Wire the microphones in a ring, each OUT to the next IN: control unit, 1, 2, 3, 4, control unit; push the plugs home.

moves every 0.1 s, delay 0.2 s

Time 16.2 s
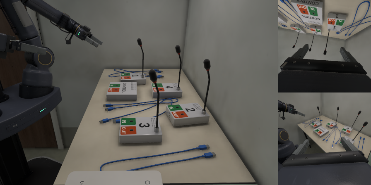C526 R414539412563539567575491435110e303491374 L443559532583555494500511599110e356484483

hold
B503501505
B511502516
R501500500 B521504532
B530507546
B537509558
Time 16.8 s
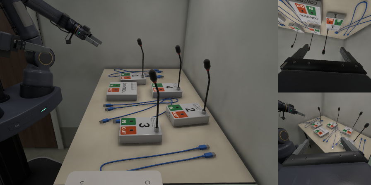C526 R420538415560539570578490439110e311491372 L443559536584555498496511599110e359484483

B542511565
B544511569
B544511569
B541511566
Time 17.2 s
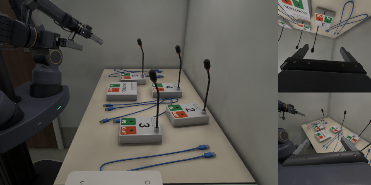C526 R444539429545539580589491455110e345491365 L444559551582555513477511597110e370484483

B535509555
B528507544
B519504529
B509502514
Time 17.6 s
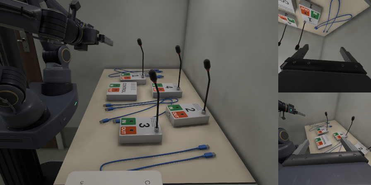C526 R463539445531539587595491470110e375491365 L442559566579555527461511591110e380484486

hold
hold
hold
hold
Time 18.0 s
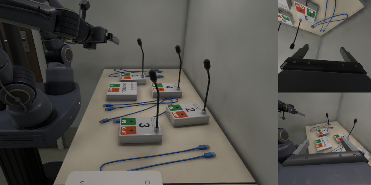C526 R464539447529539587596491473110e379491366 L440559568578555529459511590110e382484487

hold
hold
L509503503500501500460
L520507507500502501460
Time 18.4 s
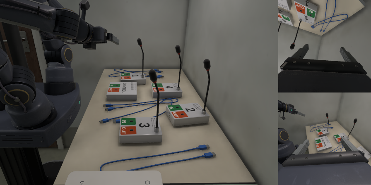C526 R464539447529539587596491473110e380491366 L441559568578555529459511590110e382484487

L531514512501502501460
L538521514501503501500
L541525515501503502460
L541526515501503502460
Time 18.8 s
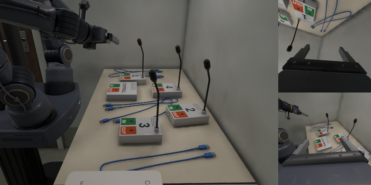C526 R464539447529539587596491473110e380491366 L453565572578556526462510592087e382483502

L543526515502504502460
L543526515502505502472
L543524515502505502500
L544524515502505502500
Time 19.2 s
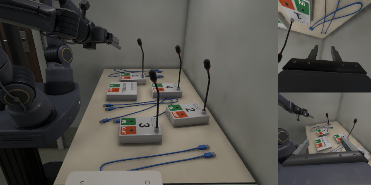C526 R464539447529539587596491473110e380491366 L474578580578559522468506595030e390485525

L544522515502505501500
L544522516502505501500
L544520517502504501500
L544520517502503501500e528526532
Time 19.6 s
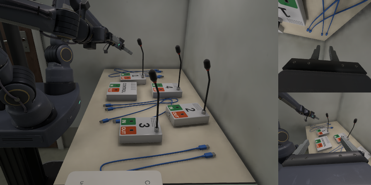C526 R465539447529539587596491473110e380491366 L493588587578560518475504597030e403493544

L544520517502503501500
L543520516502502501500
L542521515502502501500
L537521514
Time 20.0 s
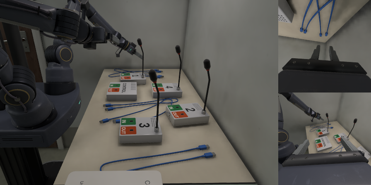C526 R465539447529539587596491473110e380491366 L510596593578561516479501598030e416505556

L527519510
L517514506
L508507504
hold
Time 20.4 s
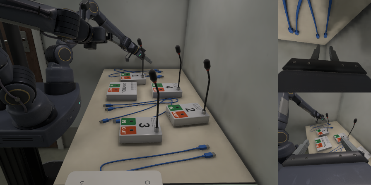C526 R465539447529539587596491473110e380491366 L523606598577561515480500598030e427516561

hold
hold
hold
L499499499500501500500
L501503499
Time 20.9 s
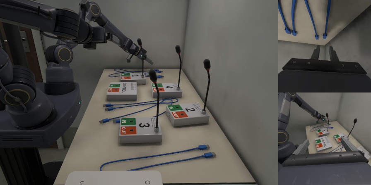C526 R465539447529539587596491473110e380491366 L523606598577561516480500598030e427517562

L504510500500500499500
L508518501501499498500
L510523501501499497500
L510521501
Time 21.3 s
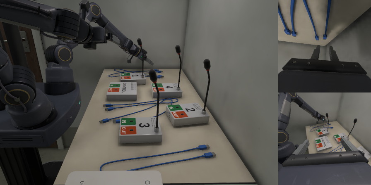C526 R465539447529539587596491473110e380491366 L525609598578561515480500598030e428521565

L508515501
L506510500
L504508500
L503504500
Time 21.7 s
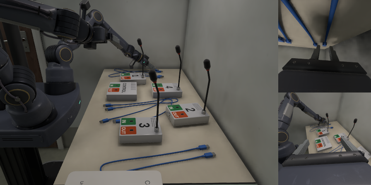C526 R465539447529539587596491473110e380491366 L529618599579559516480500598030e430529569

hold
hold
hold
hold
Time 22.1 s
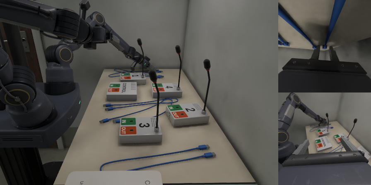C526 R465539447529539587596491473110e379491366 L530620599579559516480500598030e431531569

hold
L498498499
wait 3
L500499499500500500469
hold
L499498499
hold
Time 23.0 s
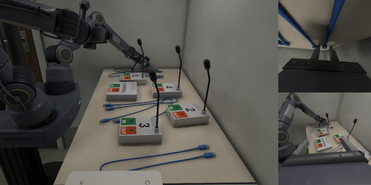C526 R465539447529539587596491473110e380491366 L530620599579559516480500598030e431530569

hold
hold
hold
hold
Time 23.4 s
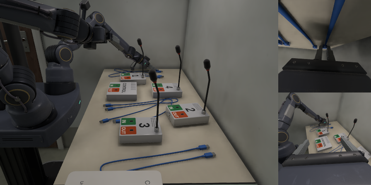C526 R465539447529539587596491473110e379491366 L530619599579559516480500598014e431530569

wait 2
L496490497501501500500
L492481494502502501500
L485479489505504505500
L479483483509507509500
L476488482511510511500
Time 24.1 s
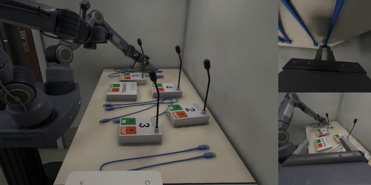C526 R465539447529539587596491473110e379491366 L528615598578560516482498598014e428524566

L477492483511510512500
L477494485511510512500
L477494487511510512500
L478495488511511511500
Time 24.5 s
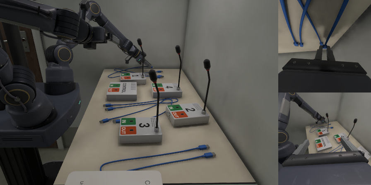C526 R465539447529539587596491473110e380491366 L518610590570570516498480598014e429511556

L479496488511511511500
L479496488511511512500
L480495489511511511500
L479495490512512511500
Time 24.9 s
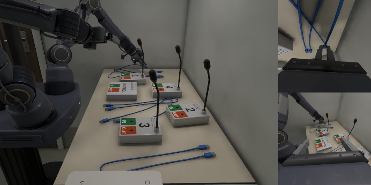C526 R465539447529539587596491473110e380491366 L509608585560578518518465592014e431503544

L479495491511511511500
L480495490511511512500
L481495490511511512500
L482495491511511511500
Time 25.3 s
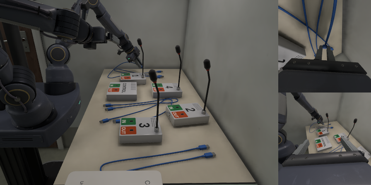C526 R465539447529539587596491473110e380491366 L500606580548585523543455578014e432498533

L481495491510511511500
L481494491510511512500
L482494490511511513500
L483495489511511513500
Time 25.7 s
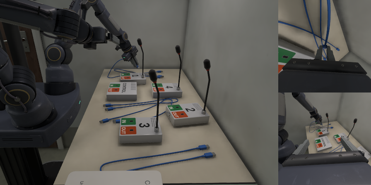C526 R465539447529539587596491473110e380491366 L493604577539588528560453565014e433494522

L484494489510510513500
L485493489510510513500
L485493488510510513500
L487493487510509513500
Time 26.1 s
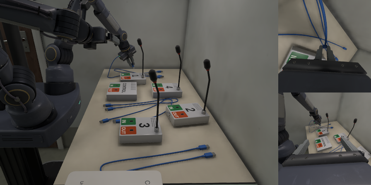C526 R465539447529539587596491473110e380491366 L486602572526589536578458546014e436493507

L488493485509509514500
L490493483509509515500
L492493482509508515500
L494493479509508515500
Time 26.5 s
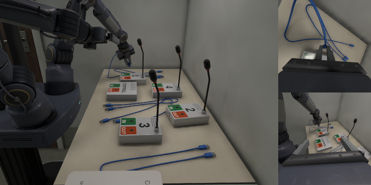C526 R465539447529539587596491473110e380491366 L481599565512587547592473526014e439496490

L496493477508508515500
L498495477507506514500
L500499479506504512500
L501505483504503509500
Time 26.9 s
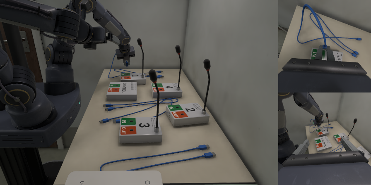C526 R465539447529539587596491473110e380491366 L479596556499582557599491514014e440502472

L501509488502502505500
L500507495
L499502499500500501500
L499500500
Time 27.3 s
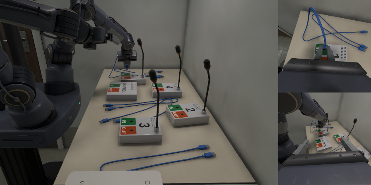C526 R465539447529539587596491473110e379491366 L480598550494579560599500510014e442507466

hold
hold
hold
L499500501
hold
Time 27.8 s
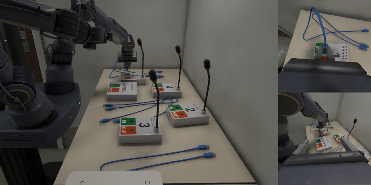C526 R465539447529539587596491473110e379491366 L480599550493579560599501511014e442507466

L499500501
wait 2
L499507500498500499500
L499514499497500499500
L499513500
L499509500
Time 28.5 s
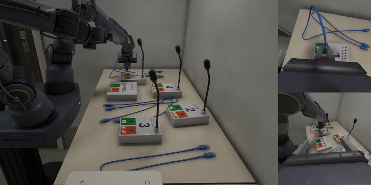C526 R465539447529539587596491473110e379491366 L480602550494581558599500511014e444508467

L499506500
L499505500
L499503500
hold
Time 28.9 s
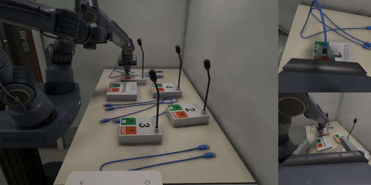C526 R465539447529539587596491473110e379491366 L480605550494581558599500510014e446509468

hold
L499504500
L499507501
L499508501
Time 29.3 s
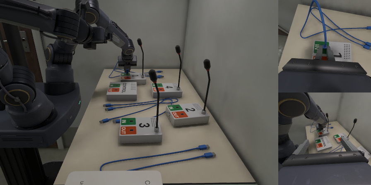C526 R465539447529539587596491473110e380491366 L480606550494581559599500510014e446510467

L499509502
L498511502
L498512502
L498510502
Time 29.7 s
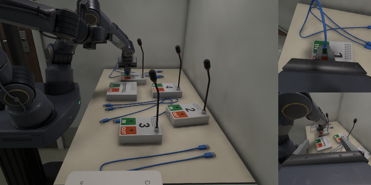C526 R464539447529539588596491473110e380491366 L480608550494580559599500510014e448511467

hold
hold
L498505501
L498500500
L498499500
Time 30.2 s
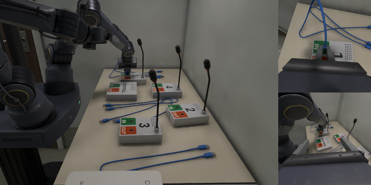C526 R464539447529539587596491473110e380491366 L480608550494580560599500510014e448511467

L498498500499500500517
hold
hold
hold
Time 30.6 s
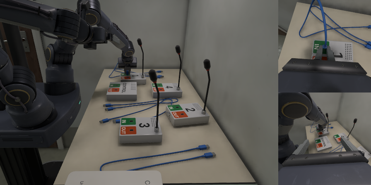C526 R465539447529539587596491473110e379491366 L480608550494581558599500510014e447511467

hold
hold
L500498500
L500492497
L500486493
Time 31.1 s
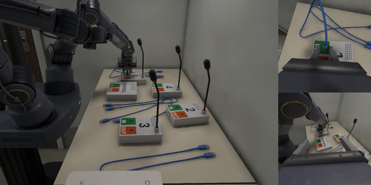C526 R465539447529539587596491473110e379491366 L480607550494581558599500510031e447510467

L500483492
L500485493
L499491496
hold
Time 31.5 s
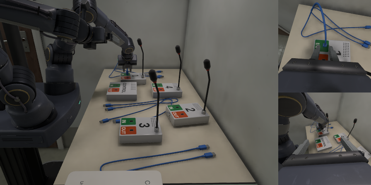C526 R465539447529539587596491473110e379491366 L480601547494581558599500510031e442507465

hold
hold
R497488497500500500460 L497489497499500499500
R495476494500500500460 L494478494497499497500
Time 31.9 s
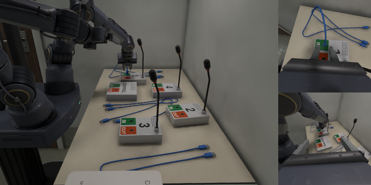C526 R465538447529539587596491473110e380491366 L480600546494581558599500510031e441507465

R491465487500500500460 L489468494494498493500
R489459482500500500460 L487464496491497490500
R488457480500500500460 L489468499489496488500
R489458480500500500460 L493473502488495488500
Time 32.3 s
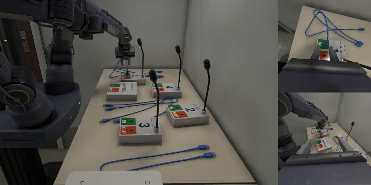C526 R462525442529539588596491473079e371494364 L477588544501586551599491513031e428496469

R492466484500500500467 L498479504487495488500
R494477490 L503484506487494489500
R497488496 L507487508486493490500
L510489509486493490500
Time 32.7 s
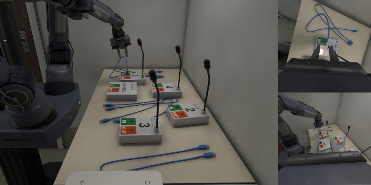C526 R458511434529539587596491473031e366496364 L476578545514593535594477524031e414487482

R499500501 L512492509486493491500
L513494509486492491500
L515496509486492491500
L516498509486492492500
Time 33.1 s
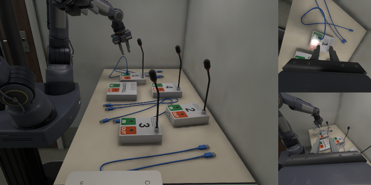C526 R458510434529539587596491473031e366497364 L482574550526596515586470542031e411484497

L517499510485492492500
L517500511485492492500
L517503511485492492500
L517505510485492492500
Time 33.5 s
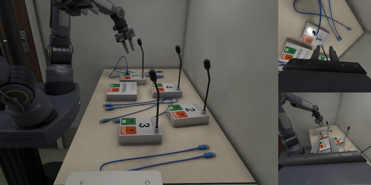C526 R458510434529539588596491473031e366497364 L488574553535594499578472556031e413484511

L518507511485492493500
L518508512485493493500
L518512512485493493500
L516515513485492493500
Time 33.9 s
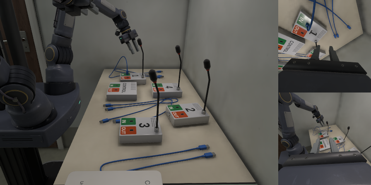C526 R458510434529539587596491473031e366497364 L497578559547586482566479572031e421488520

L517518513484492493500
L517520513484493493500
L517525514484493494500
L517529514484493494500
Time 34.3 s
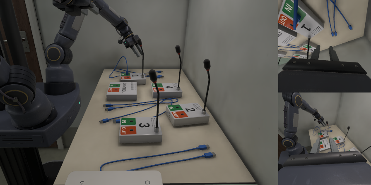C526 R458510434529539587596491473031e366497364 L504585564556577470558490581031e433496528

L517533513485494494500
L516534512487495494500
L513530507491497496500
L509522502495498498500
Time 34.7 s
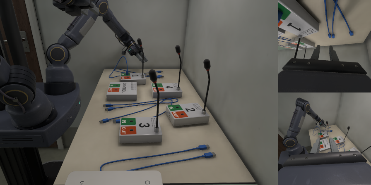C526 R458510434529539587596491473031e366497364 L512599570565564459550504587031e445511541

L504510500499499499500
hold
hold
hold
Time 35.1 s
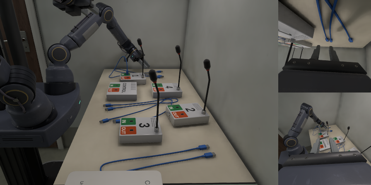C526 R458510434529539587596491473031e366497364 L515605571567561458549507587031e448517544

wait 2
R498499499 L499499499
hold
R498499499
hold
L499499499
hold
L500503496500501500495
L501512492500503500500
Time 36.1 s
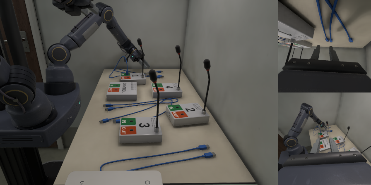C526 R458510434529539587596491473031e366497364 L515605570567561458549507587031e448517544

L503518490500504500500e511513500
L504517491500504500500
L504514493
L503510495
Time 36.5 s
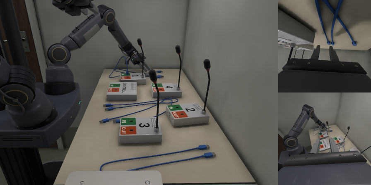C526 R458510434529539587596491473031e366497364 L516612567565561454553507584026e452521544

L503508496
L503508496
L503508497
L503508497
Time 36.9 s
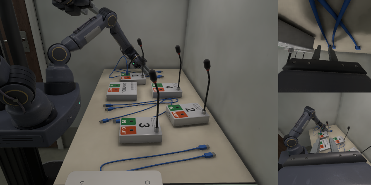C526 R458510434529539587596491473031e366497364 L518616565565561454553507584026e454524544

L502506497
hold
hold
hold
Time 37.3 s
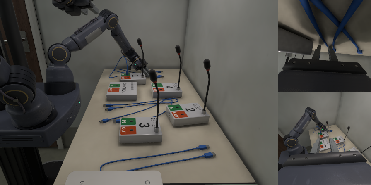C526 R458510434529539587596491473031e366497364 L519619564565561454553507584026e455526545

L499499496
L498499492
L497499488
L496499487500501500500
L495499486
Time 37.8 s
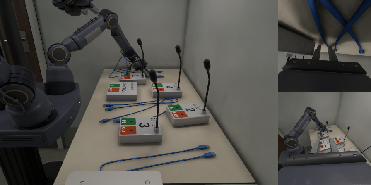C526 R458510434529539587596491473031e366497364 L519619562565561455553506585024e455525544

L495499488
L496499491
hold
hold
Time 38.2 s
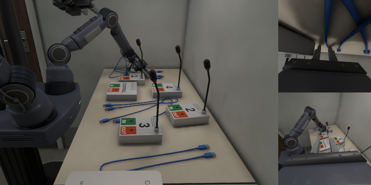C526 R458510435529539587596491473031e366497364 L518619559565561454554506584024e454523543

hold
L500498497500500500506
L509498498500503500500
L520497499500506500500
L525499499500505500500
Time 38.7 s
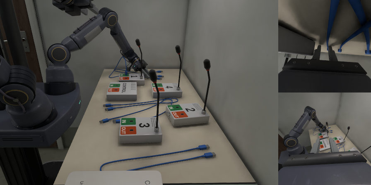C526 R458510434529539587596491473031e366497364 L518619558564561454554506584026e455524542

L524500496e512514494
L519500495
L512499496500500500500
L505499498
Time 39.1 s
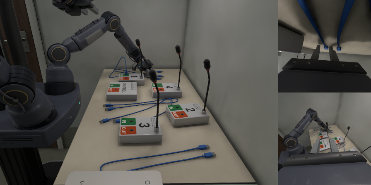C526 R458510434529539587596491473031e366497364 L529619557561561450559507580030e460530541

hold
hold
hold
L499499500500500500469
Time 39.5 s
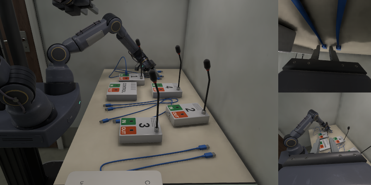C526 R458510434529539587596491473031e366497364 L531619557561561450559507580030e460530540

hold
hold
hold
hold
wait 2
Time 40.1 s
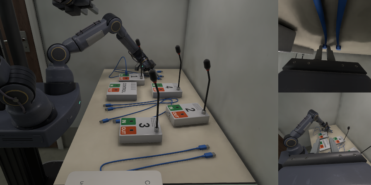C526 R458510434529539587596491473031e366497364 L531619557561561449559507580014e460530541

hold
L501490497501500500500
L503479495502501501500
L506468490506503503500
L508465486510504505500
L509467483513506506500
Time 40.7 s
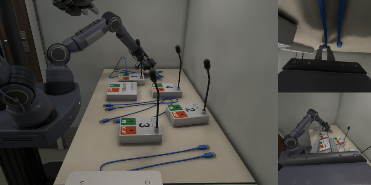C526 R458510434529539587596491473031e366497364 L533612555559564451561505579014e459525537

L508471483515507507500
L505477485515508507500
L504480486515509507500
L501484486515509507500
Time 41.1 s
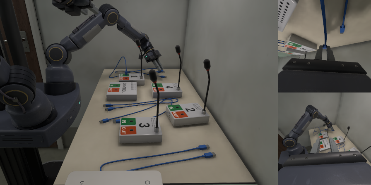C526 R458510434529539587596491473031e366497364 L536599548547579461569495573014e458516524

L500487486515509506500
L498489487515509505500e502496471
L497492489515509506500
L495494488515510506500
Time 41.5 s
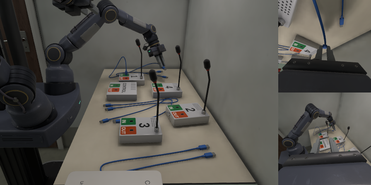C526 R458510434529539587596491473031e366497364 L537594543536589472577488562014e459513512

L494496489515510506500
L492498489515509505500
L491500489515509506500
L490501489515509506500
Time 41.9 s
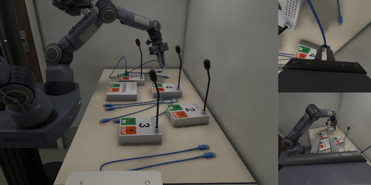C526 R458510434529539587596491473031e366497364 L535592537524597491587483546014e458512501

L491502488515509506500
L490503488516509506500
L489503488516508506500
L489504486516508506500
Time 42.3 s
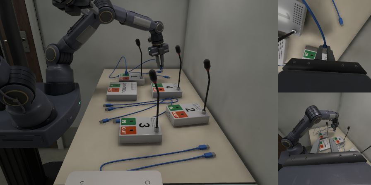C526 R458510434529539587596491473031e366497364 L531593532515598511594483529014e457512489

L490504484515507506500
L491503482516507507500
L493502480516506507500
L496501475516505508500
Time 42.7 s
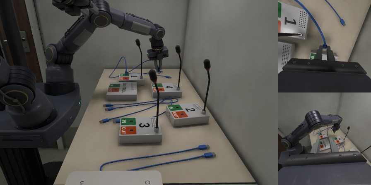C526 R458510434529539587596491473031e366497364 L528595526509595530598486516014e455516473

L499499472516504507500
L502500470514503507500
L504502471512502506500
L504506478508501504500
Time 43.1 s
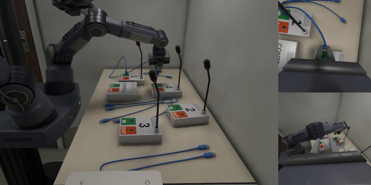C526 R458510434529539587596491473031e366497364 L527595515502586551600494507014e454526459

L502509487504500501500
L500507496501500500500
hold
hold
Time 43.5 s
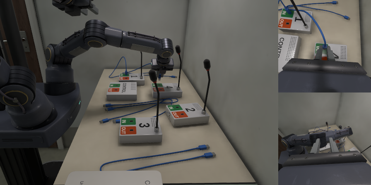C526 R458510434529539588596491473031e366497364 L528598507498580560600499505014e455533455

hold
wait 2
L500499502
hold
hold
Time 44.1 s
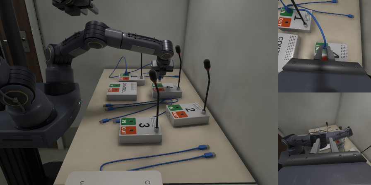C526 R458510434529539588596491473031e366497364 L528598507498580560600499505014e455533455

hold
L499507501501500501500e502510496
L499514500503500501500e503515494
L499514500e503512496
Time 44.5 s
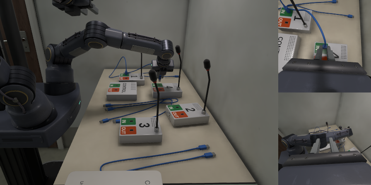C526 R458510434529539588596491473031e366497364 L529599507498580560600499505014e456534454

L499509500
L499506501
L499505501
L499504501
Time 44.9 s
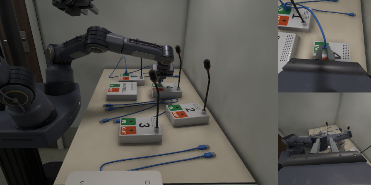C526 R458510434529539588596491473031e366497364 L529604507497579562600500505014e457537453

hold
hold
L499503501
L499506501
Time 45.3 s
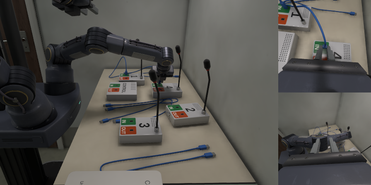C526 R458510434529539588596491473031e366497364 L529605507497579562600499505014e457538453

L499508502
L499509502
L499512503
L499513503
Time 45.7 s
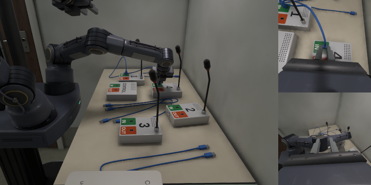C526 R458510434529539588596491473031e366497364 L529606507497578562600499505014e457539453

L499510503
hold
hold
L499505501
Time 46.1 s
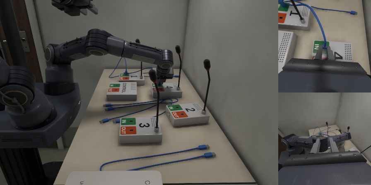C526 R458510434529539588596491473031e366497364 L529608507498578563600499505014e457540453

L499500501
L499499500
L499498500499500500517
hold
hold
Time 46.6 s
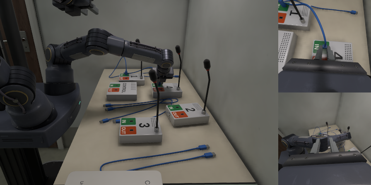C526 R458510434529539588596491473031e366497364 L529608507497578562600500505014e457539453

hold
L499498501
L499492497
L499486494
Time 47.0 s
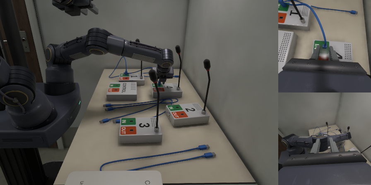C526 R458510434529539588596491473031e366497364 L529607507497579562600500505031e457539453

L499483492
L500484492
L500491496
L499497500
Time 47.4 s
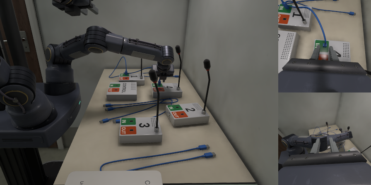C526 R458510434529539588596491473031e366497364 L529602504497579562600500505031e456536453

hold
hold
L497494490498501501500
L494490478495502503500
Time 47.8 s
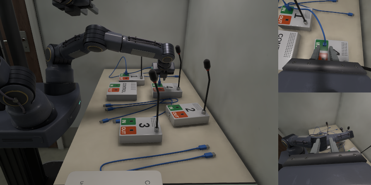C526 R458510434529539588596491473031e366497364 L529600503497579561600500505031e455536453

L491490468491504506500
L488494463488506508500
L486498464486507510500
L487500468485508510500
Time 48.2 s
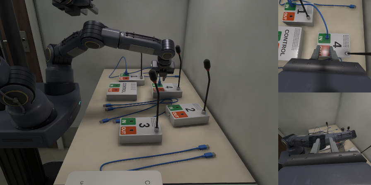C526 R458510434529539588596491473031e366497364 L525597488493586550600509497031e453530453

L487501470485509509500e498489505
L486502474486509509500
L486503475486510509500
L486503478486510509500
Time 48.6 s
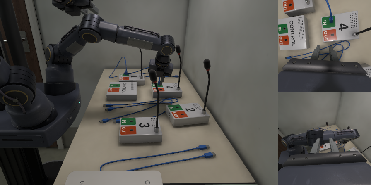C526 R458510434529539588596491473031e366497364 L520597475486594532596521481031e451525455

L487503481486510508500
L487504483486510508500
L486504484486511509500
L486505484486511508500
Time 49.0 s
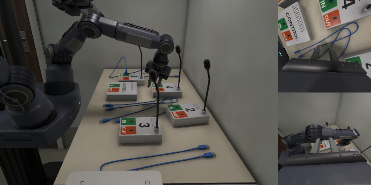C526 R458510434529539588596491473031e366497364 L515599468479596517589526463031e452521460

L486504485486510508500
L485504486486510508500
L485504486486511508500
L485504487486511508500
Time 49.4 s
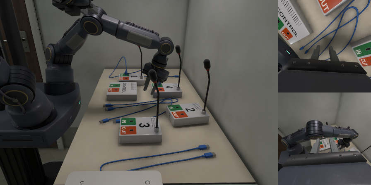C526 R458510434529539588596491473031e366497364 L509601461469595501579526444031e453519464

L485503487486510508500
L484503487486510508500
L484502486485510508500
L484501486486509508500e508506506
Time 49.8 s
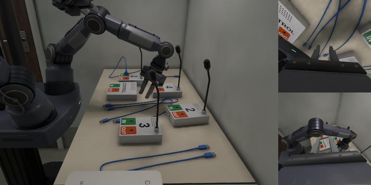C526 R458510434529539588596491473031e366497364 L503603454457590487566521427031e456520469

L484500485486509508500e508508504
L483500483485509508500
L483499481484508509500
L482498480485507509500
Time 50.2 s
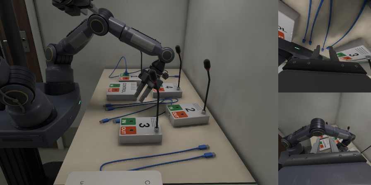C526 R458510434529539588596491473031e366497364 L496603446443578474551509415031e459522471

L480497477485506509500
L479498476486505508500
L482503480490503506500
L485507485494502504500
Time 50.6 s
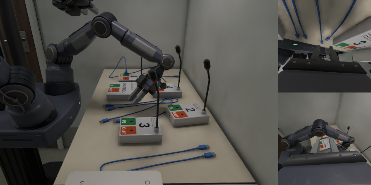C526 R458510434529539588596491473031e366497364 L489603437433565465544498410031e462525473

L491506492497501502500
hold
hold
hold
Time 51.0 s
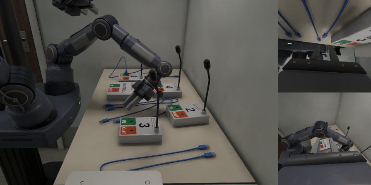C526 R458510434529539588596491473031e366497364 L485605433429560463542494409031e463527472

L495507499
L490515497
L487521495
L487523495500500501500e501509491
L489520496e500509491
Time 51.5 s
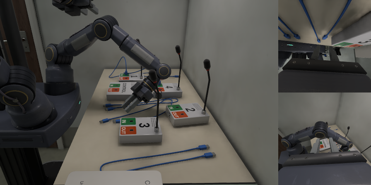C526 R458510434529539588596491473031e366497364 L482610432429560463542494410031e463528471

L492514498
L494510498
L495507498
L497504499
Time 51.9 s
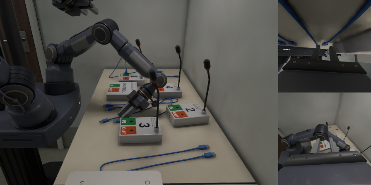C526 R458510434529539588596491473031e366497364 L478618430429560463542494410031e463532468

hold
L499499501
hold
L499499501500500500469
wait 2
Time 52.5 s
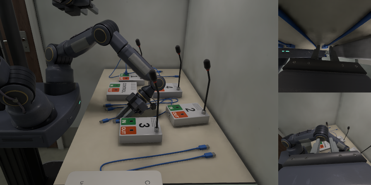C526 R458510434529539588596491473031e366497364 L477619429429560463542494410031e463532467

hold
hold
hold
hold
hold
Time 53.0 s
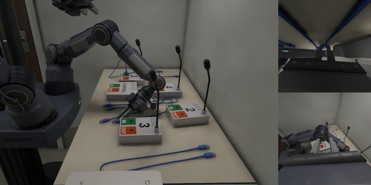C526 R458510434529539588596491473031e366497364 L477619429429560463542494410014e463532467

L502491505500499499500
L506483510502499498500
L513481519507498495500
L518485525511496492500
L520488527514495491500
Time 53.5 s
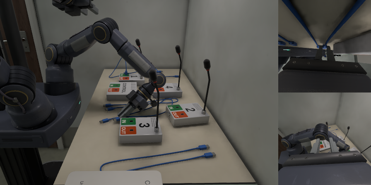C526 R458510434529539588596491473031e366497364 L479615432431562464543496410014e461527469

L521490526515494491500
L520492524515493490500
L520492524515492490500
L520492524514492491500
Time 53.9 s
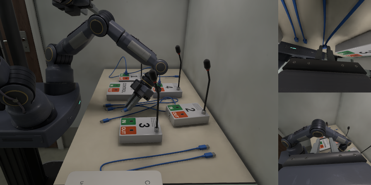C526 R458510434529539588596491473031e366497364 L488610443442577473551508414014e457521469

L519493522514492491500e491495492
L519493521514491491500e491496490
L519492520514491491500
L519492520513491491500
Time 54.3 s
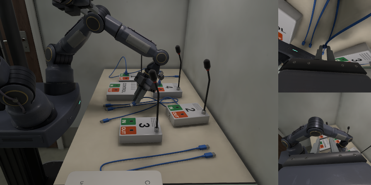C526 R458510434529539588596491473031e366497364 L497607453456588485563518424014e453518467

L518492519513490491500
L518491520514489491500
L518490519513489491500
L518490519513489492500
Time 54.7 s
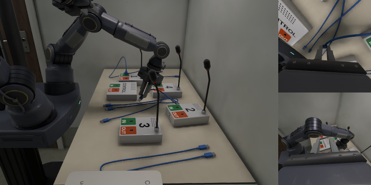C526 R458510434529539588596491473031e366497364 L505604461469595498576523439014e451517464

L518491518513489492500
L517491517513490492500
L516490518513490491500
L516489519513489491500
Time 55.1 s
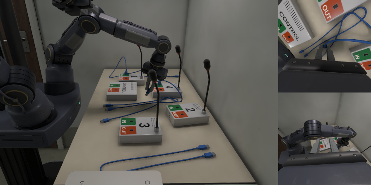C526 R458510434529539588596491473031e366497364 L513600469480597513587524457014e451519460

L516489518513489491500
L516490518513489491500
L515490518513490491500
L514490520513490491500
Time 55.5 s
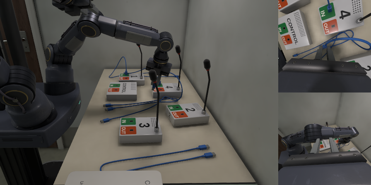C526 R458510434529539588596491473031e366497364 L522595477490594531596518479014e451523457

L512491519513490491500
L510492519513491491500
L509495520514492491500
L507503518512493492500e502520488
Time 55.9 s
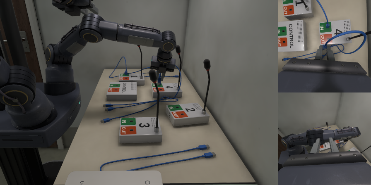C526 R458510434529539588596491473031e366497364 L527592485495588546599509494014e452528454

L504512516510495493500e502521488
L501517510506497496500
L499516505
L499510502501500500500
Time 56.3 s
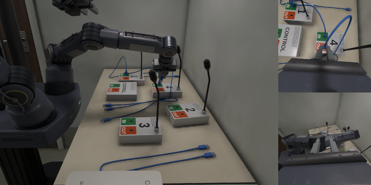C526 R458510434529539588596491473031e366497364 L530594492499580560600498504014e453536450

hold
hold
hold
hold
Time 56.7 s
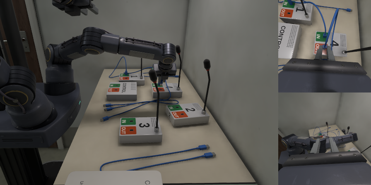C526 R458510434529539588596491473031e366497364 L530598492499579562600498504014e453537449

hold
L499508501
L499515500
L499514500501500500500
L499508501
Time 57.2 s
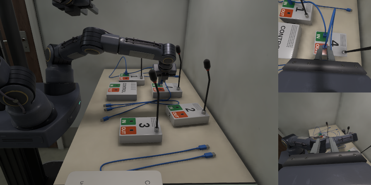C526 R458510434529539588596491473031e366497364 L529601492499579561600498504014e454539449

L499506501
L499505501
L499503501
hold
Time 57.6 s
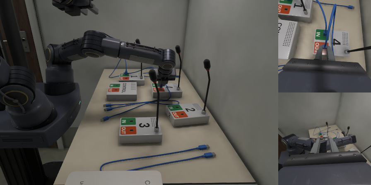C526 R458510434529539588596491473031e366497364 L530604492499578562600498504014e454541448

L499501501
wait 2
L499504501
L499507501
L499509502
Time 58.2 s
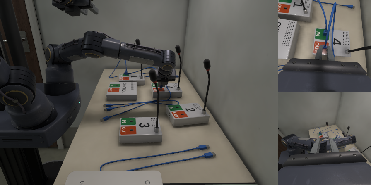C526 R458510434529539588596491473031e366497364 L530605492499578562600498504014e454541448

L499510502
L499512503
L499513503
L499512503
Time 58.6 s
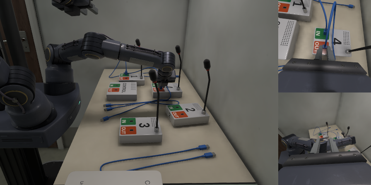C526 R458510434529539588596491473031e366497364 L530607492499577563600497504014e454542448

hold
hold
L499505502
L499500501
L499499501498500500500
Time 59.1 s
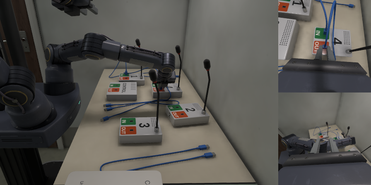C526 R458510434529539588596491473031e366497364 L530607492499577563600498504014e455543448

L499498501499500500517
hold
hold
hold
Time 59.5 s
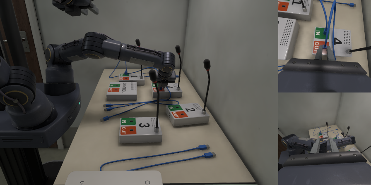C526 R458510434529539588596491473031e366497364 L530607492499578562600498504014e454542448

hold
hold
L499498500
L499493497
L499486493
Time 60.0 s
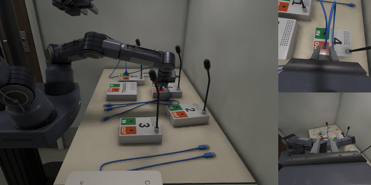C526 R458510434529539588596491473031e366497364 L529607492499578562600498504031e454542448

L499483492
L499484493
L499491496
hold
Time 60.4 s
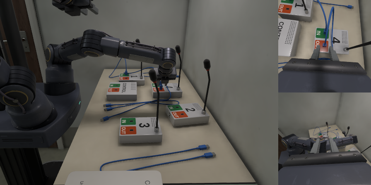C526 R458510434529539588596491473031e366497364 L529601489499578562600498504031e453539448

hold
L499499501
R499499500 L498498500
R499495494 L496493492498501501500
R498493486 L492488484496502503500
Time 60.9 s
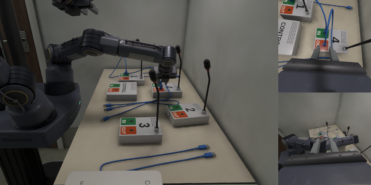C526 R458509433528539588596491473031e366497364 L529599488499579562600498504031e453539448

R499496474500500499500 L485487477493505506500
R499501464 L480489473491508509500
R499503461 L479492474490510510500
R499503462 L479495478489510511500e489483500
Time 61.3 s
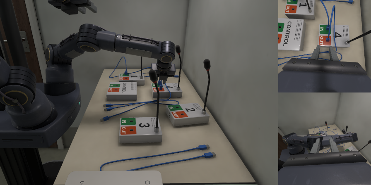C526 R458508423529539588596491473031e364497365 L524595479497584555600506497031e449532448

R500502472 L479498482489510511500
R500501481 L479499484489511510500
R499500492 L480500488489511510500
L480501490489511510500
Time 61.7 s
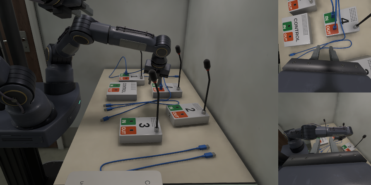C526 R459510409529539588596491473031e364496365 L515594469490591540595521476031e444524448

R499500501 L480502492489511510500
L481502494490511510500
L481502497490511510500
L480503498490512510500
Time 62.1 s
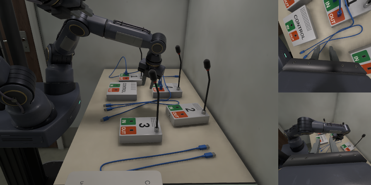C526 R459510409529539588596491473031e364496365 L507595465483594529587528459031e442518452

L480504499490512509500
L481504500490511509500
L481504501489511509500
L481504502489511510500
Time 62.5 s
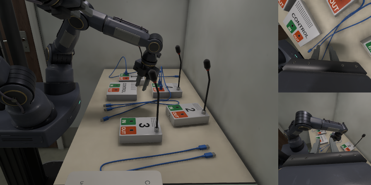C526 R459510409529539588596491473031e364496365 L498597464473595517572532438031e442512457

L481503502490512510500
L480504503490512509500e503496511
L480504503489511509500e504496511
L481503503489511510500e506497512
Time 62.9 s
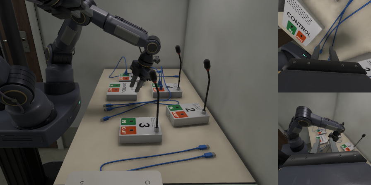C526 R459510409529539588596491473031e364497365 L491599465463593509557530424031e443509463

L482502503489510510500e508498513
L481503504488510510500
L482502503488510510500
L481501503488510510500
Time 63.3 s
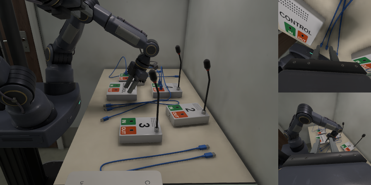C526 R459510409529539588596491473031e364497365 L482600466449586499538521410031e445508469

L482501502488509510500
L482501501488508510500
L482502501489508510500
L481503500489507509500
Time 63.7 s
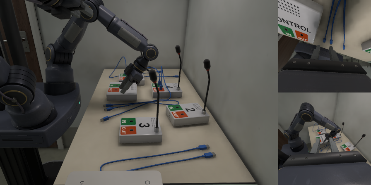C526 R459510409529539588596491473031e364497365 L476601466438578493524510403031e449509474

L483508499492504507500
L486511499495502504500
L492507500498501502500
hold
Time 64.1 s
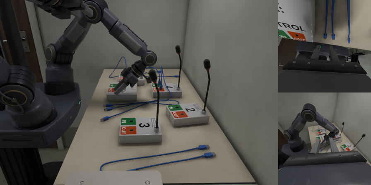C526 R459510409529539588596491473031e364497365 L469604466429570489516500401031e452511477

hold
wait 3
R499499503
L499500501
hold
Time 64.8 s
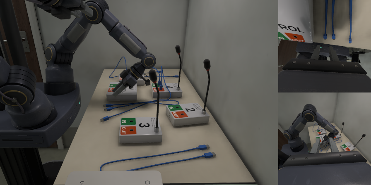C526 R459510409529539588596491473031e364497365 L468605466429569489516500401031e453511477

hold
hold
L495508500500499499500
L491516500500498498500
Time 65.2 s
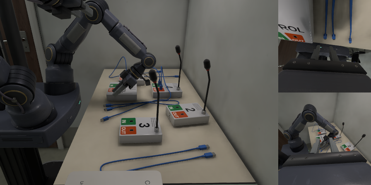C526 R459510409529539588596491473031e364497365 L468605466429569489516500401031e453511477

L488522499500498498500e502506493
L487525499500498498500e503508492
L489521499500498499500
L493514500
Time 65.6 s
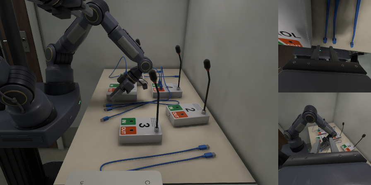C526 R459510409529539588596491473031e364497365 L464614465431571487519500402031e453513474

L495510500
L495508500
hold
hold
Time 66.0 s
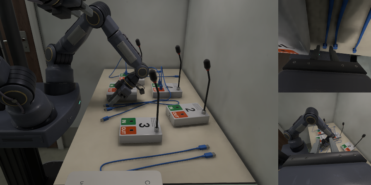C526 R459510409529539588596491473031e364497365 L461619465431571486520500402031e455515474

hold
L499500501500500500469
hold
hold
hold
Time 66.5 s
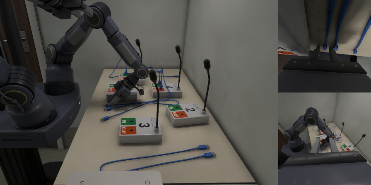C526 R459510409529539588596491473031e364497365 L461620465431571486520500402031e455515473

hold
hold
hold
hold
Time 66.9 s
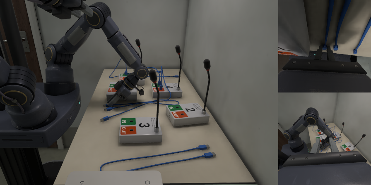C526 R459510409529539588596491473031e364497365 L461620465431571486520500402014e455515473

hold
hold
L500489502
L500477505502499499500
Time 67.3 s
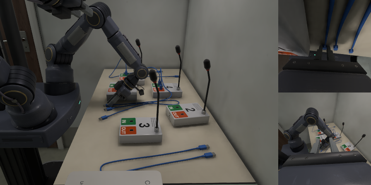C526 R459510409529539588596491473031e364497365 L461620465431571486520500402014e455515473

L501469511506497495500
R498499501 L502466516509495492500
L503469520511492490500e470473502
L504476522513491490500e472478500
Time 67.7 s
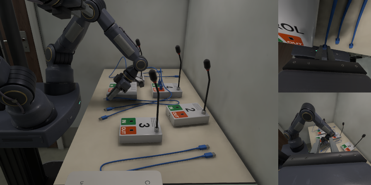C526 R459510409529539588596491473031e364497365 L462608469437577489525506403014e446505476

L506481522513491490500e475483500
L506483522513490490500
L506486523513489490500
L506488524513489491500
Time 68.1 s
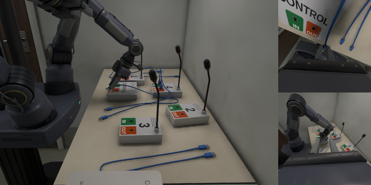C526 R459510409529539588596491473031e364497365 L465599478450587496540519411014e435497476

L507489524513489491500
L508490525513489490500
L508493525512488490500
L507494526512488491500
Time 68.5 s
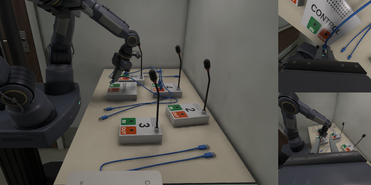C526 R459510409529539588596491473031e364497365 L468594488463593506558529424014e427493475

L508494526512488491500
L508494526512488491500
L507495526512488491500
L507496526512488491500e496506484
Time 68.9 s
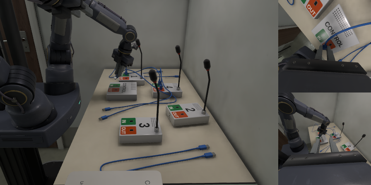C526 R459510409529539588596491473031e364497365 L471591499473595517575532441014e424493473

L508497526512488490500
L508497526512489490500
L507497527513489490500
L506497526513488490500
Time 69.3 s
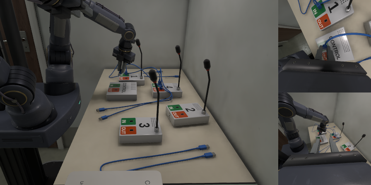C526 R459510409529539588596491473031e364497365 L475590510482594530588529461014e423496467

L506497524512489490500
L506498524512490490500
L504499523513490490500
L503499522513490490500
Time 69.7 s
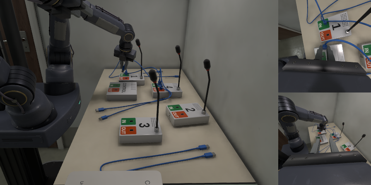C526 R459510409529539588596491473031e364497365 L478589522490588547597520484014e425501459

L503500520513491490500
L502504520513491489500
L501512516512493490500
L500518513510495492500
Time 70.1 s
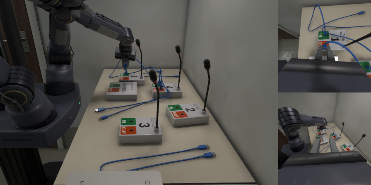C526 R459510409529539588596491473031e364497365 L479590530494579561600508499014e428510449

L499520508507497495500
L499519504
L499511502
L499504501
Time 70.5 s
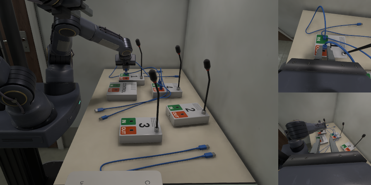C526 R459510409529539588596491473031e364497365 L480598533497573569600500505014e433520443

hold
hold
hold
hold
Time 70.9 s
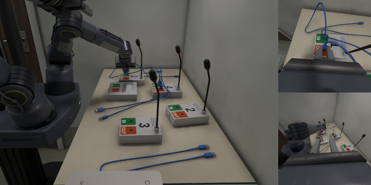C526 R459510409529539588596491473031e364497365 L479599534497573568600500505014e433520443

hold
L499507500
L499514499
L499513500
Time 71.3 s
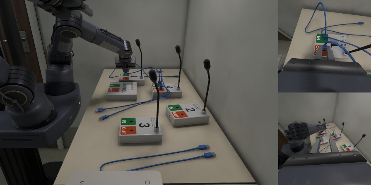C526 R458510409529539588596491473031e364497365 L479601533497573568600500505014e434521443

L499509500
L499507501
L499506501
hold
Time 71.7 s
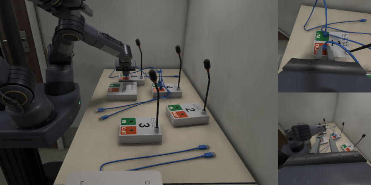C526 R459510409529539588596491473031e364497365 L479605533497573569600500505014e436523443

L499502501
hold
hold
L499504501
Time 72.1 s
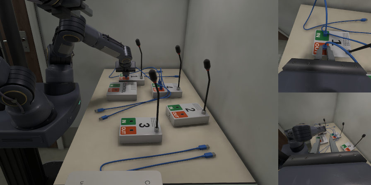C526 R458510409529539588596491473031e364497365 L479606533497573569600500504014e436524443

L499507501
L499508501
L499509502
L499511503
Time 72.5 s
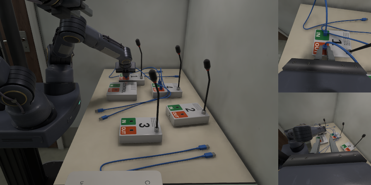C526 R458510409529539588596491473031e364497365 L479607533497572569600500504014e437525442

L499512503
hold
hold
hold
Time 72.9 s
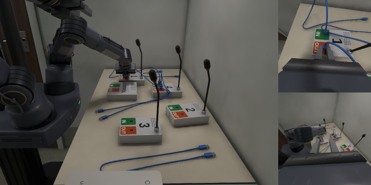C526 R458510409529539588596490473031e364497365 L479608533497572570600500504014e438526442

L499505502
L499500501
L499499501
L499498500499499500517
hold
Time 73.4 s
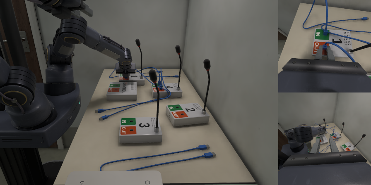C526 R459510409529539588596491473031e364497365 L479608533497573568600500505014e437525443

L499498500500500500500
hold
hold
hold
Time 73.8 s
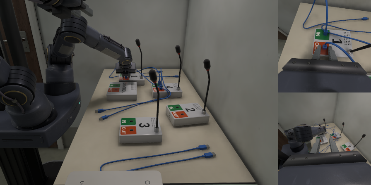C526 R459509409529539588596491473031e364497365 L479607533497573568600500505031e437525442

L499499501
L499493497
L499487493
L500484490
L500486491
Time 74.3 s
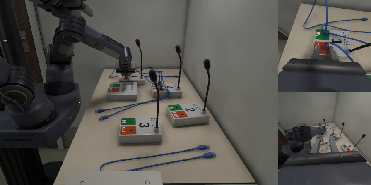C526 R459510409529539588596491473031e364497365 L479605531497573568600500505031e435523442

L499491495
hold
hold
hold
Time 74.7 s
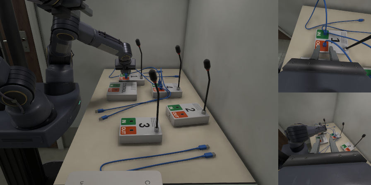C526 R459510409529539588596491473031e364497365 L479601529497573568600500505031e431522441

hold
hold
L499501501
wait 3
L498495490498501501500
L497491477495502503500
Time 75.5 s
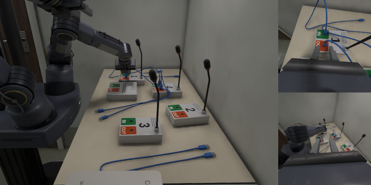C526 R459510409529539588596491473031e364497365 L479601529497573568600500505031e431522441

L495491467490503507500
L493495463487504510500
L492498464485506510500
L492500465485507510500
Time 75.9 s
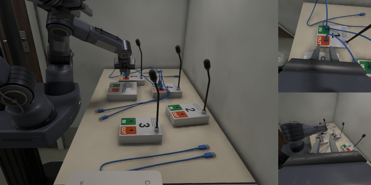C526 R458510409529539588596491473031e364497365 L478598518494579561600507501031e425514443

L493501468485507510500
L494502471485507510500
L494502473485508510500e503485519
L493502475485509510500e504487518
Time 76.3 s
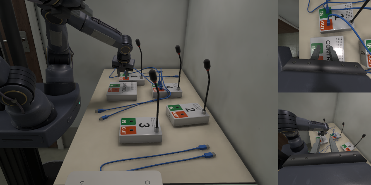C526 R458510409529539588596491473031e364497365 L475598501485590541596522486031e422505451

L493503476485510510500
L494503478485509509500
L494503479485509509500
L494503480486510509500
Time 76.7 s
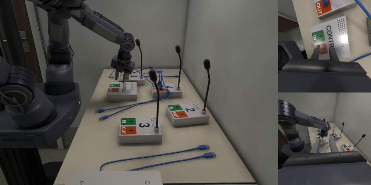C526 R459510409529539588596491473031e364497365 L473600490477594523589530467031e424500459

L494503482486510508500
L493503482485510508500
L494502483485510508500
L494502483486510509500
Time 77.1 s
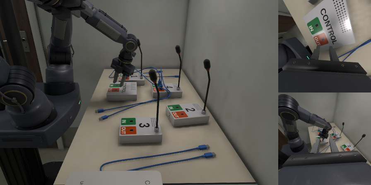C526 R459510409529539588596491473031e364497365 L471601483468594509580532450031e429498467

L494502483486510509500
L493502483485510508500
L493502484485510508500
L494501484486509508500
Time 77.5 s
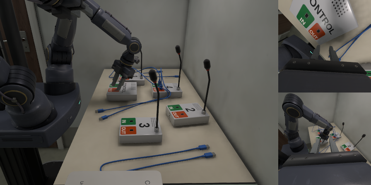C526 R459510409529539588596491473031e364497365 L469602475456590495567529431031e436499473

L494501482485509509500
L493500482485509509500e517511505
L493500482485508509500e517512503
L493499480485507509500
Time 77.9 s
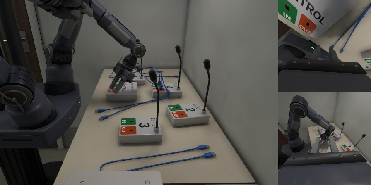C526 R459510409529539588596491473031e364497365 L466603467444581483553519417031e443502477

L492499479484506509500
L491501479485505509500
L491505482490503507500
L491508486494502504500
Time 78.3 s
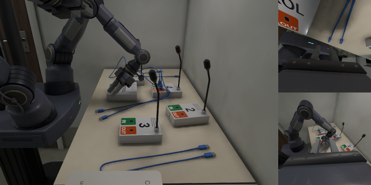C526 R459510409529539588596491473031e364497365 L464603458432568472542505410031e450508478

L493506493
hold
L500500501
hold
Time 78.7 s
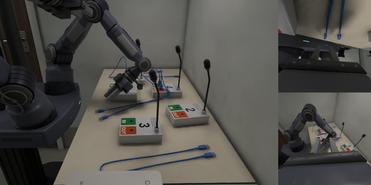C526 R459510409529539588596491473031e364497365 L461605453427561469539500408031e452510478

L499501500
L496508499499501501500
L492515497498502502500
L489521496498502503500
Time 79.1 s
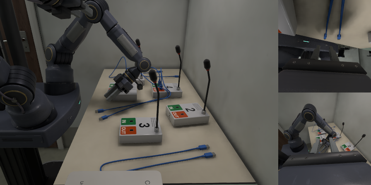C526 R458510409529539588596491473031e364497365 L460607453427561469539500408031e453511477

L486524496499503503500
L488519497e506513490
L491514498e503509492
L494509499500500500500e502506495
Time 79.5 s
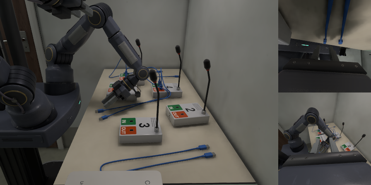C526 R459510409529539588596491473031e364497365 L456615451424558471536500407031e457517474

L495507499
L497504500
hold
hold
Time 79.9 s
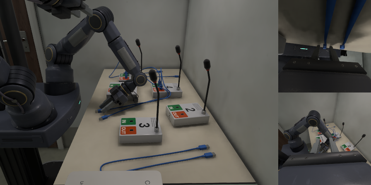C526 R459510409529539588596491473031e364497365 L454619450423557471536500407031e458519472

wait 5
L499499500500500500469
hold
hold
hold
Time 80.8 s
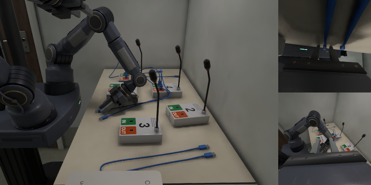C526 R459510409529539588596491473031e364497365 L454619450423557471536500407022e458519472

hold
hold
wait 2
L503491501500500499500
L508483500500500497500
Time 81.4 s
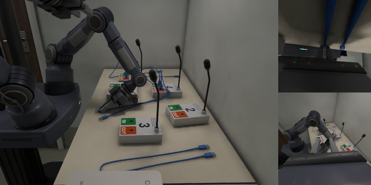C526 R459510409529539588596491473031e364497365 L454619450423557471536500407010e458519472

L517481498501500492500
L525484497503500487500
L530489496504500484500
L531493497504501483500
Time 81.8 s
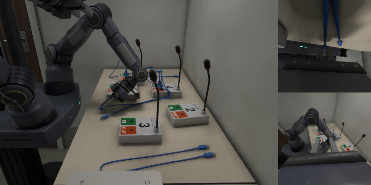C526 R459510409529539588596491473031e364497365 L461612449430566472536498407010e453513473

L530494498504501482500
L530495499504501481500e485490492
L530495499504501482500e486492491
L531494499504502482500e487493492
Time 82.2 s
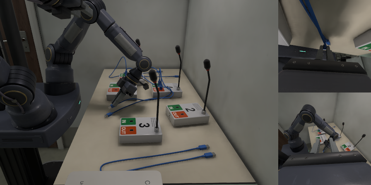C526 R459510409529539588596491473031e364497365 L473610448447581477534496406010e447508471

L530494499504502482500
L531494500504502482500
L530494500504501482500
L531493500505501482500
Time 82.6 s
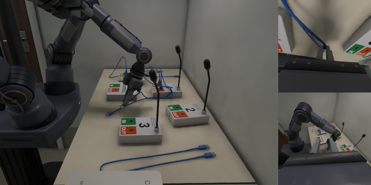C526 R459510409529539588596491473031e364497365 L487608447470594484530493405010e442506468

L531492500505502482500
L532492500505502482500
L532491500505502482500
L532491499504502482500e490503486
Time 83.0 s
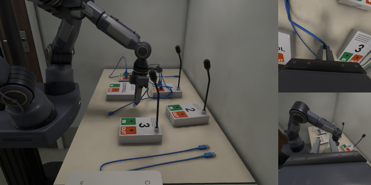C526 R459510409529539588596491473031e364497365 L501605447495600492526493404010e438505464

L533491499505502482500e491504484
L533490499505502482500e493506485
L534489499505501482500
L535489498505501482500
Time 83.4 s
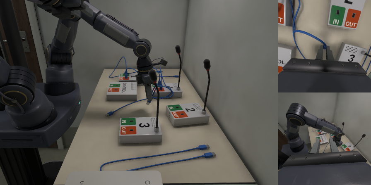C526 R459509409529539588596491473031e364497365 L515601447521598499521494402010e435507458

L536489497505502482500
L536490497505502482500
L533493497505501484500
L529498497504500487500
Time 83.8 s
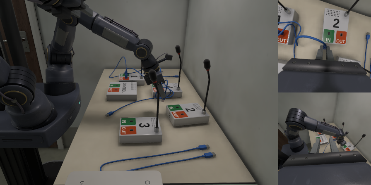C526 R459510409529539588596491473031e364497365 L531597445546589506518497402010e434512452

L520505498503500491500
L512509499
L505506500500500498500
hold
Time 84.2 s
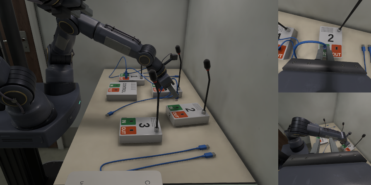C526 R459510409529539588596491473031e364497365 L542598444559580510517500401010e437519446

hold
hold
L499508501
L499515502501501500500
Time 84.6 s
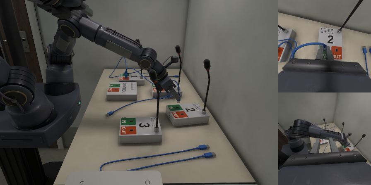C526 R458510409529539588596491473031e364497365 L543599444560579510517499402010e437520446

L499514502
L499508501500500500500
L499506501
L499505501
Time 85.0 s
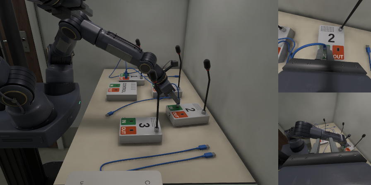C526 R459510409529539588596491473031e364497365 L543604444560579511517500401010e438522445

L499504501
hold
hold
L500498501
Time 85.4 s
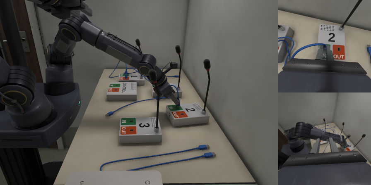C526 R458510409529539588596490473031e364497365 L543605444561579511517500401010e438523445

L500494501
L501493501
hold
L500499501
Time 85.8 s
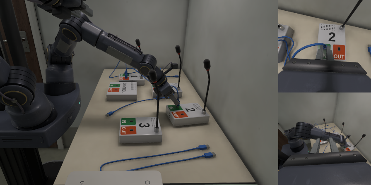C526 R459510409529539588596491473031e364497365 L543604444560579510517500401010e438522445

L500502501
L500504501
L499505501
hold
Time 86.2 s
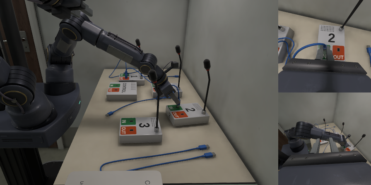C526 R459510409529539588596491473031e364497365 L544605444560579511517500401010e439523445

hold
L499501501
L498498501
L497497501
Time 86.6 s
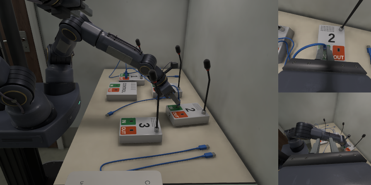C526 R458510409529539588596491473031e364497365 L544605444561579511517500401010e438523445

L496497501
L497499500
L498501500
L499504501
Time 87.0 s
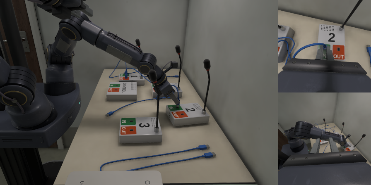C526 R459510409529539588596491473031e364497365 L543604444560579510517500401010e438522445

L499505501
hold
hold
hold
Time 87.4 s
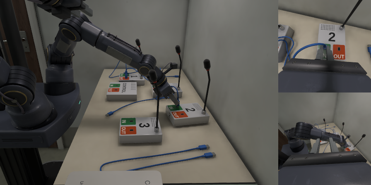C526 R458510409529539588596491473031e364497365 L543606444561579511517500401010e438523445

L499504501
L499507501
L500509501
L500510501
L501513501
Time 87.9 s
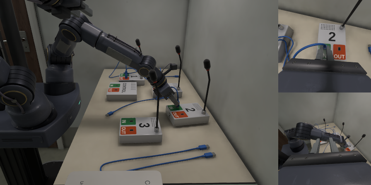C526 R458509409529539588596490473031e364497365 L543607444561579511517500401010e438523444

L501514501
L501514501
hold
hold
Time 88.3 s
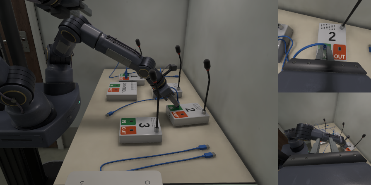C526 R458509409529539588596490473031e364497365 L543608444562578511517501401010e439524444

hold
L500505501
L499500501
L498499501
L498498501499500501521
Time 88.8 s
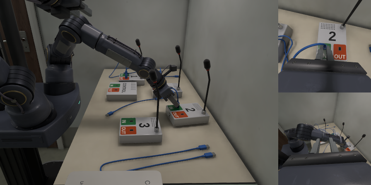C526 R458510409529539588596491473031e364497365 L543608444561578511517501401010e439524444

hold
L498498500500500500500
hold
hold
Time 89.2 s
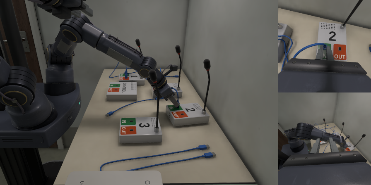C526 R459510409529539588596491473031e364497365 L543608444560579511517500401010e439524444

hold
L499498502
L496492501
L492486500
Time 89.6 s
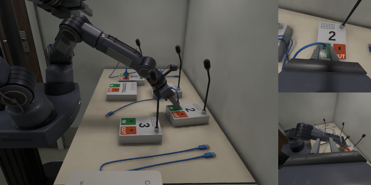C526 R459510409529539588596491473031e364497365 L542607444560579511517500401031e439523444

L491483499
L491484499
L494490500
hold
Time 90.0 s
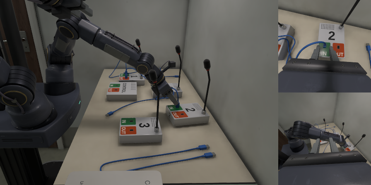C526 R458510409529539588596491473031e364497365 L540602444560579511517500401031e434519445

hold
L496488500499500501500
L491476498498499504500
L485466496495497508500e492481512
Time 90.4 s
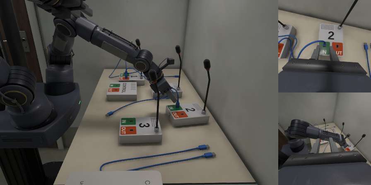C526 R459510409529539588596491473031e364497365 L539600444560579511517500401031e433517446

L480463496493495513500e494479516
L476465498492494515500
L474472499491493515500
L472480501491493515500
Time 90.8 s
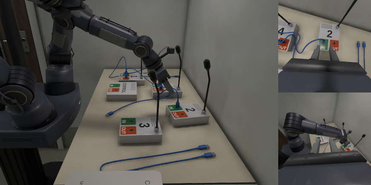C526 R458509409529539588596491473031e364497365 L532586442548588507522495403031e430508452

L469485502492493515500
L465491503491492516500
L463496504491491515500
L463499506492491515500
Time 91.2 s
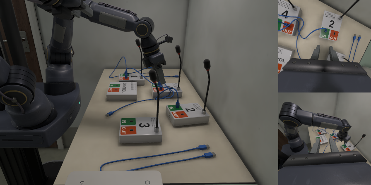C526 R459510409529539588596491473031e364497365 L517578441524597497536488408031e429502460

L461501506492492515500
L461504507491491515500e493490514
L462506507491491515500e494491513
L463509507491492515500
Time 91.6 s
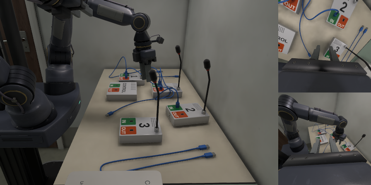C526 R459510409529539588596491473031e364497365 L503578443506599488549486414031e426497466

L463510508491492515500
L466511508491492515500
L468513507491493515500
L471515508491493515500
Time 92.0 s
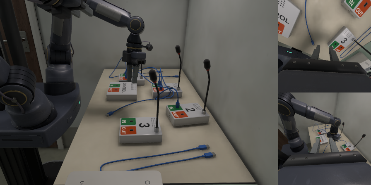C526 R459510409529539588596491473031e364497365 L488582446487596474562487423031e425493473

L475516508491494514500
L479518508491494515500e519507507
L484521507490494515500e526512505
L488525507490495515500
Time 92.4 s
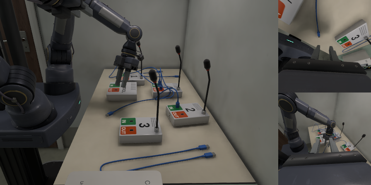C526 R458510409529539588596491473031e364497365 L475590449468585457573493432031e431494478

L491528506491496514500
L494526503494498510500
L496521500497499505500
L498512500
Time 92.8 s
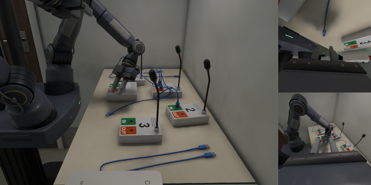C526 R459510409529539588596491473031e364497365 L471601451456571445578499437031e444502480

hold
L499500501
hold
L499501500499500500500
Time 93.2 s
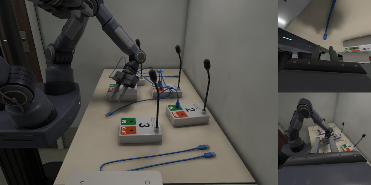C526 R458510409529539588596491473031e364497365 L471605451455570444578500438031e447504480

L497507497499501501500
L495516495498501502500
L492523492497501502500e513516492
L491524491497501502500e513517491
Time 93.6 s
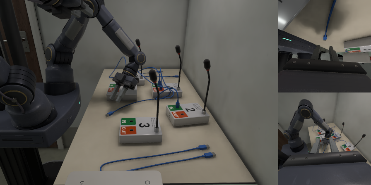C526 R459510409529539588596491473031e364497365 L470608449454568443578500437031e449507479

L492520493
L494514495
L495510497
L497508498
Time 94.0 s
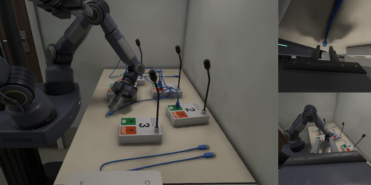C526 R459510409529539588596491473031e364497365 L467617446452566442577500436031e454512476

L498504499
hold
hold
L499499500500500500469
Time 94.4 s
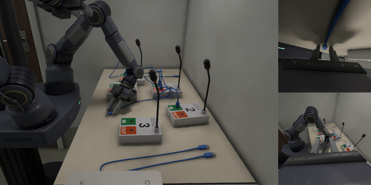C526 R459510409529539588596491473031e364497365 L466619445452566442577500436031e455514476

hold
hold
L500500501
hold
hold
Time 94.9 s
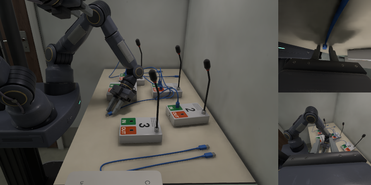C526 R459510409529539588596491473031e364497365 L466619445452566442577500436015e455514476

hold
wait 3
L498489502
L498479504502500499500
L496473508507498497500
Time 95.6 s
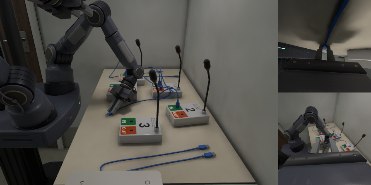C526 R459510409529539588596491473031e364497365 L466618445452566442577500436014e454513476

L495474513512497495500
L496478516516496493500e462472492
L497485518517495493500e464479489
L499489519517494493500
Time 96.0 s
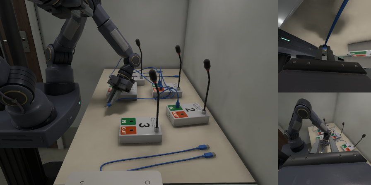C526 R458509409529539588596491473031e364497365 L465608450459577452580505440014e441501475

L500491520517494494500
L500491520517494494500
L500492520517493494500
L501493522517492494500
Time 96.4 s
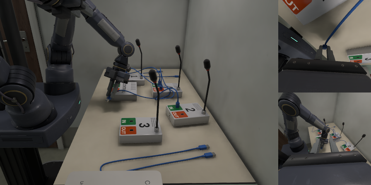C526 R459510409529539588596491473031e364497365 L465603458470591470586511450014e427495471

L501493522517493495500
L502493522517493494500
L502493523517492494500e477506477
L501493524517492494500e480509476
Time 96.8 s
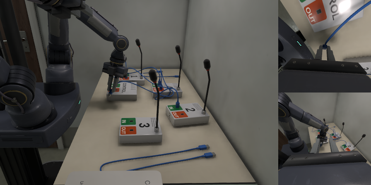C526 R459510409529539588596491473031e364497365 L466600467481598491592515463014e417494465

L501494524517492495500
L502494525517492494500
L502494525517492494500
L501494525517493494500
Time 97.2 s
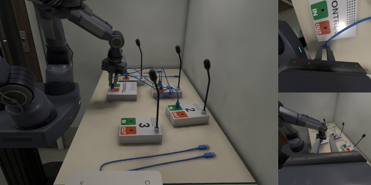C526 R458510409529539588596491473031e364497365 L467597479489598517597514481014e409498455

L501494526517494494500
L501494527517494494500
L501495527518494494500
L501496528518495494500
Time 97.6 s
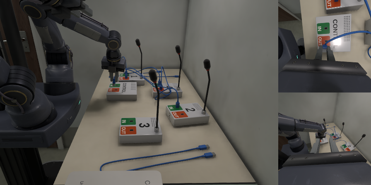C526 R458510409529539588596491473031e364497365 L467595488494592538599510492014e405505445

L501498529518496494500
L500501528516497495500
L500505524514498495500
L500510518510499496500
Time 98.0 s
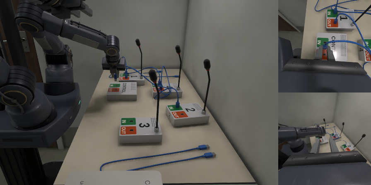C526 R458510409529539588596491473031e364497365 L468594500498580560600503500014e404516435

L499513511505499498500
L499509506
L500503502
hold
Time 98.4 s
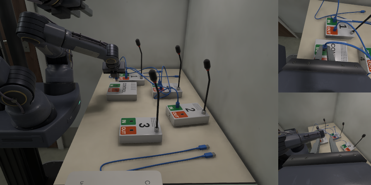C526 R458510409529539588596491473031e364497365 L468599505499573568600499502014e406523430

hold
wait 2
L499508500501500500500
L499515500
L500514500501500500500
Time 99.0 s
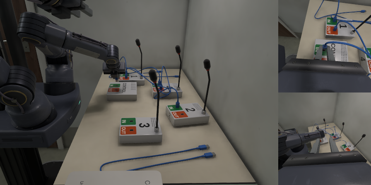C526 R458510409529539588596491473031e364497365 L468600505499573568600499502014e407524430

L500509501
L499506501
L499505501
L499503501
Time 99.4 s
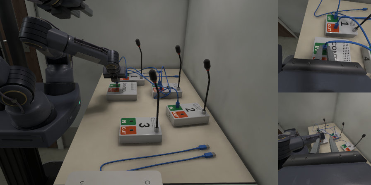C526 R458510409529539588596491473031e364497365 L468605505499572569600499502014e408527429

hold
hold
L499504501
L499507501
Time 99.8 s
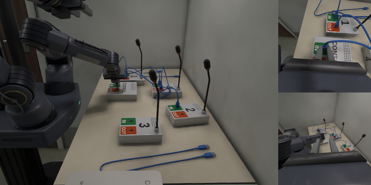C526 R458510409529539588596491473031e364497365 L468605505499572569600499502014e409528428

L500508501
L500509502
L499511503
L499511503
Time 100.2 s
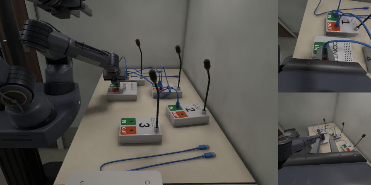C526 R458510409529539588596490473031e364497365 L468608505499572570600499502014e409529428

L499510503
hold
hold
L499505501
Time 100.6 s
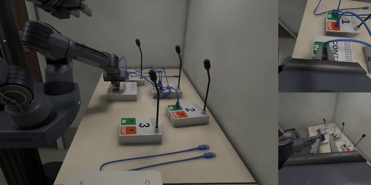C526 R458510409529539588596490473031e364497365 L468608505500571570600499501014e410530427

L499501500
L499499500
L499498500499500500517
hold
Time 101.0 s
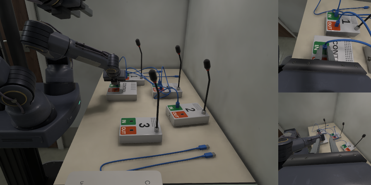C526 R458510409529539588596491473031e364497365 L468608505500572569600499502014e409529428

hold
hold
hold
hold
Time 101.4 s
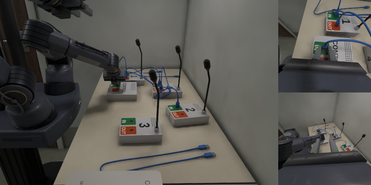C526 R458509409529539588596491473031e364497365 L468607505500572569600499502031e409529428

L500499500
L500494497e495500499
L499487493e490498499
L499484491e488496500
L499486492e490495501
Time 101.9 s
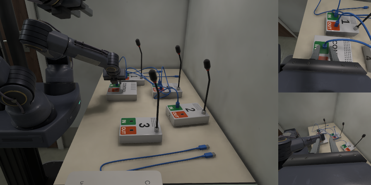C526 R458509409529539588596491473031e364497365 L468604503500572569600499502031e407528428

L500492496e495498501
Le498500500
hold
hold
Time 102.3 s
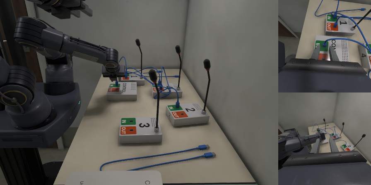C526 R458510409529539588596491473031e364497365 L468601501500572569600499502031e404527428

R507506498499502501500 L503490496498501500500
R516514494499504502500 L507479491496502500500
R525524490498505502500 L515468489492503500500
R530532488498506502500 L522462489489505500500
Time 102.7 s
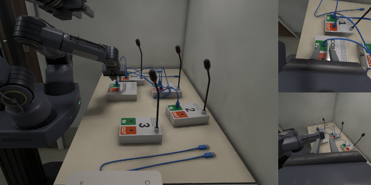C526 R462512408531540586595492470031e366496366 L469596498501574567600499500031e403523430

R532537487498508503500 L526460492486506499500
R532539486498509503500 L527459495483506498500
R532540486498510503500 L526460499482506497500
R533539486497511504500 L523462503483506496500
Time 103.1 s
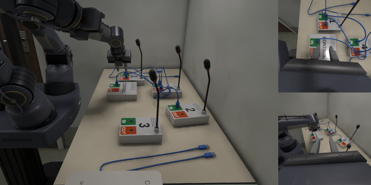C526 R476528402538543582592495461031e377491368 L480579494507586550600497492031e404507443

R533539486497511504500 L521463506483505495500
R532538486498511504500 L519463508483504494500
R532538487498512504500 L517462511484504492500e499477540
R533538487498513504500 L516460513484504491500
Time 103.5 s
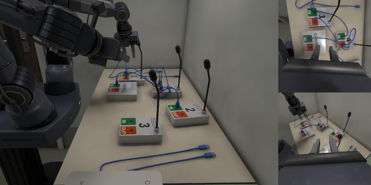C526 R490545396547548574585499447031e392487372 L490563496516595526598487487031e406493462

R534537487498513504500 L516458513486503490500
R534536488499513504500 L514459513488502491500
R535535489499512504500 L511466510492501493500
R537535490499511503500e547509509 L508475507496500496500
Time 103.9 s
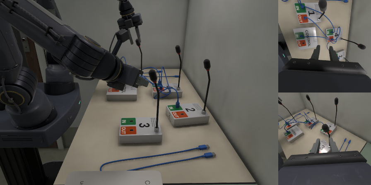C526 R505562390557553563573502432031e410487375 L497545502530595504595470487031e404486478

R537534491499510503500 L503487502499500498500
R538534491499510503500
R537533492499509502500
R538533493499508501500
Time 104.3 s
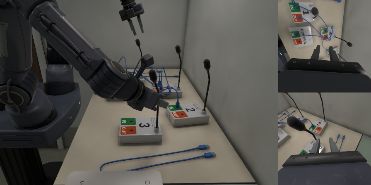C526 R522578386562558553562505422031e430493378 L499539503534594501593466488031e403485482

R538533494500508501500 L499500501
R539533495500507502500
R537532497500506501500
R533531500500505501500
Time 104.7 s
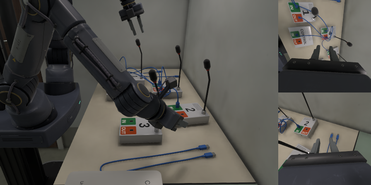C526 R538593383566560545553506415031e448503379 L499539503535594501593466488031e403485482

R524525501
R515516503e517517504
R507507503500501499500
R502501502
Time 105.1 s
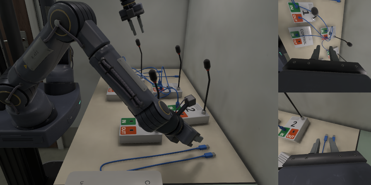C526 R549605383567561543549507413031e459514381 L499539503534594501593466488031e403485482

hold
hold
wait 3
R499498500
hold
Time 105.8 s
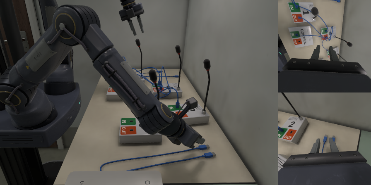C526 R550605383568561542548507413031e459514381 L499539503534594501593466488031e403485482

hold
hold
R504506504500499500500
R508515507
R511522509500498500500
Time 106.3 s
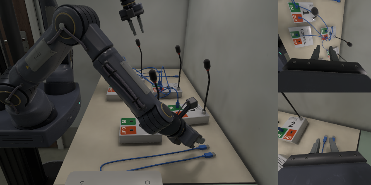C526 R550605383568561542548507413031e460515381 L499539503534594501593466488031e403485482

R510523509499498499500
R508519507
R506513505
R504510504500500500500
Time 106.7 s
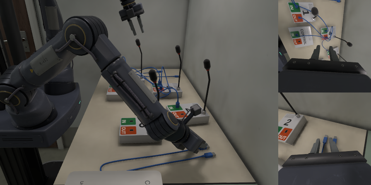C526 R556615387567560544551506414031e466523381 L499539503534594501593466488031e403485482

R503507503
R501503502
R500500501
hold
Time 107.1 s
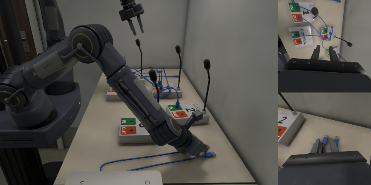C526 R557619388566561544551506414031e468526381 L499539503534594501593466488031e403485482

hold
R499499500500500500469
hold
hold
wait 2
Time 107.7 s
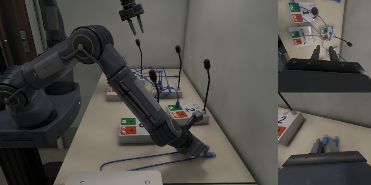C526 R557619388567561544551506414015e468526381 L499539503534594501593466488031e403485482

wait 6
R499500500
hold
hold
R499490502
R499478504499500500500
R499464509496498500500
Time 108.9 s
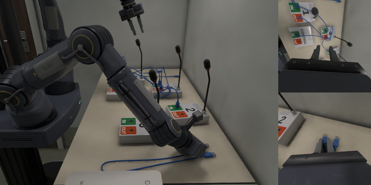C526 R557619388567561544551506414014e467525381 L499539503534594501593466488031e403485482

R498457513492495501500e487473524
R498454517487493502500
R498457520484492502500
R498462520483492502500
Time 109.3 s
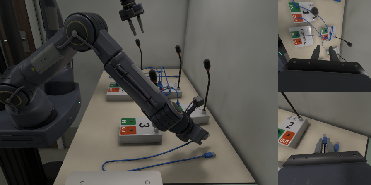C526 R557604392564565542555500416014e461514390 L499539503534594501593466488031e403485482

R497468518484491502500
R496472518484491502500
R496475518483491502500
R496478519483491502500
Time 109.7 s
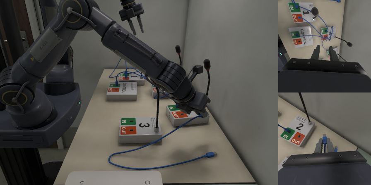C526 R556587401557576531566480428014e455506403 L499539503534594501593466488031e403485482

R495481518483491502500
R495483518483491502500
R495486517484491503500
R495487517483491504500
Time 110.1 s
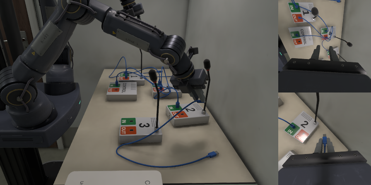C526 R554579409551584517576465445014e451504416 L499539503534594501593466488031e403485482

R494489517483491504500
R494490517484491504500
R494491516484491504500
R495493516483491504500
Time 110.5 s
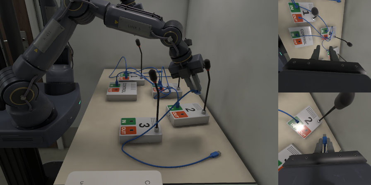C526 R552574415546589504583459463014e449506427 L499539503534594501593466488031e403485482

R495495515484492505500e501514526
R494497515484493506500e502516524
R494499515484493506500
R494501513484493507500
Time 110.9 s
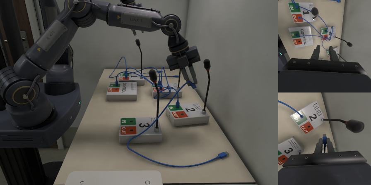C526 R550572422540591487590458485014e449511437 L499539504534594501593466488031e403485482

R494503513484493508500
R495506511484494508500
R495509510484495509500
R496513508485495510500
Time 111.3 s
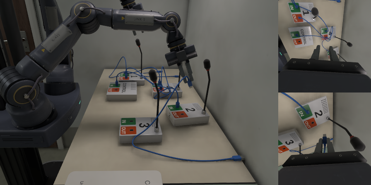C526 R548573428532589466595468506014e451519445 L499539504534594501593466488031e403485482

R496517506485496512500
R496523504486497512500
R497529502487498512500
R498534500489499511500
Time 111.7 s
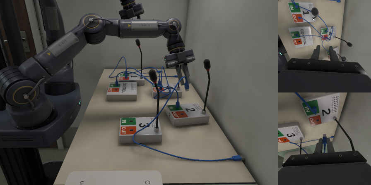C526 R546579431522584450597484516014e457531448 L499539504534594501593466488031e403485482

R498536498492500509500
R498531498495500506500
R499522498
R499510498
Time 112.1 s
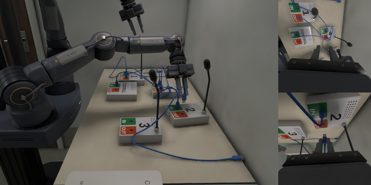C526 R546594431510578438598502518014e465547446 L499539504534594501593466488031e403485482

R499502499
R499499500
hold
hold
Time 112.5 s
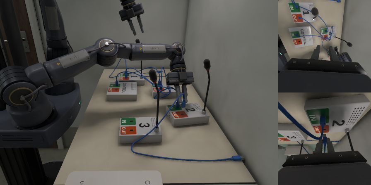C526 R546598431509578438598503518014e465548447 L499539504534594501593466488031e403485482

hold
hold
R498499498
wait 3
R499503500501500501500
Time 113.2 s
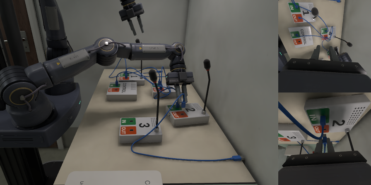C526 R546598431509578438598503518014e465548447 L499539504534594501593466488031e403485482

R499508500502500501500
R499511499
R498510500501499500500
R498506500
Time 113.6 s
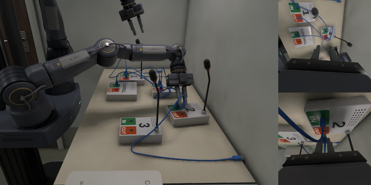C526 R546601431509579439598503518014e465549446 L499539504534594501593466488031e403485482

hold
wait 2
R499501499
R499503499
R499504500
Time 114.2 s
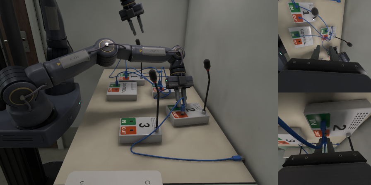C526 R546603431509579440598503519014e465549447 L499539504534594501593466488031e403485482

R499504500
hold
hold
R499504499
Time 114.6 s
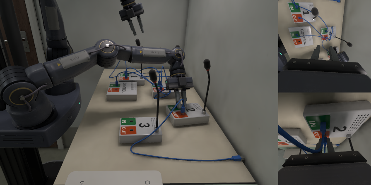C526 R546605431509579439598503519014e465550447 L499539504534594501593466488031e403485482

R499507499
R499511499
R499514498
R499512497
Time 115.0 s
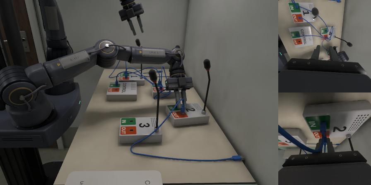C526 R546606431510579439598503519014e465550447 L499539504535594501593466488031e403485482

R498511497
R498510497
hold
hold
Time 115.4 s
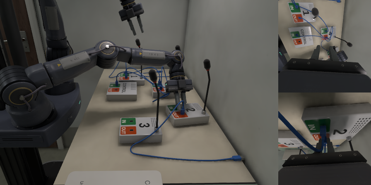C526 R546607431510578439598502519014e465551448 L499539504535594501593466488031e404485482

R498504498
R498500499
R498498499
R498498499501501501517
hold
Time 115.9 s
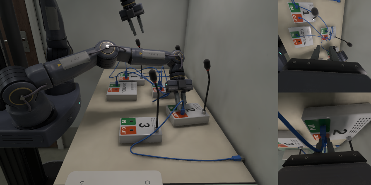C526 R546607431510579439598503519014e465551448 L500539504534594501593466488031e404485482

R498498499500500500500
hold
hold
hold
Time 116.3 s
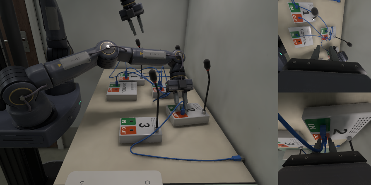C526 R546607431509579440598503519031e465550447 L499539504534594501593466488031e403485482

R499498500
R498492503
R498486507
R498483508
R498485507
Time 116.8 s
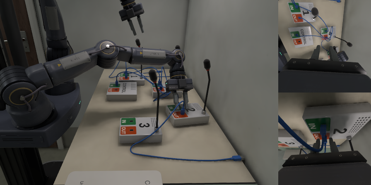C526 R546605432509579440598503519031e465550447 L499539504534594501593466488031e403485482

R498490504
hold
hold
hold
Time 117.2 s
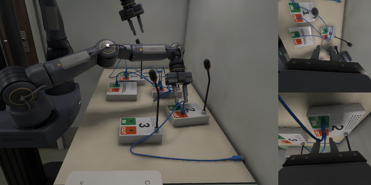C526 R546600435509579440598503519031e465549446 L499539504534594501593466488031e403485482

hold
R497488501501500499500
R495476502502501498500
R493464499507502496500
R493460492511504494500e481458501
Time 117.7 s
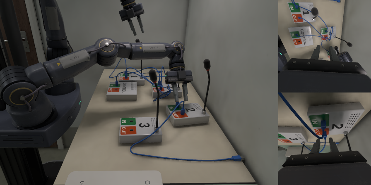C526 R545595435510580441598502518031e464546447 L499539504534594501593466488031e403485482

R494461488514505492500e481457498
R495467486515506491500
R497474486515507492500
R499478485515508492500
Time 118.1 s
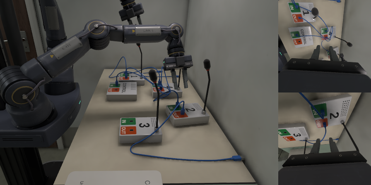C526 R543579431515589456599488511031e456527446 L499539504534594501593466488031e403485482

R502483484515508492500
R503487484515508492500
R505492484515509493500
R507496484514509493500
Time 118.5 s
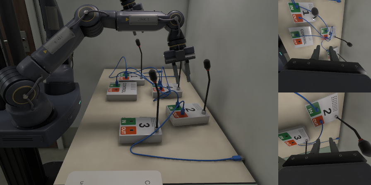C526 R544571424522595477597475493031e452516439 L499539504534594501593466488031e403485482

R509499484514509493500
R509502484514510493500
R510505483515510494500
R512507483515510494500
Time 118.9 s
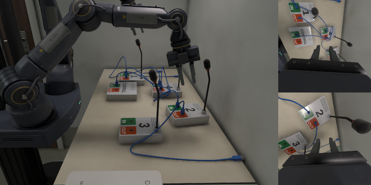C526 R548572417530595494591470473031e453511431 L499539504534594501593466488031e403485482

R512509482514510494500
R513511482514511494500
R514512481514511494500
R514514480514510494500
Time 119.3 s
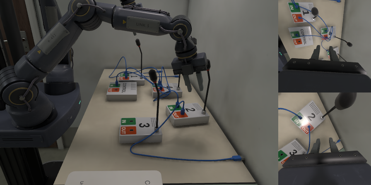C526 R553576411536593508584471455031e456510422 L499539503534594501593466488031e403485482

R514516480514510494500
R515516479514510494500
R515516478514510494500
R514517476514510495500
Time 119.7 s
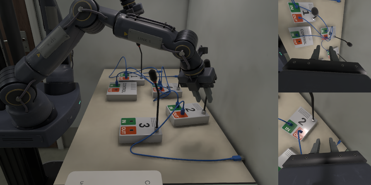C526 R560583402546586520574476437031e460512411 L499539503534594501593466488031e403485482

R514518474514510494500
R514518472514510494500
R512518470515510494500e511518470
R511518468515509493500
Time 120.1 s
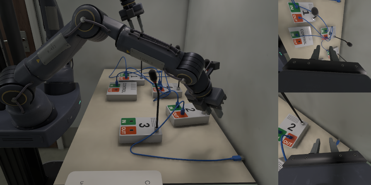C526 R567591391556577530561485422031e465518399 L499539503534594501593466488031e403485482

R511521467514508493500
R511523468512507494500
R509521479508505496500
R507517491504502497500
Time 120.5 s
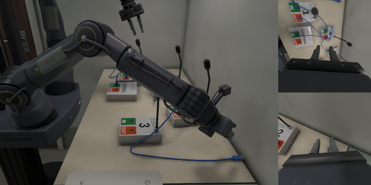C526 R573602375568563538549499413031e469528385 L499539503534594501593466488031e403485482

R504509499
R500503500500500500500
hold
hold
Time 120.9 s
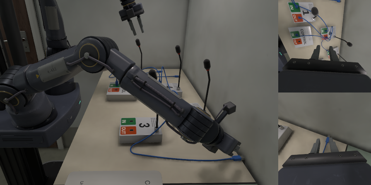C526 R575606374569562538549500413031e471533381 L499539503534594501593466488031e403485482

R499499501
hold
R500499502
hold
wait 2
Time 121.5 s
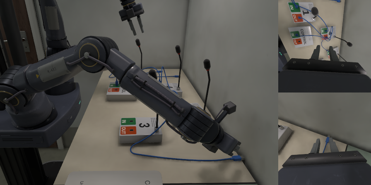C526 R575606374569562538549500413031e471533382 L499539503534594501593466488031e403485482

R501503502500503500500
R503506503500507500500
R504508503500511500500
R503507501500514500500
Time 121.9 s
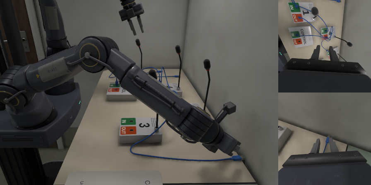C526 R576608375571562533542500409031e472533383 L499539503534594501593466488031e403485482

R503507499499516501500
R504508499499516501500
R506511500500514500500e505506516
R506514500500512500500
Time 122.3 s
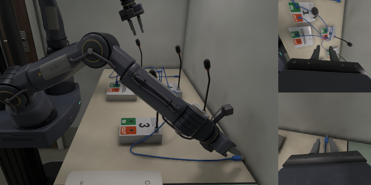C526 R578611375576563518524500403031e472531388 L499539503534594501593466488031e403485482

R507514501500507500500
R506511501
R504510500
R503507501
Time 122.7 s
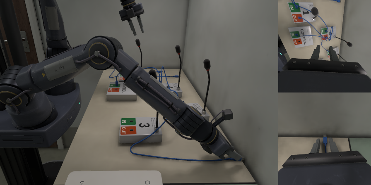C526 R581617375577563510513500401031e474536392 L499539503534594501593466488031e403485482

R502504501
hold
hold
hold
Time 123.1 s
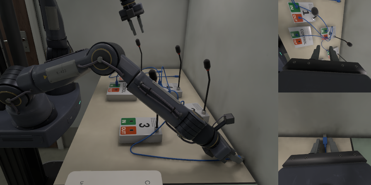C526 R582619375577563510513500401031e475539391 L499539503534594501593466488031e403485482

hold
R499499500500500500469
hold
hold
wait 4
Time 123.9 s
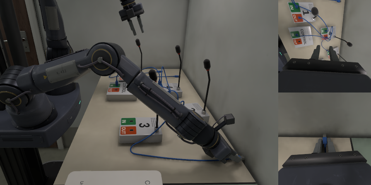C526 R582619375577563510513500401014e475539391 L499539503534594501593466488031e403485482

hold
R496489502
R492478503500500501500
R484466506500499503500
R477460509501497506500
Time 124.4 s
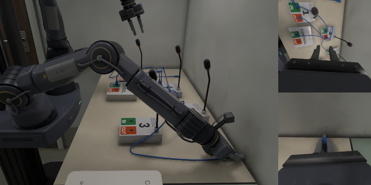C526 R581615375577563510513500401014e474535392 L499539503534594501593466488031e403485482

R472457512501495509500
R469458513500494511500
R466458515500492512500
R465459517500490513500
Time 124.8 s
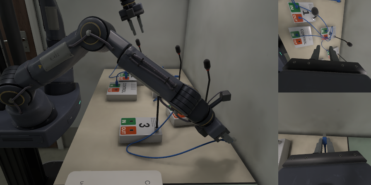C526 R570598380569571515519503402014e466519399 L499539503534594501593466488031e403485482

R465462519498488513500e483479515
R466464520497486512500e484482514
R468467521496485511500
R469470521495484510500
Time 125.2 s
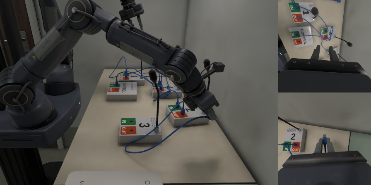C526 R556581387551583523535505406014e457508405 L499539503534594501593466488031e403485482

R471474521494483509500
R474478520493483508500
R476482519492484507500
R476484519492483506500
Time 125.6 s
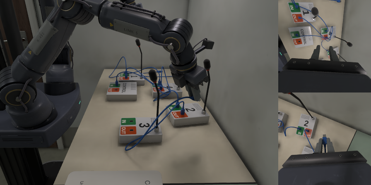C526 R543571396534590526555503417014e451503408 L499539503534594501593466488031e403485482

R477486518492483505500
R478489516491484504500
R479492515490485504500
R480494515489485504500
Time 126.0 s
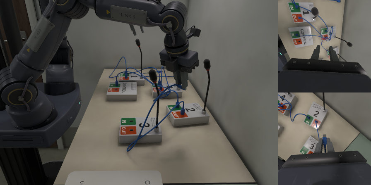C526 R533564404520596519576497435014e446499412 L499539503534594501593466488031e403485482

R481497514488486504500
R481499512488486504500
R480501511488486504500
R480503511487487504500
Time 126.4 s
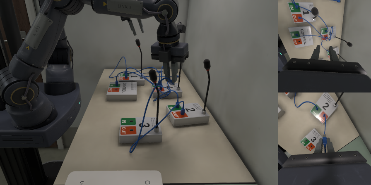C526 R526563409513599507587492451014e441497419 L499539503534594501593466488031e403485482

R480505510487487504500
R479507509486487504500
R479510507486489504500e487502525
R479513507485490504500e488504527
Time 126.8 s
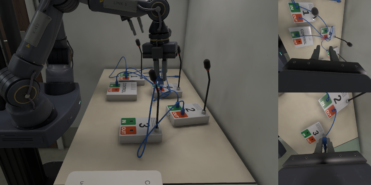C526 R517566413508599490595490472014e435496426 L499539503534594501593466488031e403485482

R478516506484490504500
R477518505484490505500
R476521504484491505500
R476524503484492505500
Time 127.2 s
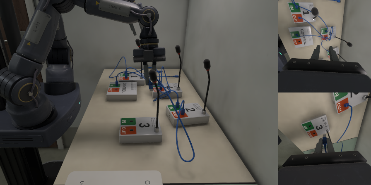C526 R507574416504594465599492491014e429497437 L499539504534594501593466488031e403485482

R475529502484493505500
R474533502484493505500
R477535501486495504500
R481534500489497503500
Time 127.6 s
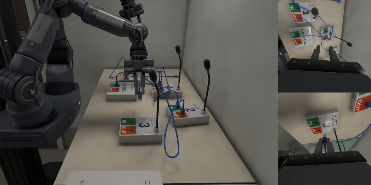C526 R496587417503583444600498503014e424504451 L499539504534594501593466488031e404485482

R487530500494498502500
R493521501498499500500
R496510500500500500500
hold
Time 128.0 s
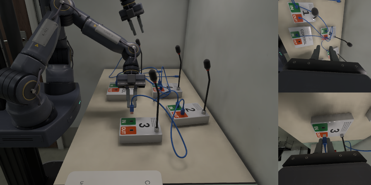C526 R492598417503578437600501505014e424511459 L499539504534594501593466488031e404485482

R499499499
hold
hold
hold
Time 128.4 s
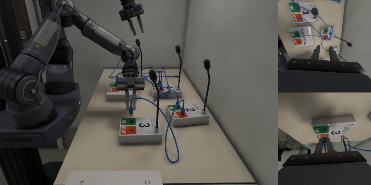C526 R492599417503578438600501505014e424511459 L499539504534594501593466488031e404485482

hold
R499500499
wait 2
R499499499
hold
R499503499499500500500
R499511500498500500500
R500515500497500500500
R500511500
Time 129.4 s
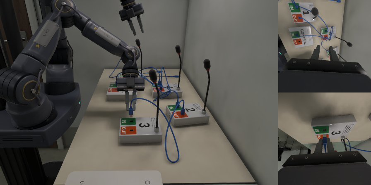C526 R492602417502577436600501505014e425513460 L499539504534594501593466488031e404485482

R499507499
R499506499
R499505499
R499502500
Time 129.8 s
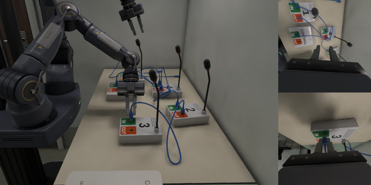C526 R492605417503576435600501505014e426516462 L499539504534594501593466488031e404485482

R499501500501500500500
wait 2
R499504500
R499507499
R499508499
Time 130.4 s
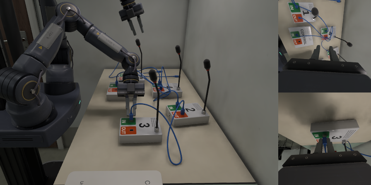C526 R492606417503576435600501505014e426517463 L499539504534594501593466488031e404485482

R499509498
R499511498
R499512497
R499510497
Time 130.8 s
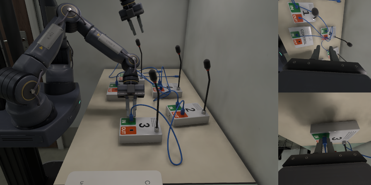C526 R492608417503576435600501506014e427518463 L499539504534594501593466488031e404485482

hold
hold
R499505498
R498500499
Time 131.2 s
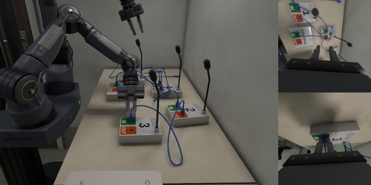C526 R492608417503575434600501506014e427519464 L499539504535594501593466488031e404485482

R498499499
R499498499501500500517
hold
hold
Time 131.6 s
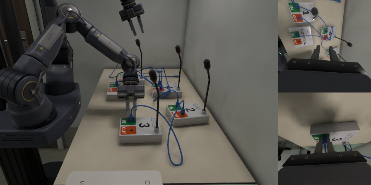C526 R492608417503576435600501506014e427517463 L500539504534594501593466488031e404485482

hold
hold
hold
R499499501
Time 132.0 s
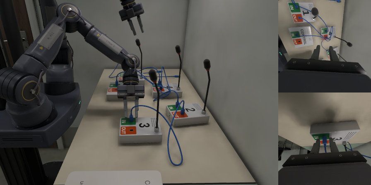C526 R492607416503576435600501506031e427517463 L499539504534594501593466488031e403485482

R498493504
R499486507
R499483509
R499485508
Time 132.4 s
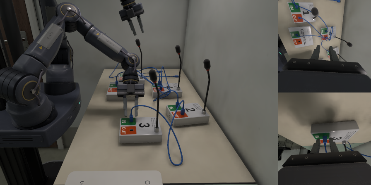C526 R492605418503576435600501506031e425516463 L499539504534594501593466488031e404485482

R499491505
hold
R499499499
hold
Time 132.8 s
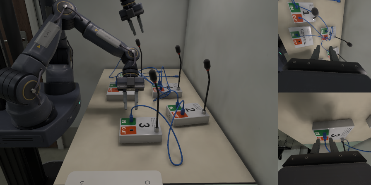C526 R492601421503576435600501506031e423514462 L499539504534594501593466488031e404485482

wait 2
R500489500502500500500
R500476500504500500500
R500464496509500499500
R501458491513500498500
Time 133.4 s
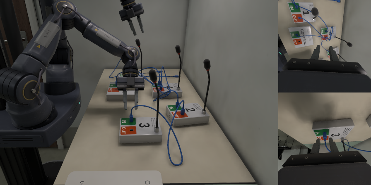C526 R492597421503577437600501505031e422511459 L499539504534594501593466488031e404485482

R501453487515499498500
R501452485516499498500
R501453484516500497500
R502455482515500496500
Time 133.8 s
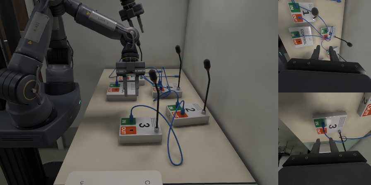C526 R492579417505588453600497506031e416495441 L499539504534594501593466488031e404485482

R502455480515499495500
R502455477515498495500
R503460473515497493500
R503465467515496492500
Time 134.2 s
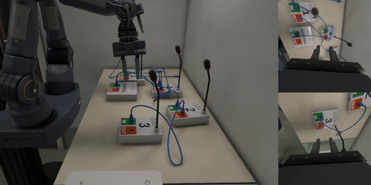C526 R494559409511596475599490506031e410485420 L499539504534594501593466488031e404485482

R504474461512494490500
R507483457508492489500e486499453
R511486456504492491500
R514485458501493493500
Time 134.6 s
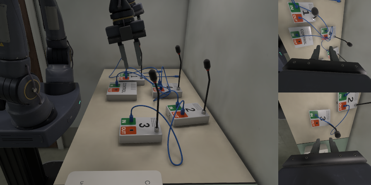C526 R497545391527596498596474512031e403482396 L499539503534594501593466488031e404485482

R512486470499496495500
R507487480499498497500
R503492491
R500497497
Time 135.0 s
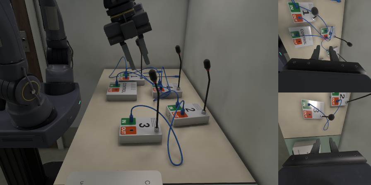C526 R502540378534594501593467518031e405483390 L499539503534594501593466488031e404485482

hold
hold
R499499501
L500499502
L504497509498497499500
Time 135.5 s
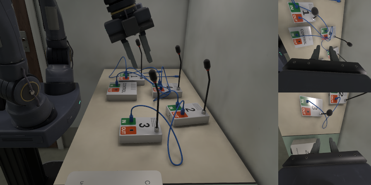C526 R502539376534594501592466518031e405483390 L499539503534594501593466488031e404485482

L509495518496494498500
L514499529494489496500
L517506535492486495500
L518511537491485495500
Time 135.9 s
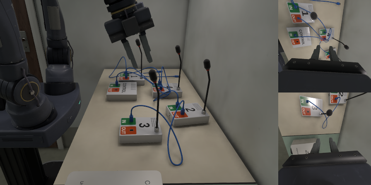C526 R502539376534594501592466518031e405483390 L504539513538592499592462502031e408485485

L517513537491485495500
L516514535492485495500
L515515533491484494500
L513516531491484494500
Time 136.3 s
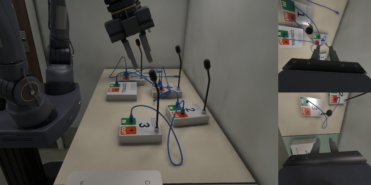C526 R502539377534594501592466518031e405483390 L512545528545589496586457528031e416485492

L511516530491484495500e519505510
L511517529491485495500e520506510
L511518528491485495500
L509518528491485495500
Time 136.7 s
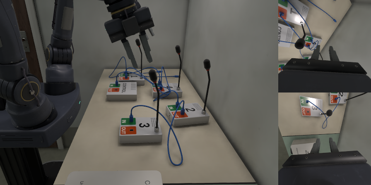C526 R502539377534594501592466518031e405483390 L517551540552585496575457550031e424487497

L509519528491484495500
L508519526490484495500
L508520526490485495500
L507520525491485495500
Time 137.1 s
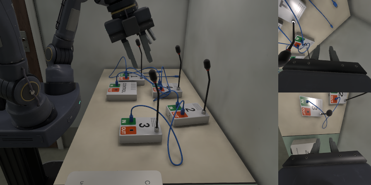C526 R502539377534594501592466518031e405483390 L521560552559581497558461572031e431490503

L506521525491485495500
L505523525491485494500
L504524526490485494500
L504525526490485494500
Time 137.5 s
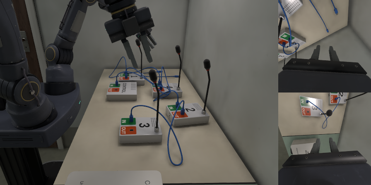C526 R502539377534594501592466518031e405483390 L525571564566575500534470589031e437494510

L504525525491485494500e517514515
L502527524491485494500
L502528524490485494500
L501530525490485494500
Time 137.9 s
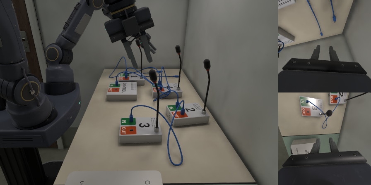C526 R502539377534594501592466518031e405483390 L526581574571570505514480597031e444500517

L502532525491485493500
L502533523491486493500e518524518
L502534522492488494500
L504528516495492496500
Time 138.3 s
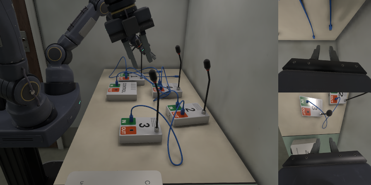C526 R502539377534594501592466518031e405483390 L527598586577563512488496599031e451509526

L504521511498495498500
L502510504499498499500
L500502501
hold
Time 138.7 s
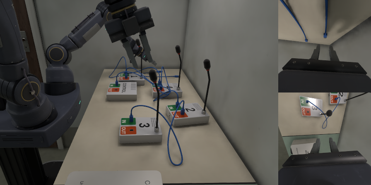C526 R502539377534594501592466518031e405483390 L529606590578561514482500598031e455516531

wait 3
L499499498
hold
hold
L499498499
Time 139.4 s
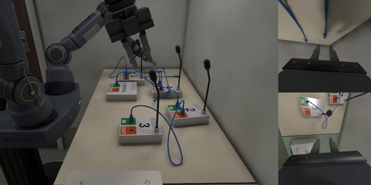C526 R502539377534594501592466518031e405483390 L529606590578562514482500598031e455516531

hold
hold
L503507501500500499500
L507516501500499498500
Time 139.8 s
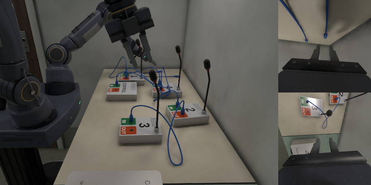C526 R502539377534594501592466518031e405483390 L529605590578561514482500598031e455516531

L511522502
L512523502501499498500
L510519502e513521501
L507513501
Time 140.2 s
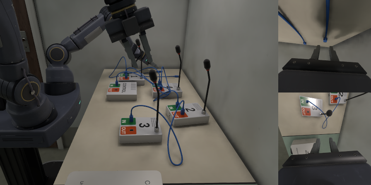C526 R502539377534594501592466518031e405483390 L533614591579560515481500598031e460524533

L505508500
L503506501
L501504500
hold
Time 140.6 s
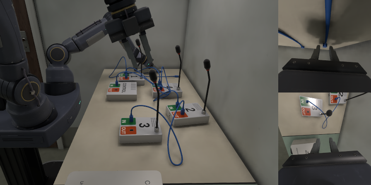C526 R502539377534594501592466518031e405483390 L536619591579559516480500598031e463529533

hold
L499499500500500500469
hold
hold
hold
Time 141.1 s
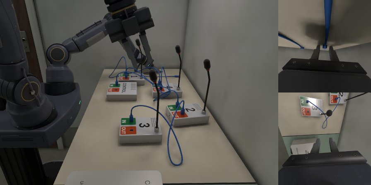C526 R502539377534594501592466518031e405483390 L536620591579559516480500598028e463529533

hold
hold
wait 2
L497489497
L493478495500500501500
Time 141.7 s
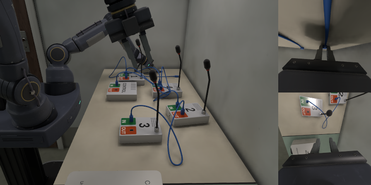C526 R502539377534594501592466518031e405483390 L536620591579559516480500598014e463529533

L484470489500501504500
L475467482500503508500e481463484
L469467479500504512500e478461480
L467470478500506514500e477465479
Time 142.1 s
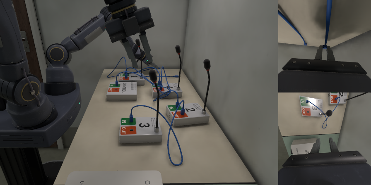C526 R502539377534594501592466518031e405483390 L530608587576564514482499598014e457517529

L466471479500508515500e478470478
L464470478500509516500e480473475
L463470480500510516500e482478475
L463470482500511516500
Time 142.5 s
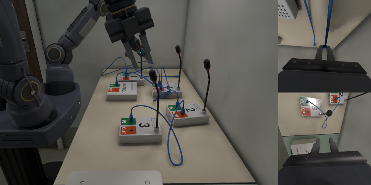C526 R502539377534594501592466518031e405483390 L516596577562578507493496600014e447503519

L465471483501512515500
L467471483501513515500
L468470483502514514500
L469471483502515513500
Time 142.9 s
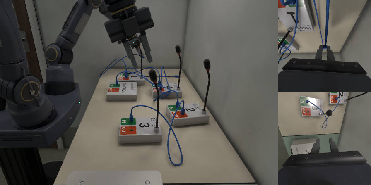C526 R502539377534594501592466518031e405483390 L501583570544590499512496599014e439495511

L471473482502515512500
L472474481502516512500e484491485
L474476480503517510500e485493485
L476477478503517509500e483492485
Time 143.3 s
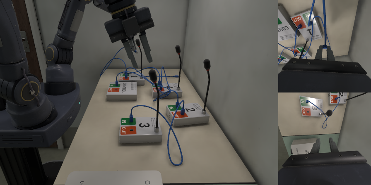C526 R502539377534594501592466518031e405483390 L489572562526596494534497594014e431490505

L478479476504517509500
L481482474504517509500
L484486471505518508500
L486489469505518507500
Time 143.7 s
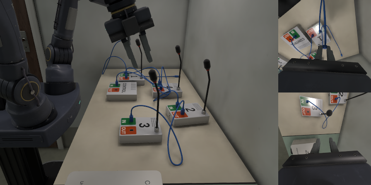C526 R502539377534594501592466518031e405483390 L480562550511599495560498580014e423487498

L489492467506517506500
L492495465507517506500
L494499463507516506500
L496502462507516505500
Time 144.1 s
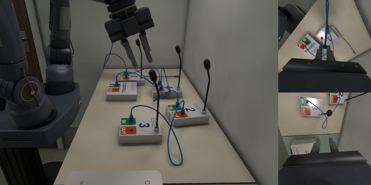C526 R502539377534594501592466518031e405483390 L476560537502600502577497564014e416486487

L497505461508516504500
L498508459509516504500
L499511460510515504500
L500514461511515504500
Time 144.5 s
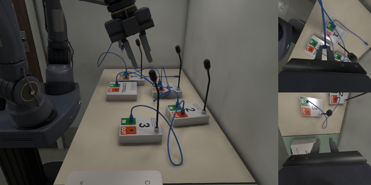C526 R502539376534594501592466518031e405483390 L475562520497599514590496544014e410488474

L499518461512514504500
L498521463513513504500
L495526466513513504500
L493530470514512503500
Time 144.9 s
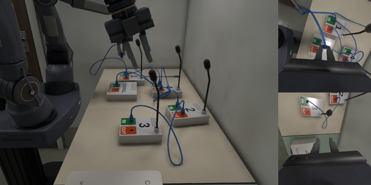C526 R502539376534594501592466518031e405483390 L475570504496594533597496523014e407495459

L490535476514510503500
L487539480514509503500
L487539487512507503500
L487536492509505502500
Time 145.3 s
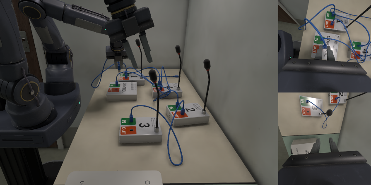C526 R502539376534594501592466518031e405483390 L471587491498583555600499505014e403507443

L490530497
L495520499501501500500
L497511501
hold
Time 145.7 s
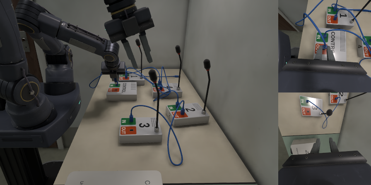C526 R502539376534594501592466518031e405483390 L468598490499580561600500502014e402515435

hold
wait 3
L500500502
hold
hold
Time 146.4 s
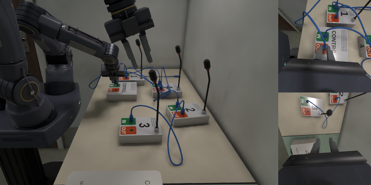C526 R502539376534594501592466518031e405483390 L468599490499580560600500502014e402515435

hold
L499507500
L499514500
L499513500
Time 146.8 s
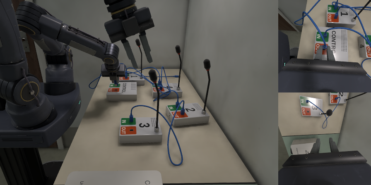C526 R502539376534594501592466518031e405483390 L468600490499580560600500502014e403516435

L499509500499500500500
L499507501
L499505501
L499503501
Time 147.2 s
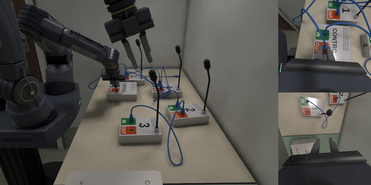C526 R502539376534594501592466518031e405483390 L468605490499580560600501502014e405518434

hold
hold
L499504501
L499507501
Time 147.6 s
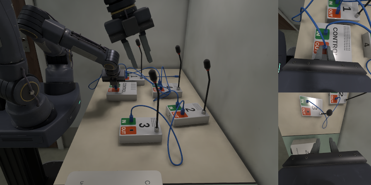C526 R502539376534594501592466518031e405483390 L468606490498580560600501502014e405518433

L499508502
L499509502
L499511503
L499512503
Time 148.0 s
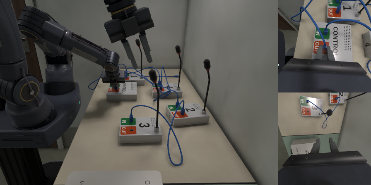C526 R502539376534594501592466518031e405483390 L468607490499579561600500502014e406519433

hold
hold
hold
L499505501
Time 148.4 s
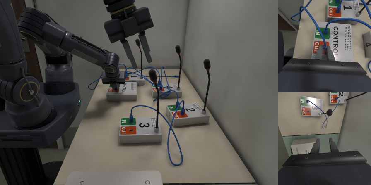C526 R502539376534594501592466518031e405483391 L468608490499579561600500502014e406520432

L499500500
L499499500
L499498500499500500517
hold
hold
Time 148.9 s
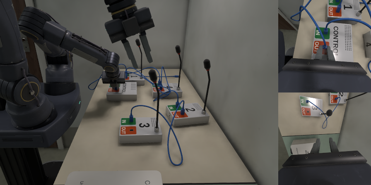C526 R502539376534594501592466518031e405483391 L468608490499580560600500502014e406519433

hold
hold
hold
L499499500
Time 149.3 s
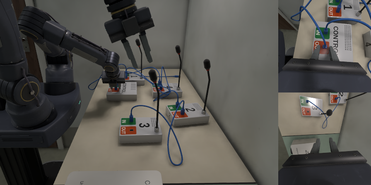C526 R502539376534594501592466518031e405483390 L468607490499580560600500502031e406519433

L499493497
L499486494
L499483493
L500485493
L500491496
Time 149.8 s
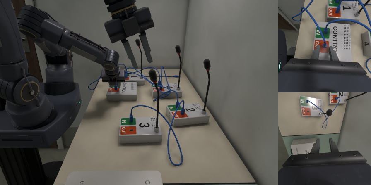C526 R502539376534594501592466518031e405483390 L468603488499580560600500502031e403517434

hold
hold
hold
hold
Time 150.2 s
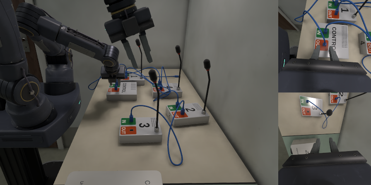C526 R502539376534594501592466518031e405483390 L468600486499580560600500502031e402516434

L502488500499500500500
L506475500498499499500
L513465504495498498500
L520460510492497497500
L526459516490495496500
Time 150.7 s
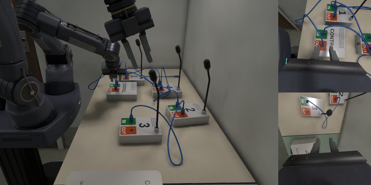C526 R502539376534594501592466518031e405483390 L473589487499583556600498504031e402511438

L529460520488493495500
L531464524487492494500
L533468526487491494500
L534474526487490494500e531488530
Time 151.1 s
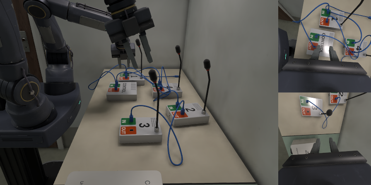C526 R502539376534594501592466518031e405483390 L486573496501592540599492515031e410500452

L535480526486489493500e532492530
L534488526486489492500
L533494527487488492500
L532499526487488492500
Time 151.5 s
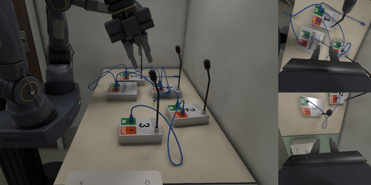C526 R502539376534594501592466518031e405483390 L501565507506598521593487533031e424496466

L533503526487488492500
L532507526488488492500
L532510527488487492500
L531513527488487492500
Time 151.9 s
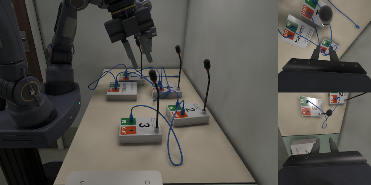C526 R502539376534594501592466518031e405483390 L514567517513599506585486550031e437497479

L530515527488488491500
L530517528488488490500
L530518528488487490500
L528520528488488491500e523518528
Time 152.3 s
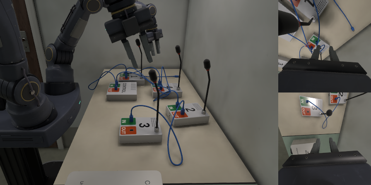C526 R502539376534594501592466518031e405483390 L527573529526596492572486568031e447502492

L527521528488489490500e522519529
L526521530488489489500
L525522531487489489500
L523522532487490489500
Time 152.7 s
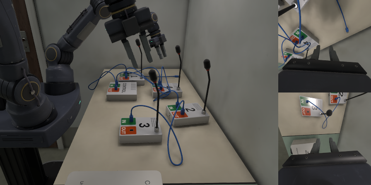C526 R502539377534594501592466518031e405483390 L539582542542589481557491582031e456509505

L522522533488491488500
L520522534488492487500
L518523534488493487500
L517526535488494487500
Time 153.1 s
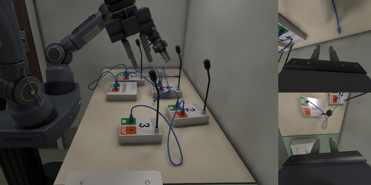C526 R502539377534594501592466518031e405483390 L549591557559576473544498590031e461519522

L515527532489495488500e508542536
L512524521493497492500
L510520508497499496500
L506512501499500498500
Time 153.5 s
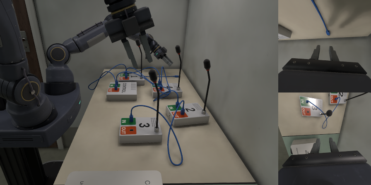C526 R502539377534594501592466518031e405483390 L556602571572561467538505592031e464535537

hold
L499499499
hold
hold
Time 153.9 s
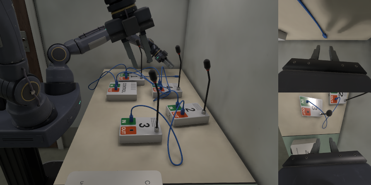C526 R502539377534594501592466518031e405483390 L557605572573559466538506592031e465539539

hold
L499498498
hold
L499499498
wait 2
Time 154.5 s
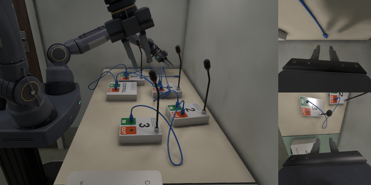C526 R502539377534594501592466518031e405483390 L557605571573559466538506592031e465539539

hold
L503506497500498500500
L507515495500497500500
L510521494500497500500
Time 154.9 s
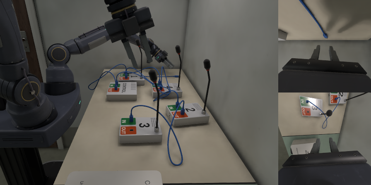C526 R502539377534594501592466518031e405483390 L558606571574559467537506593031e465539538

L511523494500497499500
L509518495
L506513496500499500500
L504509498
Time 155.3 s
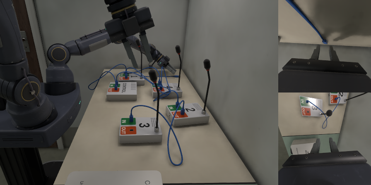C526 R502539377534594501592466518031e405483390 L563616568575559470533506594031e468546538

L503507498
L501503499
hold
L499499500
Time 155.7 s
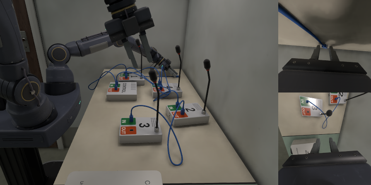C526 R502539377534594501592466518031e405483390 L565619568575559470533506594031e468549538

hold
L499499500500500500469
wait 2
L499499499
hold
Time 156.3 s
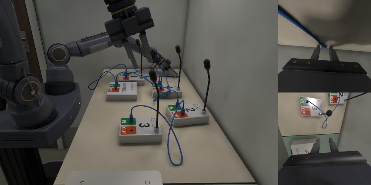C526 R502539377534594501592466518031e405483390 L565619568575559470533506594017e468549538

hold
hold
hold
L498489497
L495478493
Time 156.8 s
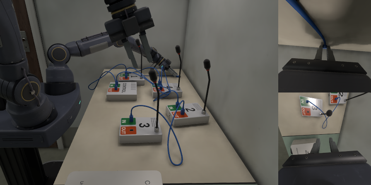C526 R502539377534594501592466518031e405483390 L564619568575559470533506594014e468549538

L490466486502504498500e497469487
L486462479505510497500
L486464477507514497500
L487469478508515496500
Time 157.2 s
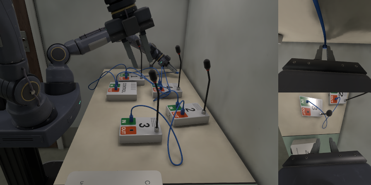C526 R502539377534594501592466518031e405483390 L561607562574558467539502592014e467537534

L488471479508517495500
L489474481508517494500
L490476483509517494500
L491478484508516494500
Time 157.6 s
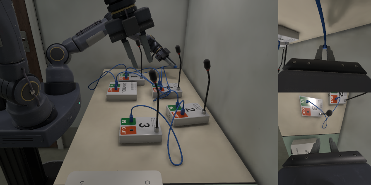C526 R502539377534594501592466518031e405483390 L556595553570558457560487579014e463527531

L492478485508516493500
L492479486508516493500
L492479486508516493500
L492480486508516492500
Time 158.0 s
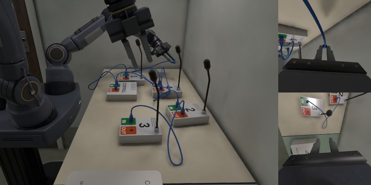C526 R502539377534594501592466518031e405483390 L553586547564557449574472561014e460522530

L492481486508515492500e498494495
L492481485508515492500
L492483485508515492500
L492483486508516491500
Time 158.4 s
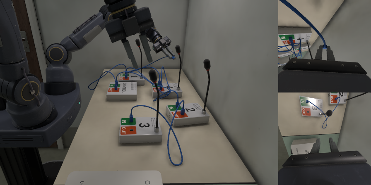C526 R502539377534594501592466518031e405483390 L550578541558557442582456538014e458518528

L491483485507516491500
L490485485507515491500
L489485484507515490500
L489486483507515490500
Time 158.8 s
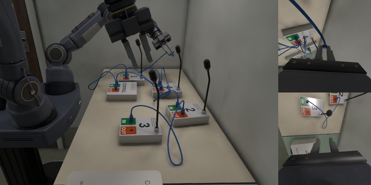C526 R502539377534594501592466518031e405483390 L546570534550557435580441510014e456515527

L488487482507515491500
L487488482507515491500
L486489481507514490500
L485489480507514489500
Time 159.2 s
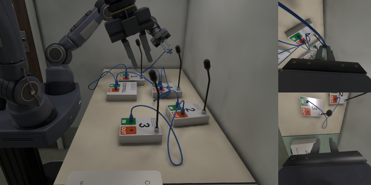C526 R502539377534594501592466518031e405483390 L542566527544558431572431488014e453511525

L484490479507515489500e492488490
L484491477507515489500
L483493477506514490500
L481493476506514490500
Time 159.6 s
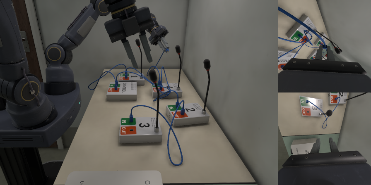C526 R502539377534594501592466518031e405483390 L536562518539558428555423467014e449505521

L480494475506515489500
L480495474507515489500
L480496473506514489500
L479496472506514489500
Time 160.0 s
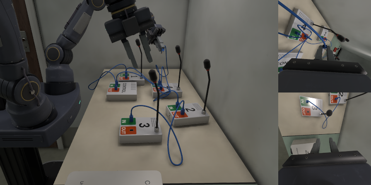C526 R502539377534594501592466518031e405483390 L527559506531560426530420448014e442499519

L478497472506514489500
L478498473506513489500
L482498478504510492500
L487498484503507495500
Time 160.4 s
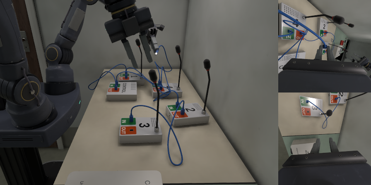C526 R502539377534594501592466518031e405483390 L518559494527561426505422438014e434493517

L493499492501504497500
hold
L499500500
hold
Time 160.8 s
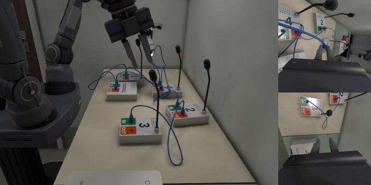C526 R502539377534594501592466518031e405483390 L516558490525562425499423436014e431492516

hold
hold
hold
L499499501
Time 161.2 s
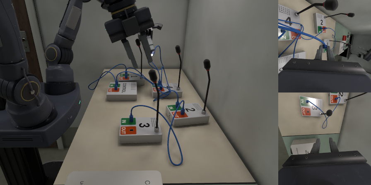C526 R502539377534594501592466518031e405483390 L516559490525562425499423436014e431492516

hold
hold
hold
L494500493502503497500
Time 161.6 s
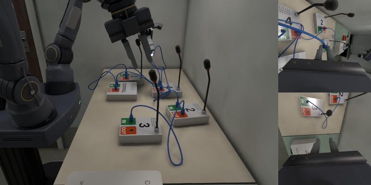C526 R502539377534594501592466518031e405483390 L516559491525562425499423436014e431492516

L488500484503506495500e492496494
L481500475504510492500
L476501469505512490500
L474502465505513489500
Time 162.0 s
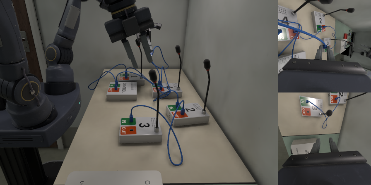C526 R502539377534594501592466518031e405483390 L512559484523563426488426434014e428490515

L472502463505514489500
L471503461506514489500
L471504460506514489500
L472505459505514489500
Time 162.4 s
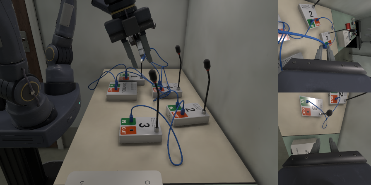C526 R502539377534594501592466518031e405483390 L501560468519565427464435433014e419487515

L472506457505515488500
L472506456505515488500
L474506457505514489500e495497488
L475507456505514490500
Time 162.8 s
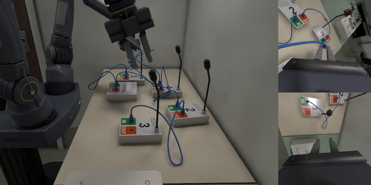C526 R502539377534594501592466518031e405483390 L489563450515568429439449439014e415485513

L477507456504514489500
L481507457504514489500
L486507459505514489500
L493507459505515489500
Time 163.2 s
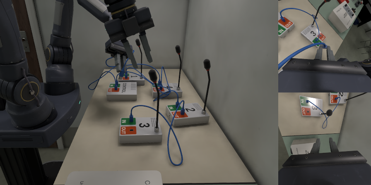C526 R502539376534594501592466518031e405483390 L480567429511572431419467452014e416485506

L500506462504515490500
L507506465504514490500e516507469
L513508469505514490500e517510468
L520512472505515489500e523514469
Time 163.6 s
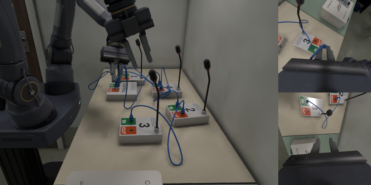C526 R502539376534594501592466518031e405483390 L481570412507576435406483470014e422487494

L524518477504515490500e527518472
L522530484503513492500e529520476
L517541489503510493500
L509544494502507495500
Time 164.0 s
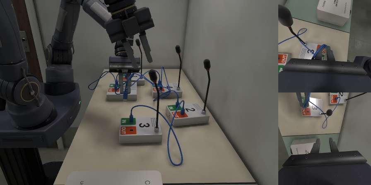C526 R502539376534594501592466518031e405483390 L490579403504579439401496488014e433494482

L502539499501504497500
L500530502
L499520502
L499510501
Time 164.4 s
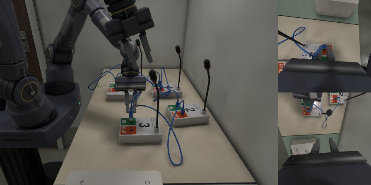C526 R502539376534594501592466518031e405483390 L493595402504580440400501495014e442501478

hold
hold
hold
hold
hold
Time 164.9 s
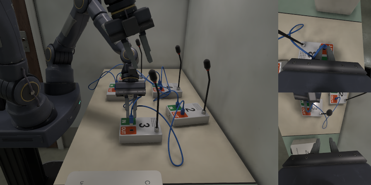C526 R502539376534594501592466518031e405483390 L493598402504580440400501495014e444503478

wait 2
L495503502500500499500
L492508502501501498500
L494510502
L498509501
L503506502
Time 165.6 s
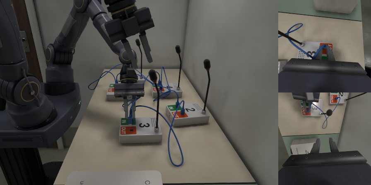C526 R502539376534594501592466518031e405483390 L491600402505580441400503496014e444503478

L508503502
L510500502
L509499502
L500499502
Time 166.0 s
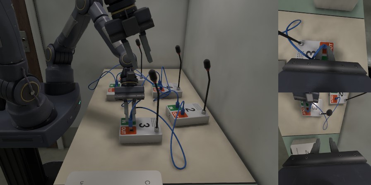C526 R502539376534594501592466518031e405483390 L493603402504581441400503496014e447505477

L492499500
L491499499
hold
L499501501
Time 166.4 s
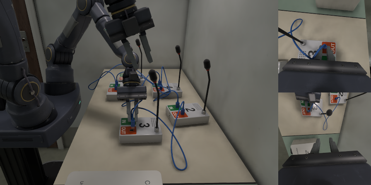C526 R502539376534594501592466518031e405483390 L493603402505581441400503496014e446504478

L500502501
L499504501
L499504501
L498503501
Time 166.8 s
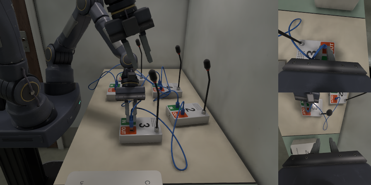C526 R502539376534594501592466518031e405483390 L493604402505581441400503496014e447505478

hold
hold
L499504501
L499507501e502503495
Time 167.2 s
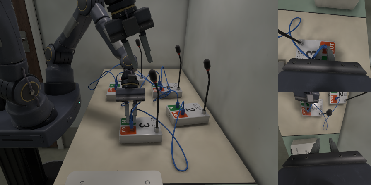C526 R502539376534594501592466518031e405483390 L493605402505580441400503496014e447505478

L499509500e502504494
L499510500e504505496
L499511500e505507497
L499513500
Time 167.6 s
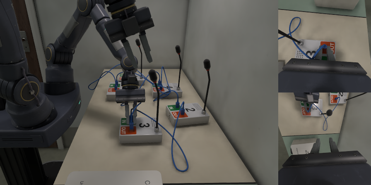C526 R502539376534594501592466518031e405483390 L493606402505580440400503496014e448506477

hold
hold
hold
L499504501
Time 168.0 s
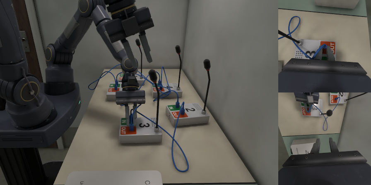C526 R502539377534594501592466518031e405483391 L493607402504580440400503496014e449507477

L498500502
L498498503
L499498502501499500517
hold
L499498502500500500500
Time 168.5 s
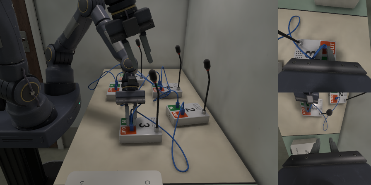C526 R502539376534594501592466518031e405483390 L493607402505581441400503496014e448506476

hold
hold
hold
L500498502
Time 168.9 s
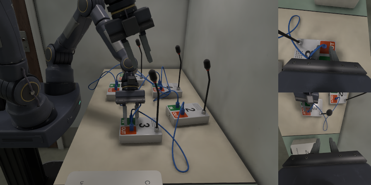C526 R502539376534594501592466518031e405483390 L492607402505581441400503496031e448506477

L499492505
L499485508
L499483509
L498484509
L498490506
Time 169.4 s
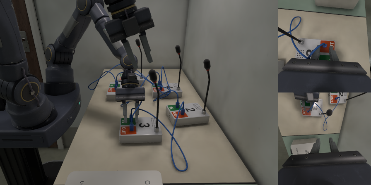C526 R502539376534594501592466518031e405483390 L492602405505581441400503496031e445503479

hold
hold
hold
hold
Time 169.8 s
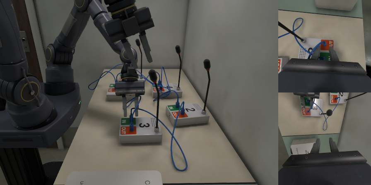C526 R502539376534594501592466518031e405483390 L492600406505581441400503496031e444502480

L496494504
L493488508
L492485511
L493485511
L493480513
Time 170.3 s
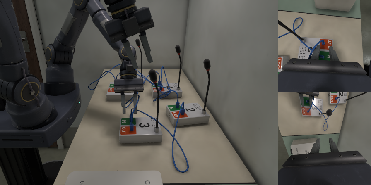C526 R502539376534594501592466518031e405483390 L490595409505581441400503496031e441499483

L491475517
L490470520
L491468521
L493473517e481488513
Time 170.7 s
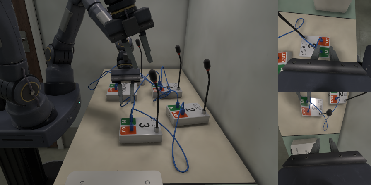C526 R502539376534594501592466518031e405483390 L486584416505580441400503496031e434493490

L495481512e486492507
L497490506
hold
hold
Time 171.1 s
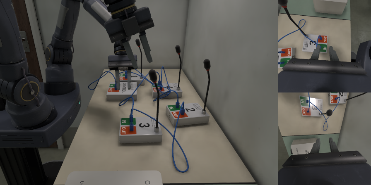C526 R502539376534594501592466518031e405483390 L485577421505581441400503496031e427489494

hold
hold
L496490500500500500540
L493480500500500500540
L488469501500500499540
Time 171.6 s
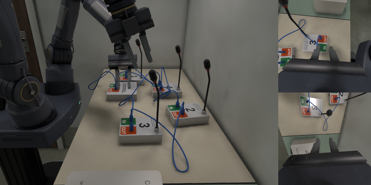C526 R502539376534594501592466518031e405483390 L484576421504581441400502496031e426489494

L484463501500500500540
L480460500500500500540
L477461500500500500529
L476463501
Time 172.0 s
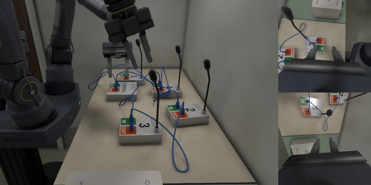C526 R502539376534594501592466518031e405483390 L478561420505581441400503496065e417485500

L477467501
L482475500
L487483500
L493491500
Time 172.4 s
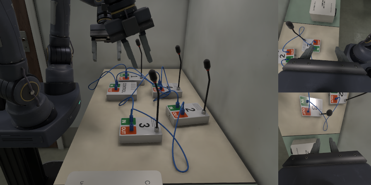C526 R502539376534594501592466518031e405483390 L469547420505581441400503495080e409483506

L497497501
hold
hold
hold
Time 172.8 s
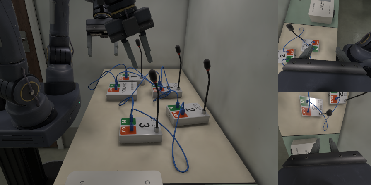C526 R502539376534594501592466518031e405483390 L467545420505581441400503495080e407483507

L499499500
hold
hold
hold
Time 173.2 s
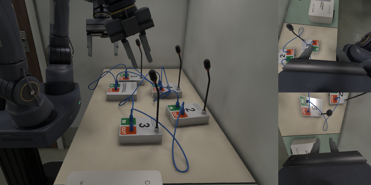C526 R502539376534594501592466518031e405483390 L467545420505581441400503496080e407483507

hold
hold
hold
hold
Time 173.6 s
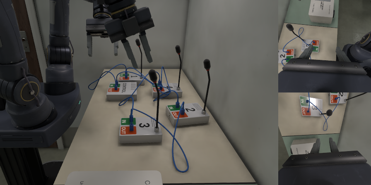C526 R502539376534594501592466518031e405483390 L467545420505581441400503496080e407483507

done
